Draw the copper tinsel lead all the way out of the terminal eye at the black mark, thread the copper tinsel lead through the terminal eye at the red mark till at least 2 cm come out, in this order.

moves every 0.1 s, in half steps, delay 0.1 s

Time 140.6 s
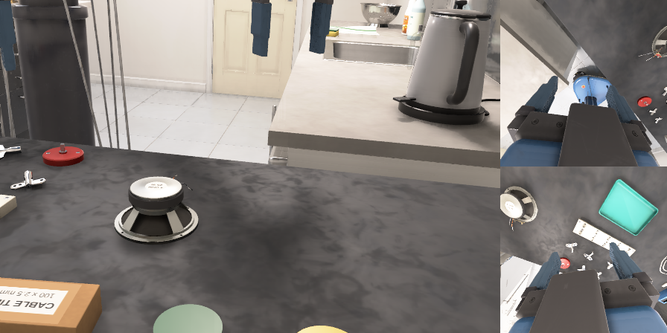C523 R423530376500600500414500448094e382494441 L516530435500600500414500448094e474495499

hold
R500504500 L500504500
R500518500e500518500 L500518500e500518500
R499536502e500536500 L499534502e500536500
R499548502e499544502 L499546502e499544502
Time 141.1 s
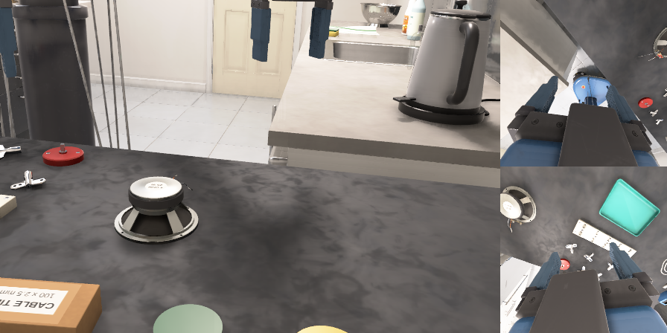C523 R423533376500600500414500448094e382496441 L515533435500600500414500448094e474497499

R500548500e499542502 L501550498e499542502
R500542500e500540500 L500544500e500540500
R500538500e500540500 L500538500e500540500
R500534500e501540498 L499534502e501540498
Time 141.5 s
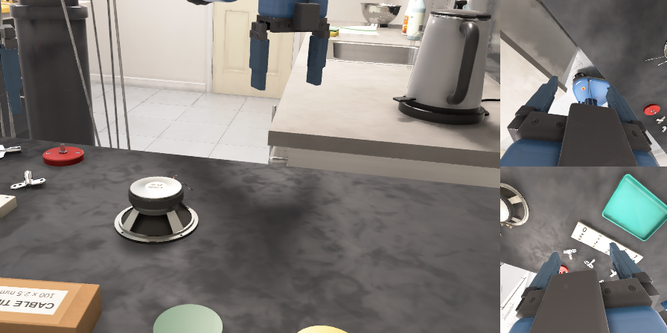C523 R423543376500600500414500448094e382505442 L516543435500600500414500448094e474506499

R499522502e501536498 L499522502e501536498
hold
R500500500 L500500500
hold
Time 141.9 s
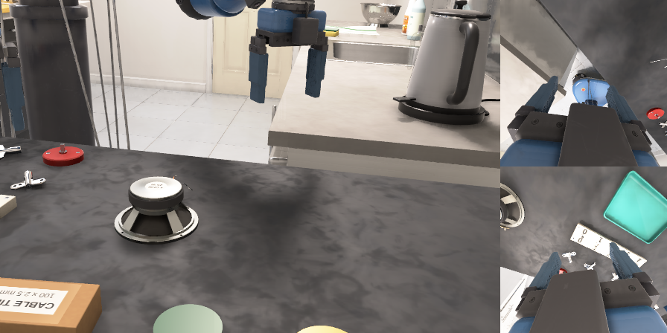C523 R423547376500600500414500448094e382512441 L516547435500600500414500448094e474513499

hold
hold
R497500497 L492500493500502500460
R492500493 L484500484500506500460
R485500489 L472500471500512500460
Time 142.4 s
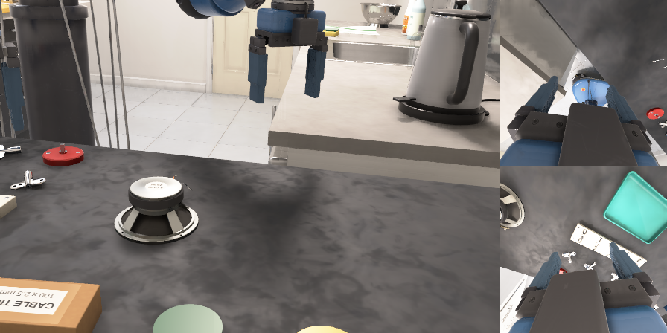C523 R422547376500600500414500448094e382512441 L515548434500600500414500449094e474513498

R480500485 L459500459498516499500
R473500480 L446500446498520499460
R468500475 L435500436498526499460
R467498472 L429500429498528499469
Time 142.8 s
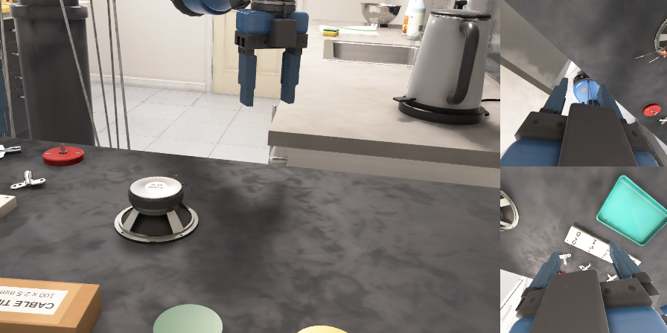C523 R418547373500600500414500448094e380511439 L506548425500600499409500459051e471511494

R468498475 L428502427498528499500
R472500478 L429502429497530501500
R476500483 L432502433496528501500
R485500489 L440508440496524499500
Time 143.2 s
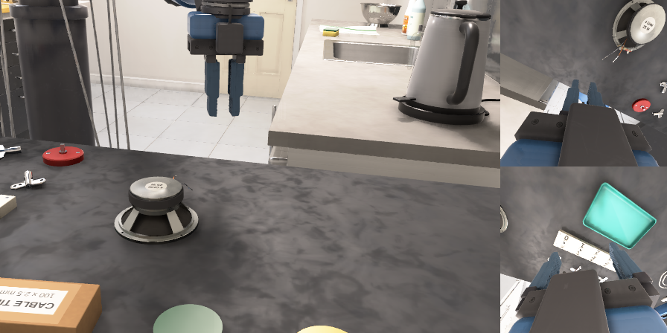C523 R411547367500600500414500448094e378510436 L491548409500600499402500481020e465506484

R492498493 L450518449498520499500
L464526463497514501500
R498500499 L477532475497510501500
L489534488
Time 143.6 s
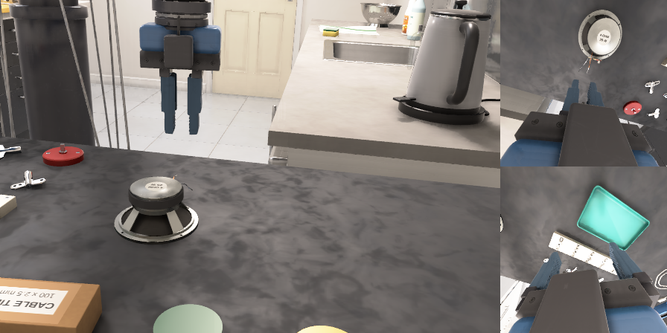C523 R409547365500600500414500448094e377510435 L479552398500600497400500496020e461500477

L497530495
L500522500
L499512502
L499506502
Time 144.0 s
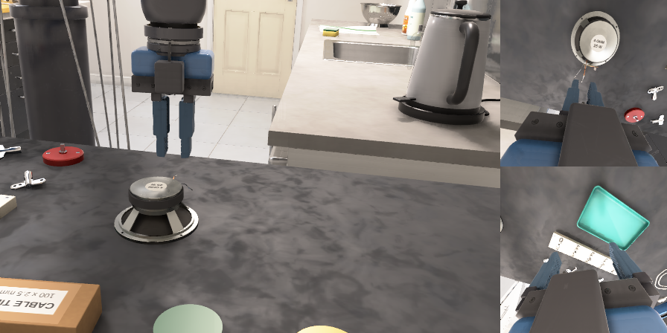C523 R409547365500600500414500448094e377510435 L478559396500600497400500498020e461499476

hold
hold
hold
L502508501
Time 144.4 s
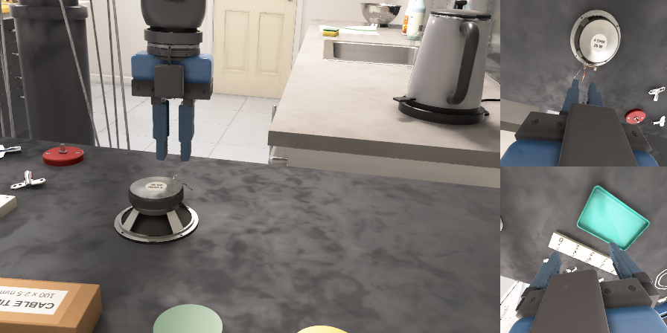C523 R409547365500600500414500448094e377510435 L478560396500600496400500498020e461499476

L503516499
L501522498
L500524500
L499518502
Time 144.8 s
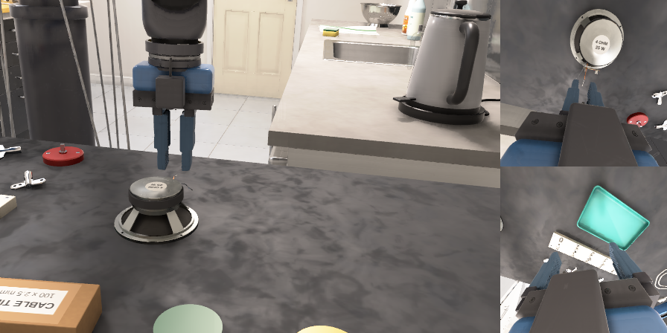C523 R409547365500600500414500448094e377510435 L478564396500600496400500498020e461498476

L500510500
L500506500
hold
hold
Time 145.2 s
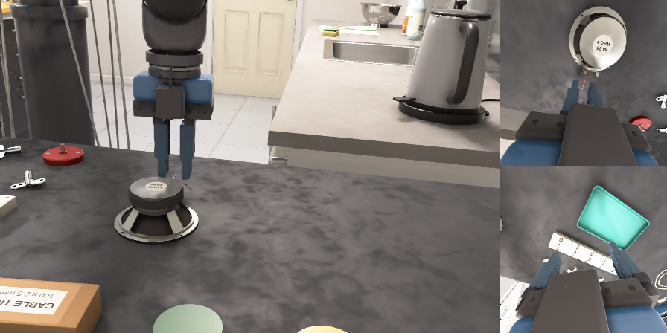C523 R409547365500600500414500448094e377510435 L478566396500600496400500498020e461498475

L500498500500500500480
hold
hold
hold
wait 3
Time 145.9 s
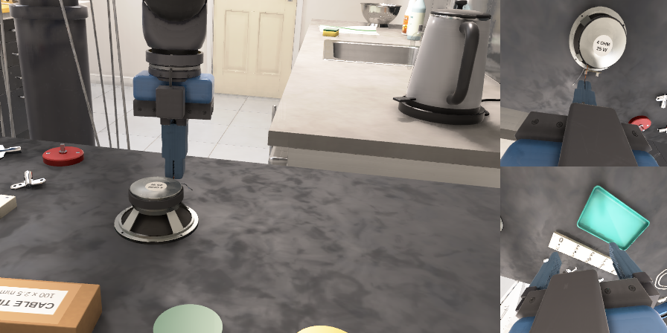C523 R409547365500600500414500448094e377510435 L478566396500600496400500498000e461498475

hold
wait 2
L499504502492500499500
L500508500484500499500
L500514500473500499500
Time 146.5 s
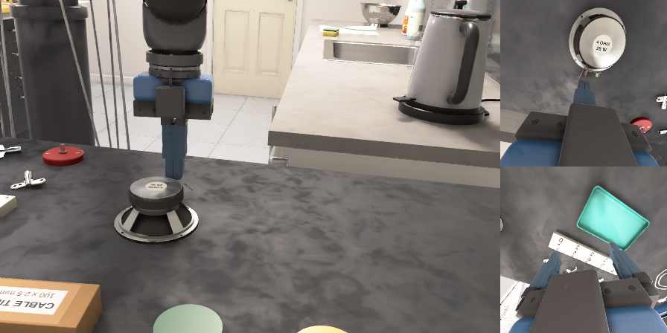C523 R409548365500600500414500448094e377510435 L478567396500600492400500498000e461500477

L501516498466500499500
L498514499471496499500
L497508495479490499500
L496502492494480500500
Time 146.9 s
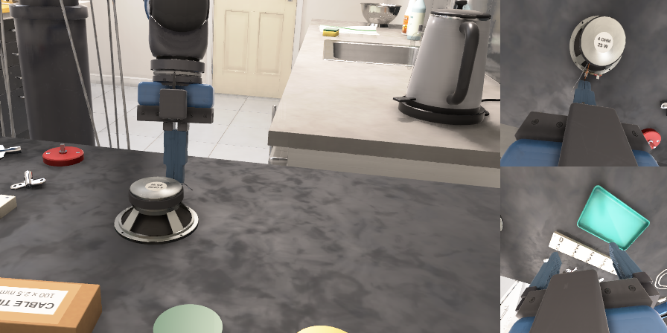C523 R409547365500600500414500448094e377510435 L478569395501596471400500496000e459511489

L494496492506472502500
L492494491509466503500
R500500500 L493496496510464501500
L491496497509464503500
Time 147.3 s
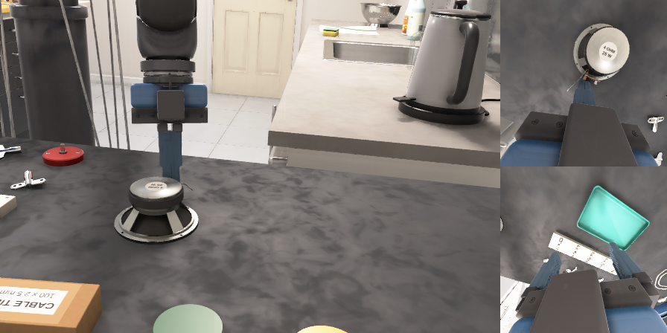C523 R409548365500600500414500448094e377510435 L477569393506597475404499473000e457510487

L493494496509464503500
L496494494511466504500
L496494494511468506500
L497496495510476508500
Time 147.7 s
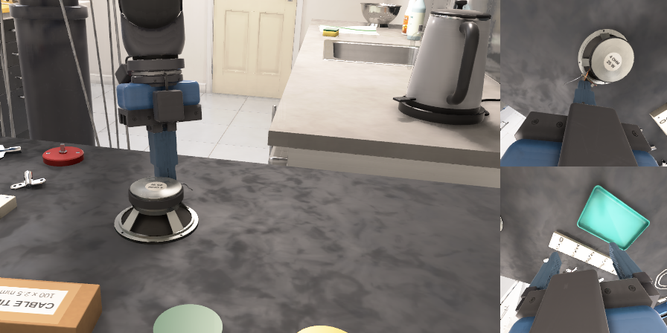C523 R409547365500600500414500448094e377510435 L475568392509598485414500449000e457504480

L499496496510484508500
hold
L502498501502498501500
hold
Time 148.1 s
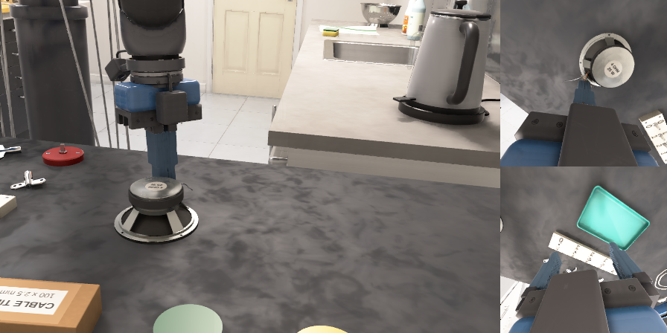C523 R409548365500600500414500448094e377510435 L475568391506599491420500440000e458498475

L500498500
L500498500500500500510
L500498500500500500508
hold
L500500500
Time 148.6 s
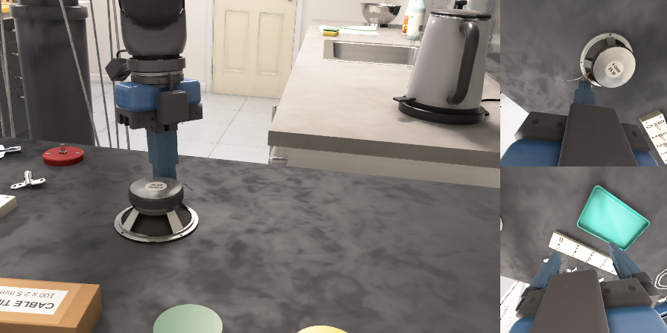C523 R409547365500600500414500448094e377510435 L475567391506599492420500440000e458497474

hold
hold
hold
L499494502
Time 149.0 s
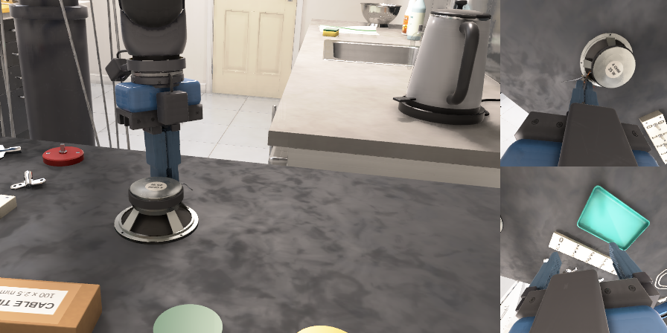C523 R409547365500600500414500448094e377510435 L475568391506599492420500440006e458497474

L499490502497500501500
L501488503492500504500
L503488503485500506500
L504490499478500507500
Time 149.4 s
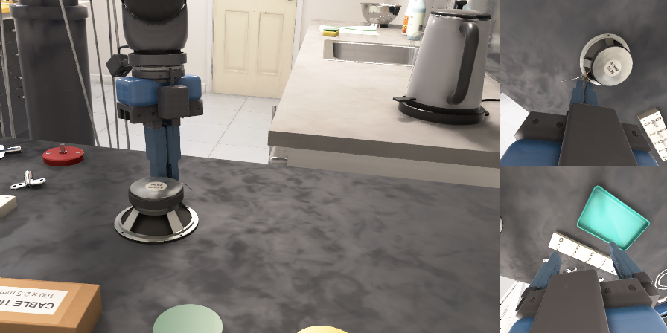C523 R409548365500600500414500448094e377510435 L476566392505599489420497440006e458500476

L507494498473500510500
L508494496468500513500
L506496496466498514500
L506496496466498514500
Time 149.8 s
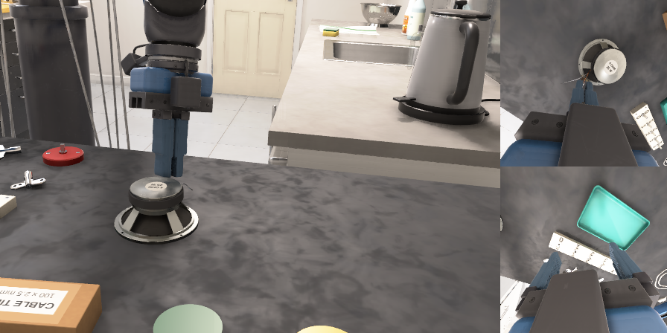C523 R409547365500600500414500448094e377510435 L477564391498595470421480442006e459509487

L508496496466500512500
L508496496466500512500
L506496496466498514500
L506496496466498514500
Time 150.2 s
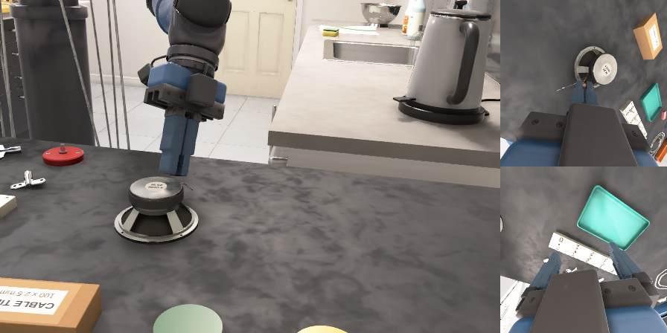C523 R409547365500600500414500448094e377510435 L478563390489584446425458450006e460516498

L508496496466500514500
L506496496466500514500
L506496496466500512500
L506496496466500512500
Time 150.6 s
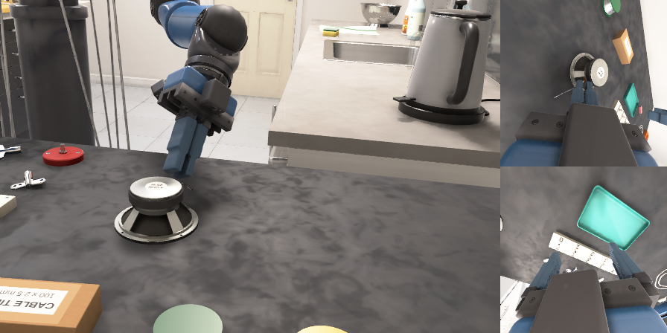C523 R409547365500600500414500448094e377510435 L480562389482566427430439463006e461521506

L506496496466500512500
L507496498468498513500
L505496497471498511500
L505496497478500507500
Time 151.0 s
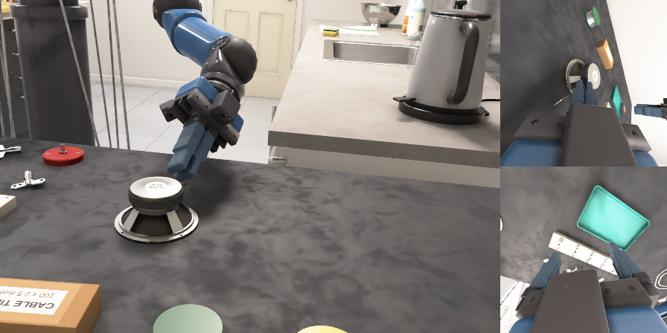C523 R409547365500600500414500448094e377510435 L481562388477543413437425479006e461522511

L503498499487500506500
L501498498492500504500
L500498500
hold
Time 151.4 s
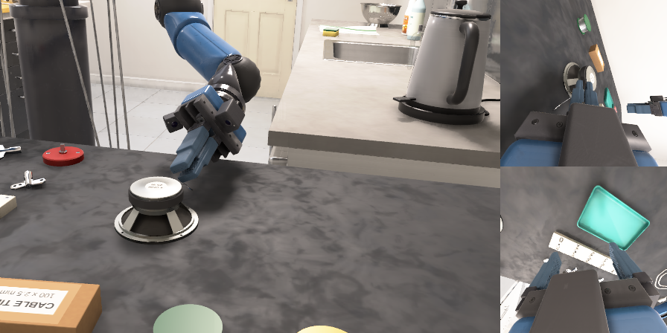C523 R409547365500600500414500448094e377510435 L482561388476532408441420488006e462522511

hold
L498498499498500493500
L497498497494498485500
L496500494490496480500
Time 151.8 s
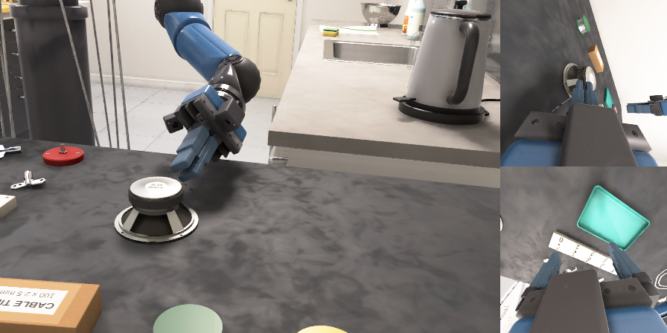C523 R409547365500600500414500448094e377510435 L482561388476532408439422489006e462523511

L496502492489496477500
L497506495492498480500
L497510497496498488500
L497512497
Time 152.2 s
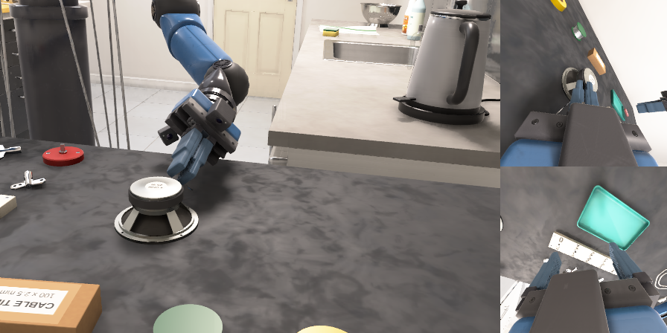C523 R409547365500600500414500448094e377510435 L481562386483528406428431493006e460523512

L497510495498500499500
L500504494
L499502496
hold
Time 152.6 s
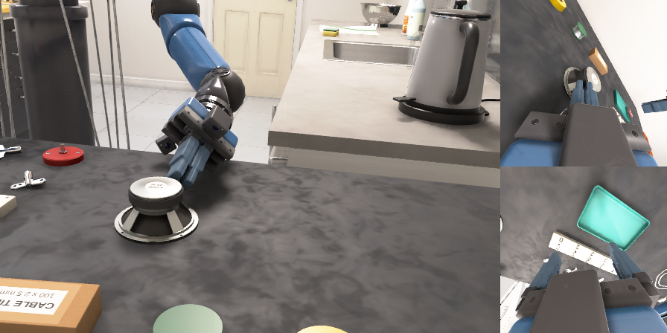C523 R409547365500600500414500448094e377510435 L481564385484527405426433493006e460523510

hold
L500500500500500500494
hold
hold
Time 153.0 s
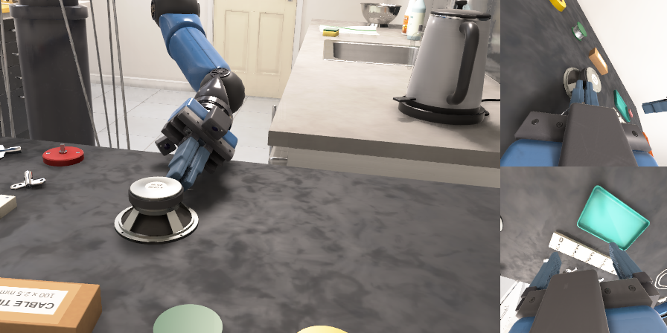C523 R409547365500600500414500448094e377510435 L481564385484527405426433493006e460522510

hold
hold
L500498500
hold
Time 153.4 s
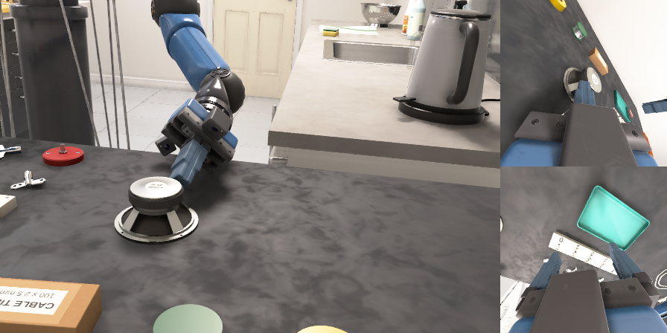C523 R409547365500600500414500448094e377510435 L481564385484527405426433493000e460522510

hold
hold
hold
hold
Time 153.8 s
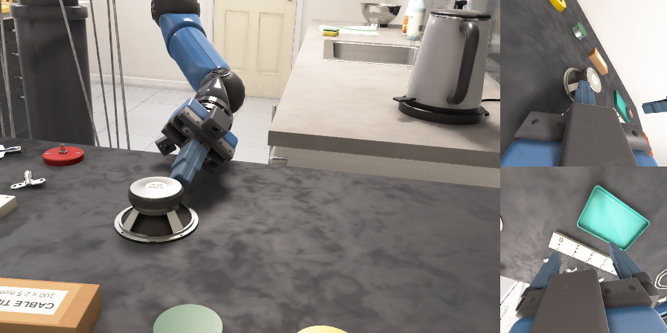C523 R409547365500600500414500448094e377510435 L481564385484527405426433493000e460522510

L502500501502498507500
L503502499506496515500
L504502499509494522500
L506504500511494529500
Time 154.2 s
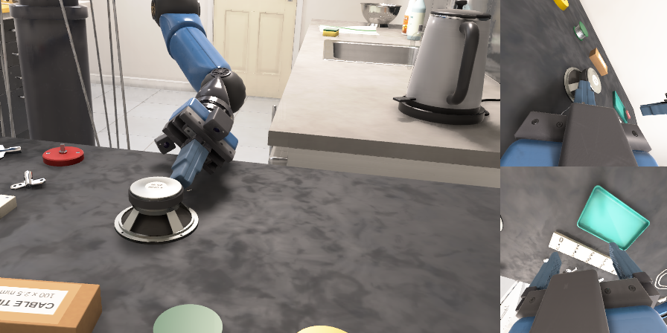C523 R409547365500600500414500448094e377510435 L481564384484528405430429491000e460522510

L507504498513494532500
L505504497513492532500
L505504497513492530500
L504504499513492530500
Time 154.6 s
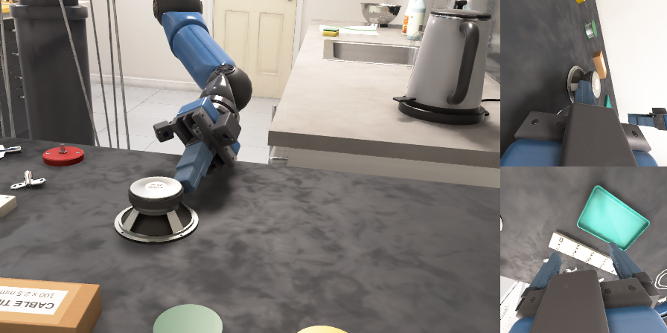C523 R409547365500600500414500448094e377510435 L482565384482533407449416480000e462521508

L504504499513492532500
L504506499511492529500
L507506498509488524500
L510504497506484519500
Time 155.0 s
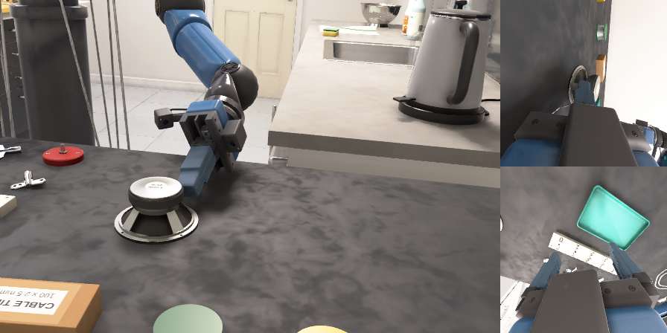C523 R409547365500600500414500448094e377510435 L483566384479537409471409470000e463520506

L510502495506488513500
L510502495504494508500
L508500494503498503500
L506502496
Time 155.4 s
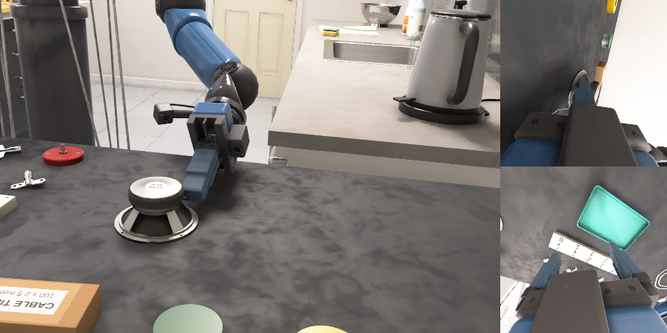C523 R409547365500600500414500448094e377510435 L486567383483539409484408464000e463519505

hold
hold
hold
hold
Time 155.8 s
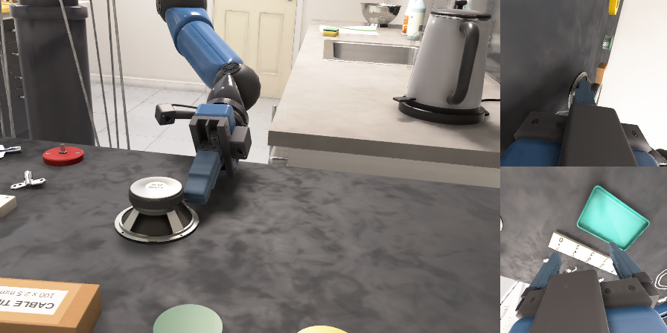C523 R409547365500600500414500448094e377510435 L486568382483540410485408463000e464519504

hold
L502500501500500500510
L502500501500500500508
hold
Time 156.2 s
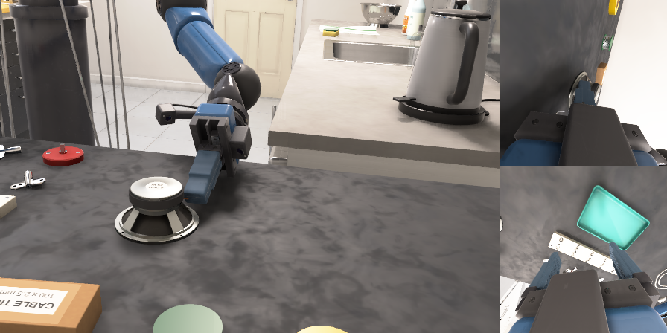C523 R409547365500600500414500448094e377510435 L486568382483540410485408463000e464519504

hold
hold
hold
L497498501499500497500
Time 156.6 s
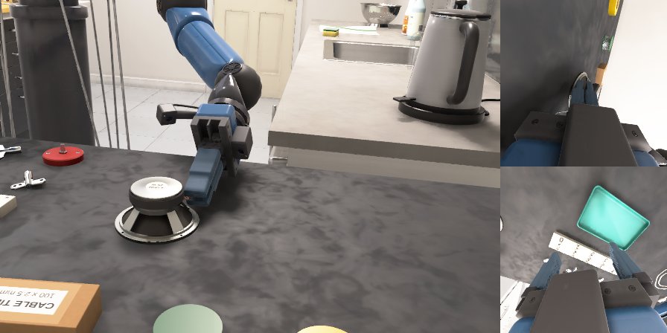C523 R409547365500600500414500448094e377510435 L487568382483540410485408463006e464519504

L492496504496502492500
L487494508492504487500
L483492513489506482500
L484494511489506482500
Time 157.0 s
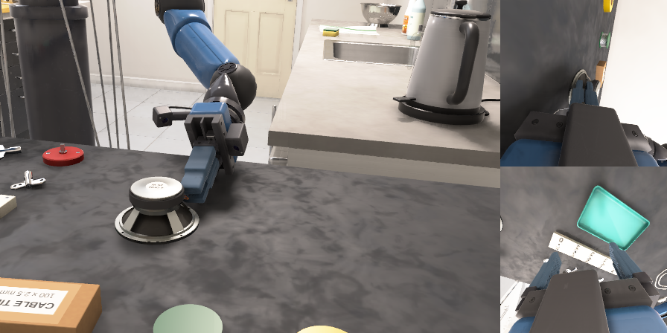C523 R409548365500600500414500448094e377510435 L485567383484537409477408467006e463520506

L487496506492504487500
L493496502496502492500
hold
hold
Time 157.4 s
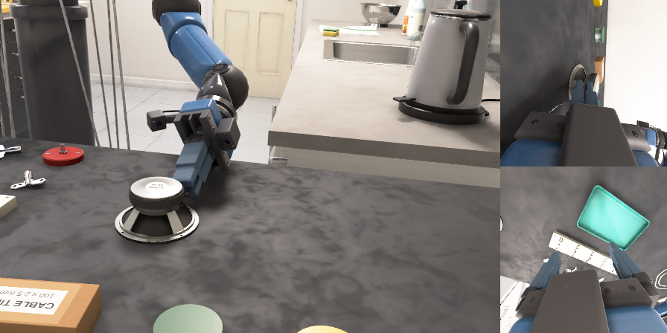C523 R409547365500600500414500448094e377510435 L482566385485534407468410472006e461522509

L500500500500500500494
hold
hold
hold
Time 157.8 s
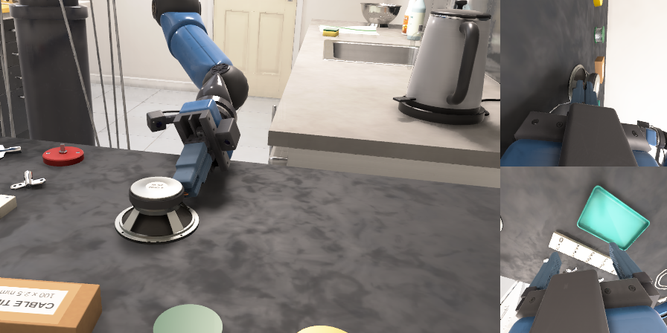C523 R409547365500600500414500448094e377510435 L482566384485534407468410472001e461522509

hold
hold
L502502501501500509500
L502504501505498516500
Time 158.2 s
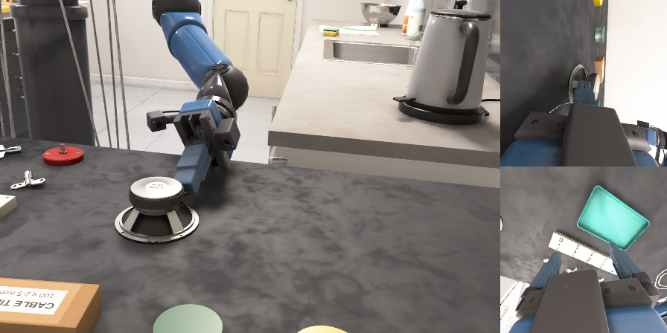C523 R409547365500600500414500448094e377510435 L482566384484534407469409472000e461522509

L503504499506494525500
L503504497509494530500
L503506497515494530500
L503506499521494526500
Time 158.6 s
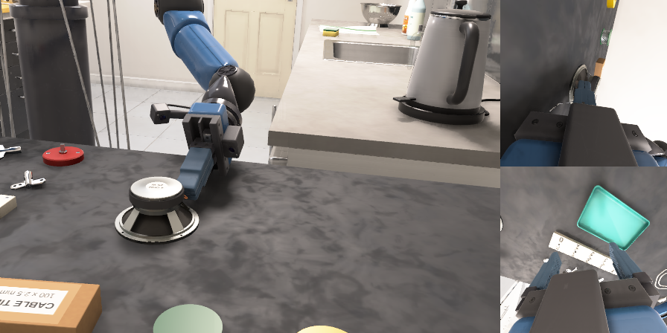C523 R409547365500600500414500448094e377510435 L483567384481536409489407465000e462521507

L502506501525496519500
L502506501530498512500
L500504500532504500500
L501502498530508491500
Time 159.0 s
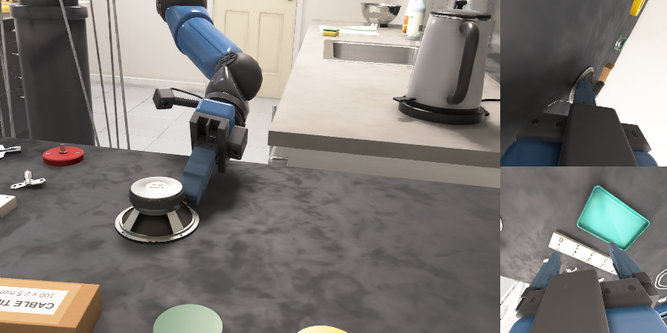C523 R409547365500600500414500448094e377510435 L483569384477552417501415447000e464519504

L503502499524510485500
L503500497518512479500
L504498495509510473500
L504496495501508473500
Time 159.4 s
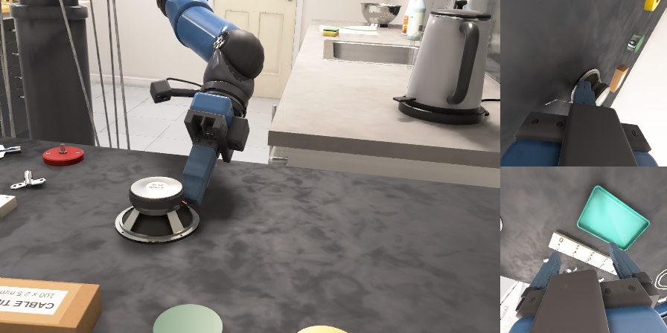C523 R409548365500600500414500448094e377510435 L484569383479567429485426434000e465515498

L505498497494500479500
L507498498492492487500
L507498498496486494500
L506498500498484499500
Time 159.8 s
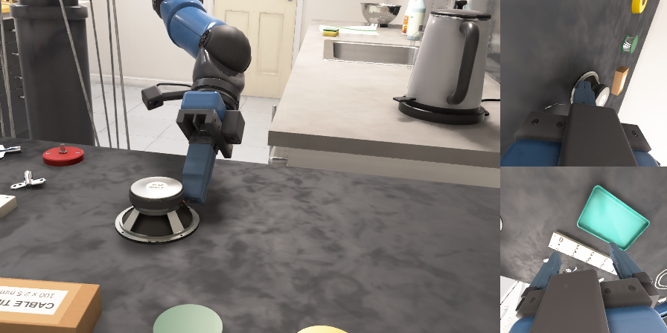C523 R409547365500600500414500448094e377510435 L485569383490567426476427436000e463517499

L506492500499490502500
L506488502500496500500
L503484505499502496500
L497482508501508490500
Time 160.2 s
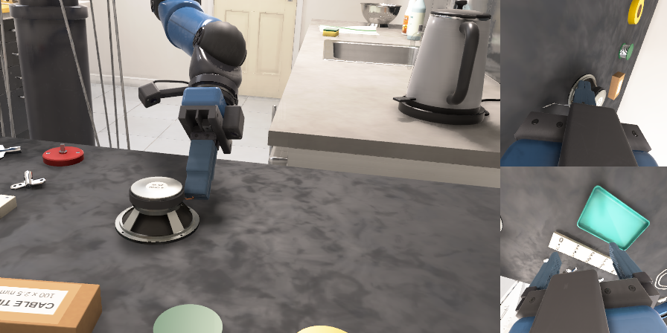C523 R409548365500600500414500448094e377510435 L487567383495567426480426435000e462518501

L494484506502516482500
L490488505502522475500
L487492506503524473500
L487492506503524473500
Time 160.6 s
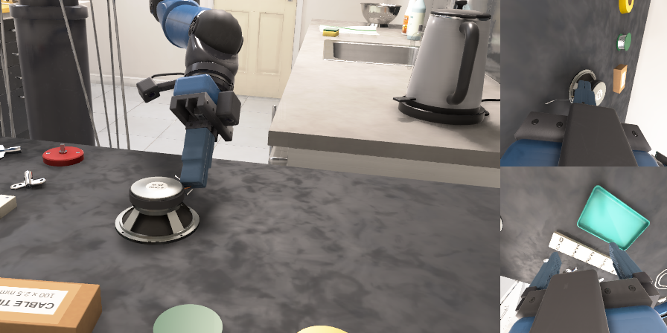C523 R409547365500600500414500448094e377510435 L485564384495569427461432438000e461519502

L487492506501526473500
L485492506501526471500
L484494505503524472500
L482494502503524473500
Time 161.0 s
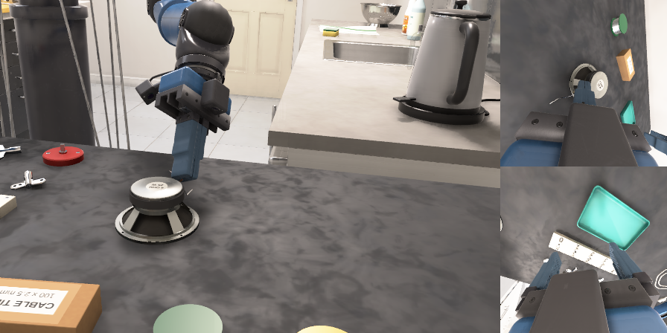C523 R409547365500600500414500448094e377510435 L482562386497571429436444447000e459519503

L482496502503524473500
L482496502503524473500
L481496500501524473500
L481496500501524473500
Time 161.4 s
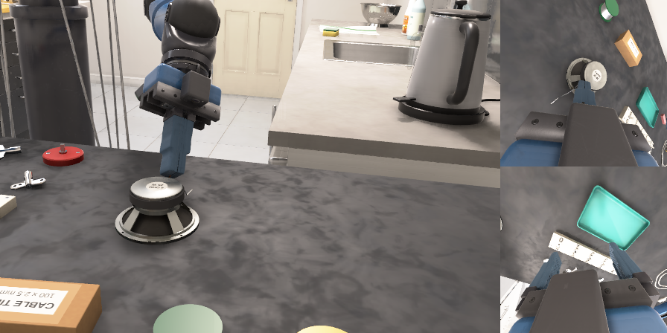C523 R409547365500600500414500448094e377510435 L478561386498572431417460460000e457520503

L479498499503524473500
L477498499503524472500
L477498499501524471500
L477500499503526473500
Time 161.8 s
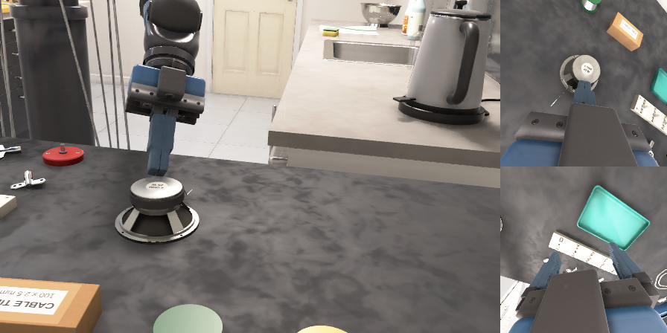C523 R409547365500600500414500448094e377510435 L473561386502574432405480477000e455520503

L479500495503526473500
L480500489503524473500
L481500487501524473500
L483502488501524473500
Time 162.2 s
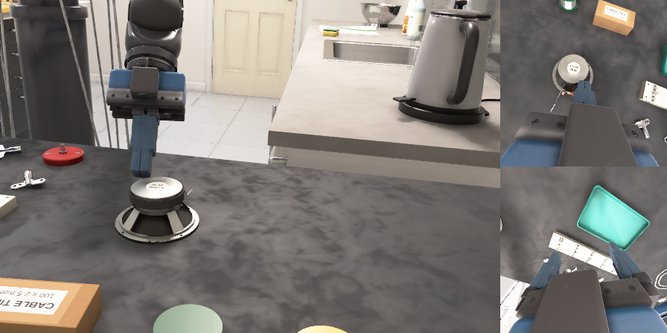C523 R409547365500600500414500448094e377510435 L469561384504574433400501495000e453520502

L483502488503524473500
L484502486503524473500
L486502485501524471500
L488504485501524471500
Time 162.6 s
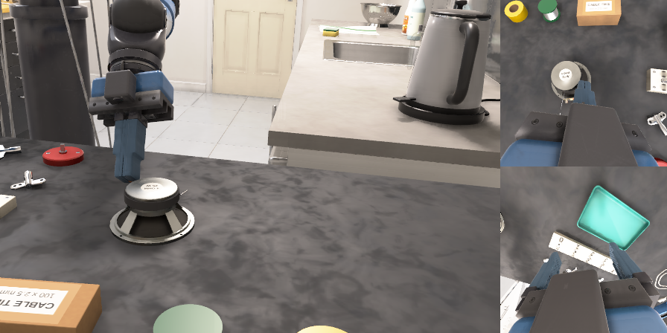C523 R409547365500600500414500448094e377510435 L465562381507574433404522514000e451519500

L491506484501524473500
L492506485503524473500
L493506489503524473500
L494506492501524473500
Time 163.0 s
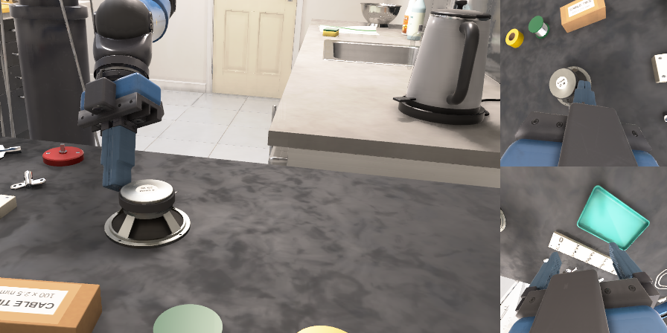C523 R409547365500600500414500448094e377510435 L463563378510573433415541532000e450517497

L496508501501524473500
L498506506501526473500
L501510511503526473500
L502508511503524473500
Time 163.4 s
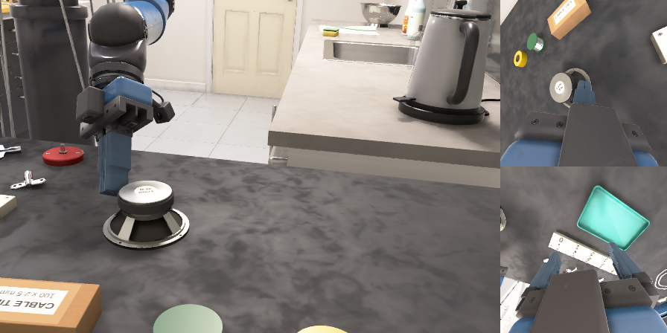C523 R409547365500600500414500448094e377510435 L463565378512572431433557548000e449518497

L504508512503524472500
L508510513501524471500
L510510514501524473500
L511508512503522473500
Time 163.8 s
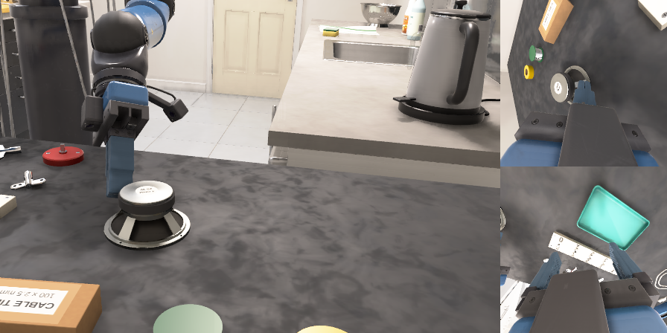C523 R409547365500600500414500448094e377510435 L464567381515570430457568559000e449519501

L509510510503518480500
L508510507503514486500
L504508506503506492500
hold
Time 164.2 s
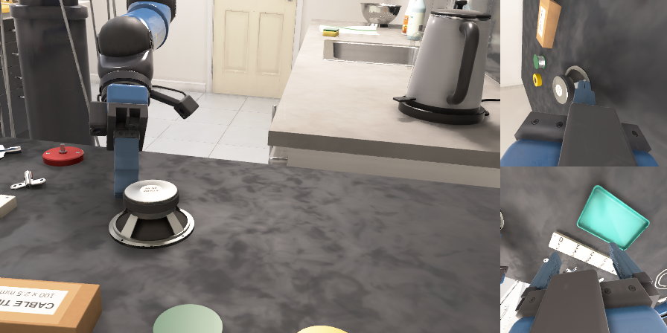C523 R409547365500600500414500448094e377510435 L465568382516568428476573564000e449521503

hold
hold
hold
hold
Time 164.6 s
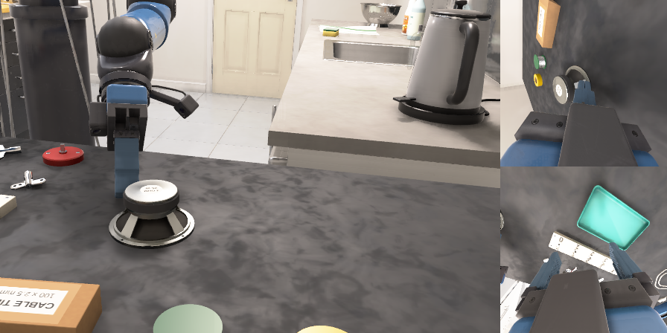C523 R409547365500600500414500448094e377510435 L465568382516568429476573564000e449521503

L499502502
L496498499500496500500
L491496495500490500500
L488496492499484502500
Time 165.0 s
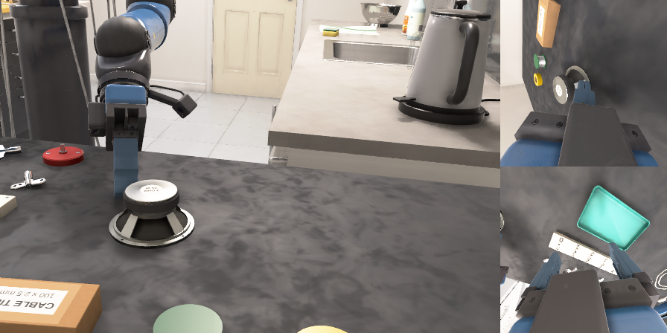C523 R409548365500600500414500448094e377510435 L465568382518568429475573564000e449521503

L489500490500482500500
L491500489502482501500
L498502489502484501500
L502504488500488500500
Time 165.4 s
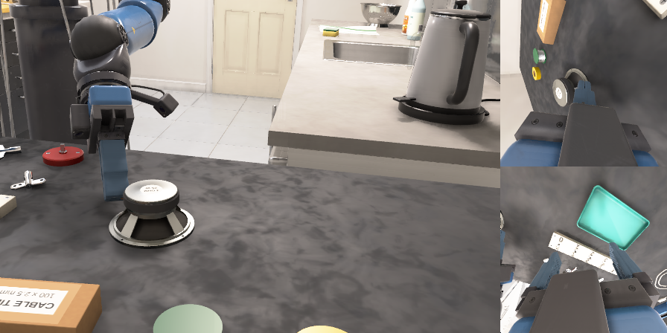C523 R409547365500600500414500448094e377510435 L463568380527569432466572560000e447519499

L503504491500490500500
L504502495
L503500499500498500500
hold
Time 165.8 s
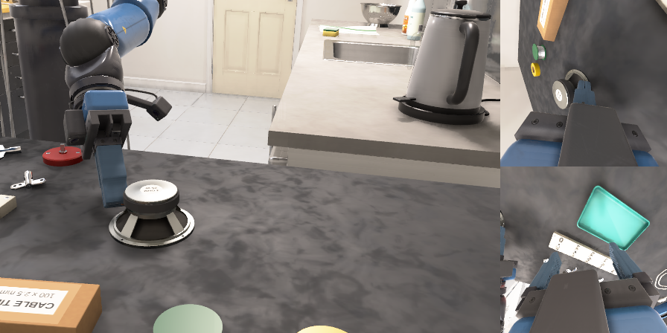C523 R409548365500600500414500448094e377510435 L464569378531569434463572558000e446517496

hold
hold
L499500502502504501500
L501502503504508499500
L503502503506514500500
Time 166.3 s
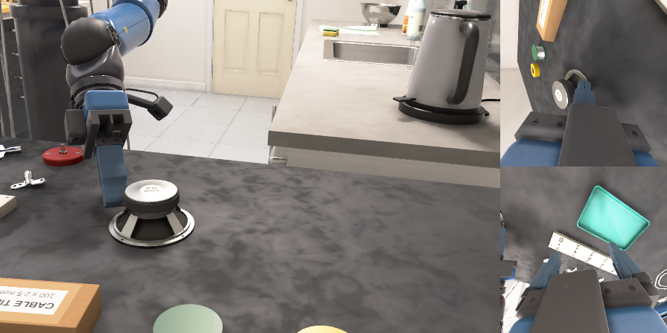C523 R409547365500600500414500448094e377510435 L464569378529569434464572560000e446517496

L503500503508516501500
L501500503507514498500
L501500503504510499500
L501500503502506501500
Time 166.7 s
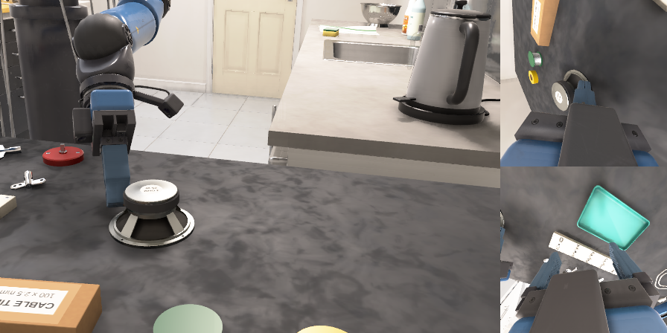C523 R409547365500600500414500448094e377510435 L464569378523573435471569567000e447517496

L500500500
hold
hold
L500500500503498499500
L502500501503494497500
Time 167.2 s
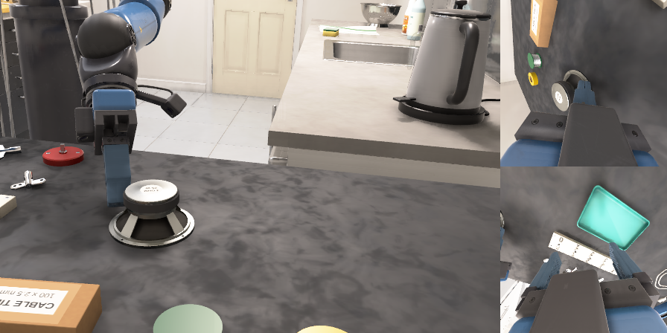C523 R409547365500600500414500448094e377510435 L464569378522573435472568568000e448517496

L504500501502492494500
L504500501499492491500
L503500503498498482500
L504500506496504475500
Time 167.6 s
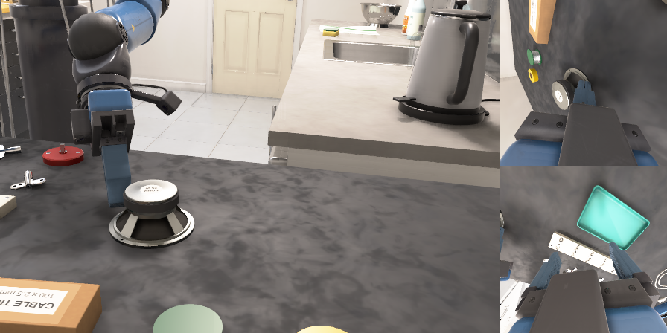C523 R409547365500600500414500448094e377510435 L465569379528573437472569567000e447516495

L504500506496508473500
L504500506496512475500
L503498505487510481500
L501496503476506490500
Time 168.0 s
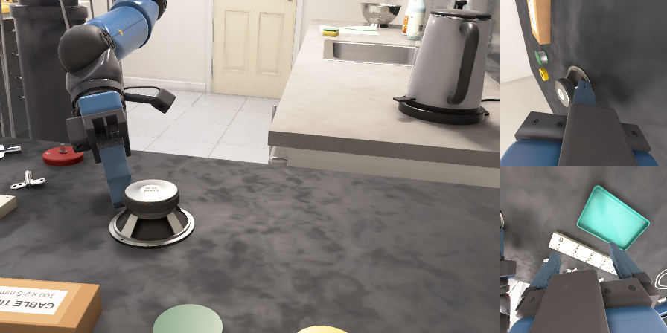C523 R409547365500600500414500448094e377510435 L466569380537564433489574566000e445518498

L502494501472502497500
L502494501472498503500
L500494500473492512500
L502494501477486518500
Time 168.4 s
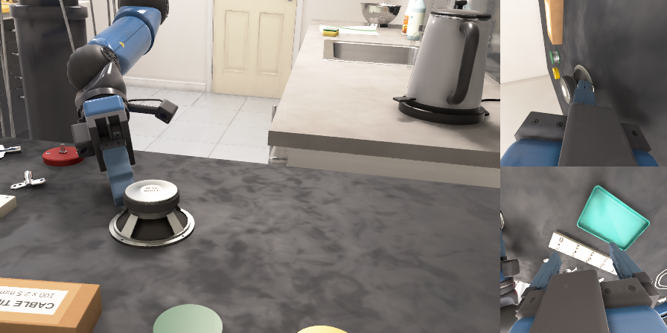C523 R409547365500600500414500448094e377510435 L466568380538549422493586550000e445521504

L503492499477482518500
L504494499478480514500
L504496501484482509500
L502496501487486506500
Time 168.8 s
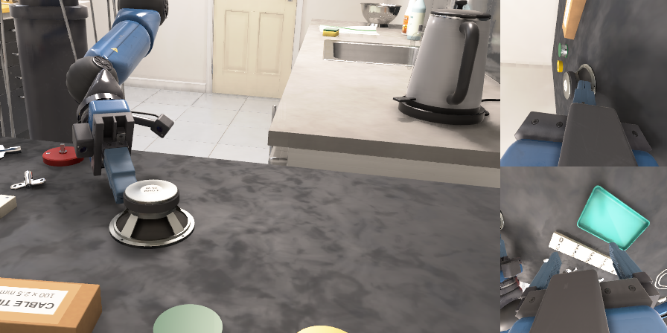C523 R409547365500600500414500448094e377510435 L467567380543540419477592533000e444521504

L500498500492492504500
hold
hold
L500500500500500500510
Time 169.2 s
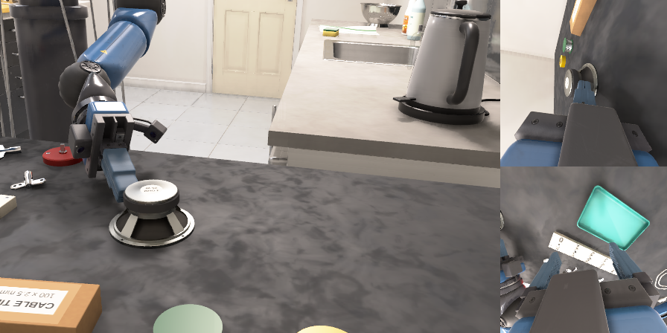C523 R409547365500600500414500448094e377510435 L467567380547536420472593526000e443521503

L500498500500500500507
hold
hold
hold
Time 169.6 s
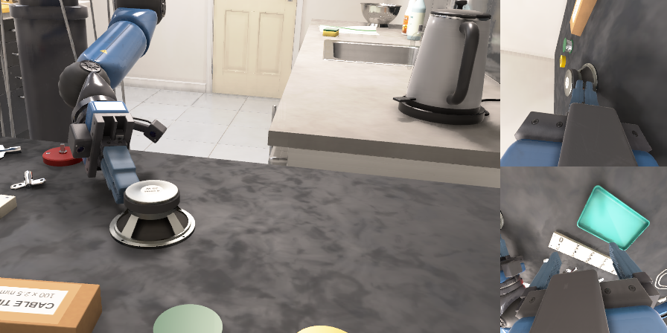C523 R409547365500600500414500448094e377510435 L467566380547536420472593526004e443521503

hold
L499500502
L499500504
L497498508
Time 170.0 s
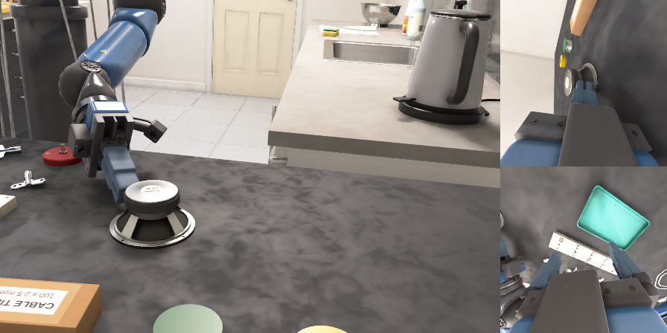C523 R409547365500600500414500448094e377510435 L467566380547536420472593526004e443521503

L494494513
L490492516501500503515
L492492516504494506500
L497494516509490510500
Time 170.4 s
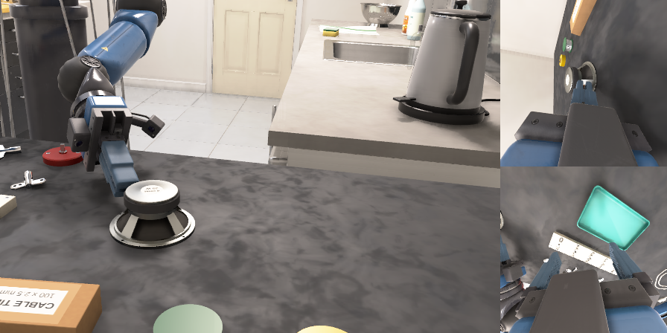C523 R409547365500600500414500448094e377510435 L465565383547538420471592526004e443522506

L501496511514486513500
L504498506517480518500
L505498504518478521500
L504498506520480522500
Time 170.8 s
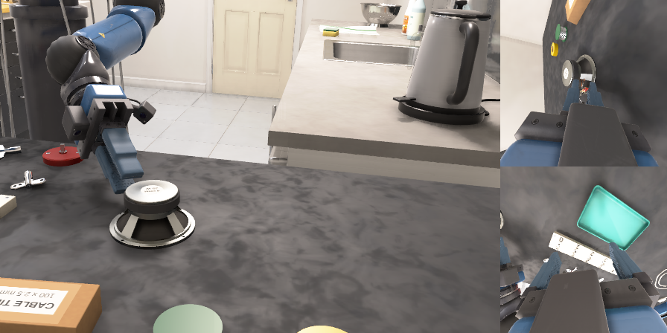C523 R409547365500600500414500448094e377510435 L466565385551552431456584531019e442521505

L504498506522480522500
L504498506520478522500
L506498506521478520500
L506498506523478520500
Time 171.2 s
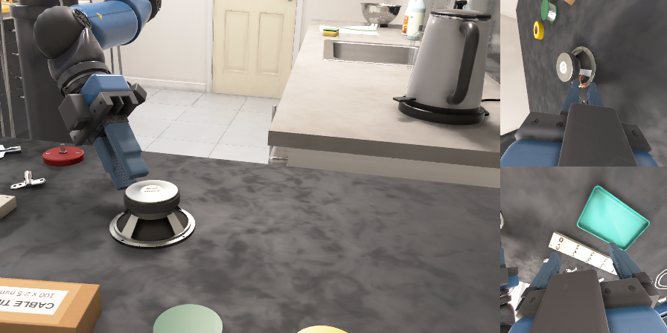C523 R409547365500600500414500448094e377510435 L467565386551570449438571535019e442517497

L506498506522478522500
L506498506520478522500
L504498506520478522500
L504498506520478522500
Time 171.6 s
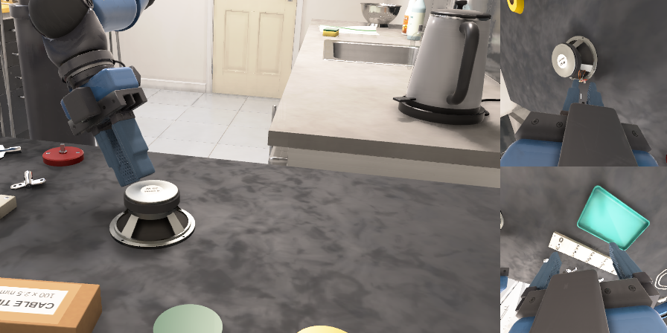C523 R409548365500600500414500448094e377510435 L468564387545584470422553533019e444510486

L507498504520478522500
L507498504520478522500
L506498506519480519500
L504498506517482518500
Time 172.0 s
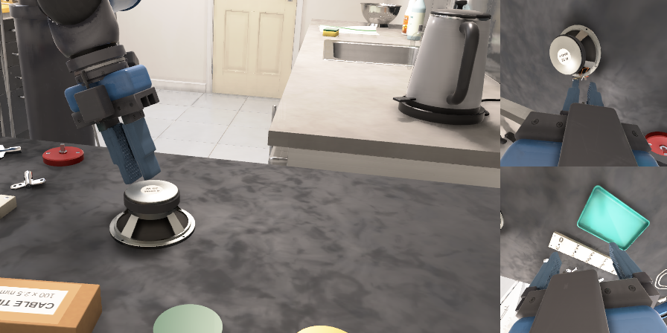C523 R409547365500600500414500448094e377510435 L469564388534594490410535526019e447499475

L503496503512486515500
L501496503508492509500
L499498504505496504500
hold
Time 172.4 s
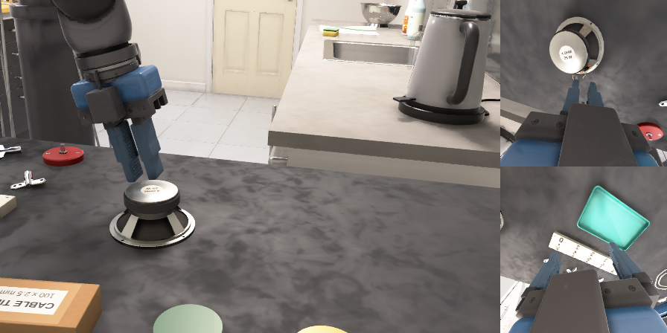C523 R409548365500600500414500448094e377510435 L470564389525597501405525520019e450488467

hold
L500500500
hold
L503500499500502500491
L503502499500504500500
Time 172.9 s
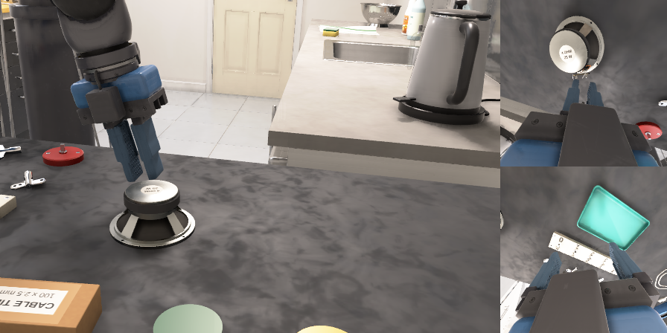C523 R409547365500600500414500448094e377510435 L470564389525597501405525520019e450487466

L503504499500508500500
L505508497500514500500
L508510496500516500500
L506510496498514499500
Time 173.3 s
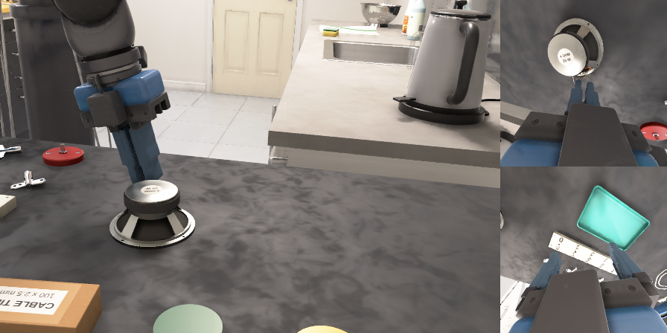C523 R409547365500600500414500448094e377510435 L471565389525597499407525528010e451487466

L503506497498510499500
L503502499500506500500
hold
hold
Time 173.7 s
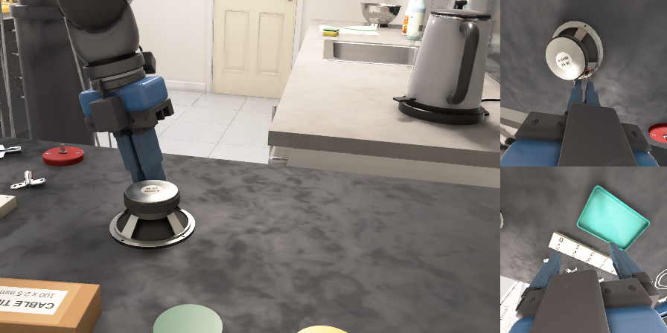C523 R409547365500600500414500448094e377510435 L472567388525597497409525533010e451488466

L497500501500500500490
hold
hold
hold
hold
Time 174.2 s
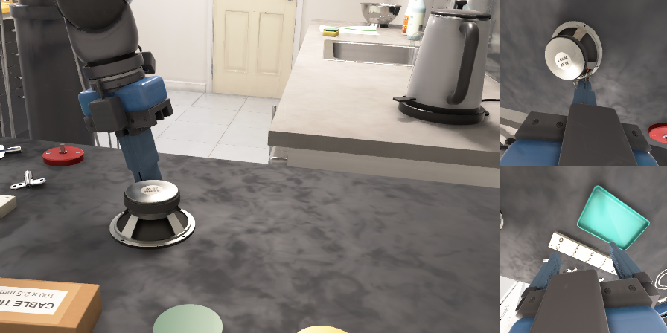C523 R409547365500600500414500448094e377510435 L471567388525597497409525534000e451488466

hold
L501498503500498500500
L501496504500494500500
L501496509499488502500
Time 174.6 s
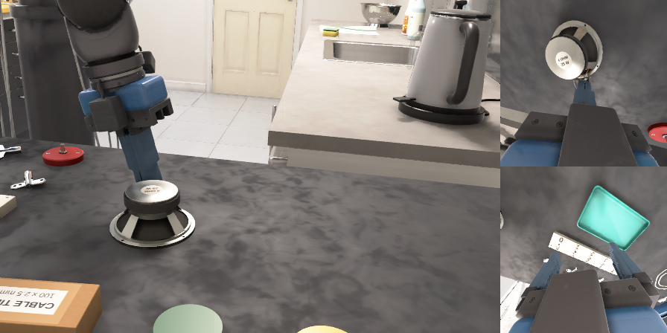C523 R409548365500600500414500448094e377510435 L472566388525597498409525532000e451488467

L501494511501484503500
L497492514502480501500
L494494517501474498500
L493496521499472497500
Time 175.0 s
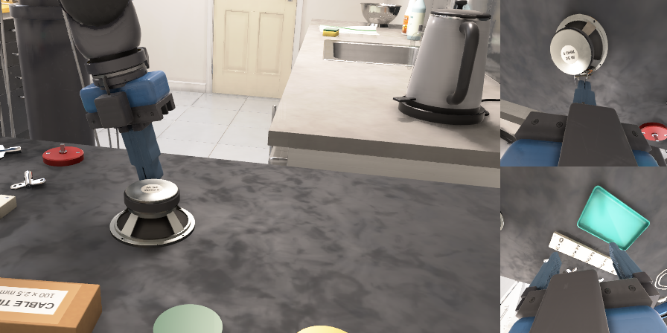C523 R409548365500600500414500448094e377510435 L472565391525597502405524520000e451489467

L492500525498472499500
L492502525498472499500
L492502523501476498500
L494502517501482498500
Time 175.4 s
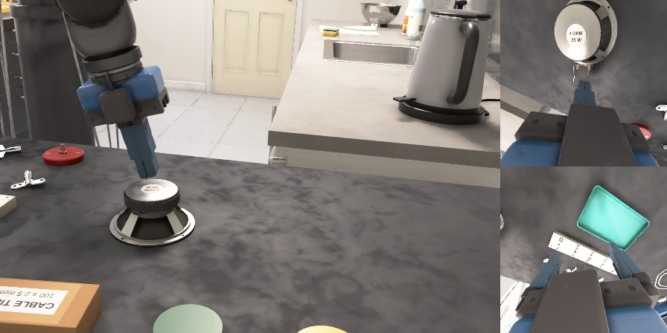C523 R409547365500600500414500448094e377510435 L470565396525597506403525499000e450494471

L496500511500488500500
L498500506500494500500
hold
hold
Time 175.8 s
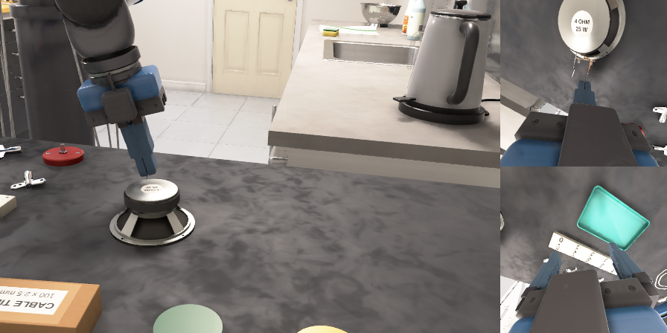C523 R409548365500600500414500448094e377510435 L469566398525597508404526491000e450496472

hold
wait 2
L499498502500500500515
hold
hold
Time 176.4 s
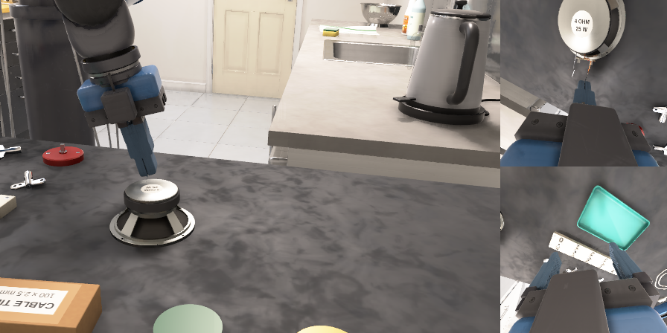C523 R409547365500600500414500448094e377510435 L469566398525597508404526491000e450496472

L500500500
hold
hold
L499496502
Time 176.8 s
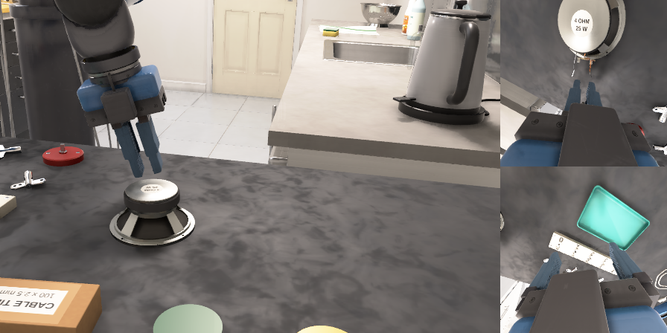C523 R409547365500600500414500448094e377510435 L469566398525597508404526491015e450496472

L498488506
L499480510496500501540
L497472516490498505540
L496468524484496509540
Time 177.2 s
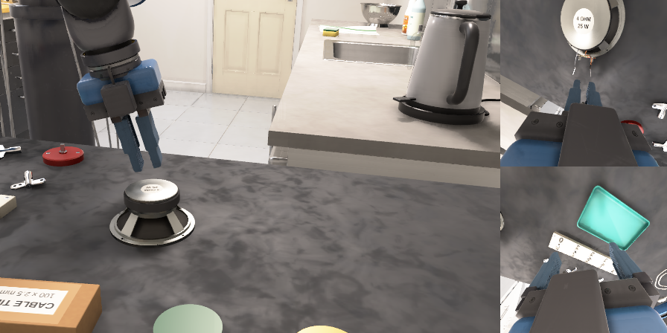C523 R409548365500600500414500448094e377510435 L469563399525597507404525491015e450499475

L495466526477496511540
L495468526475496513538
L495468526472494514500
L494468525472494514500
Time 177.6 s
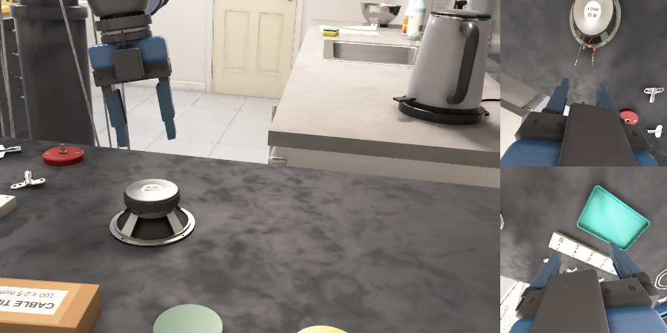C523 R409547365500600500414500448094e377510435 L468556404517598492402515485061e451511488

L494470523475494513500
L495474520480496510500
L497482514487498508500
L499490508492498504500
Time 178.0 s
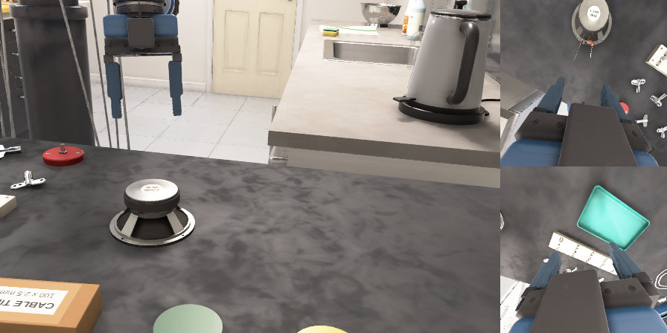C523 R409547365500600500414500448094e377510435 L466549409508596473402503479070e451519500

hold
hold
hold
hold
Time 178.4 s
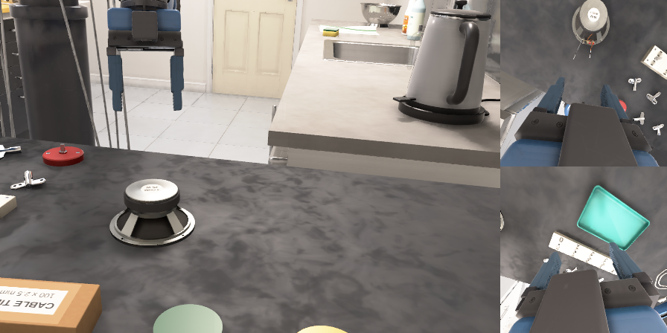C523 R409547365500600500414500448094e377510435 L466548410507595470402500478070e452520502

hold
hold
hold
hold
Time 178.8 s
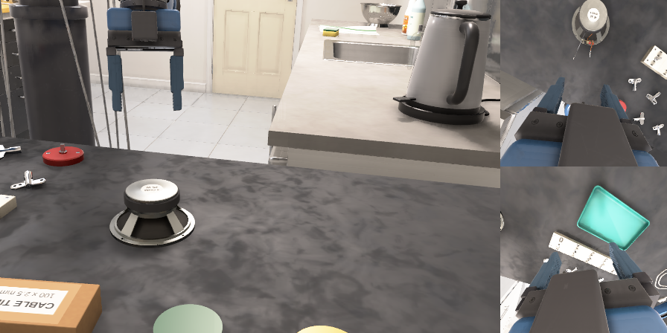C523 R409547365500600500414500448094e377510435 L466548410507595470402501478070e452520502

hold
hold
hold
hold
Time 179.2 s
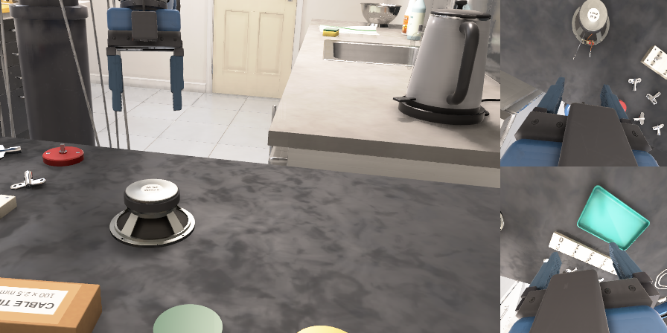C523 R409547365500600500414500448094e377510435 L466548410507595470402501478070e452520502

done
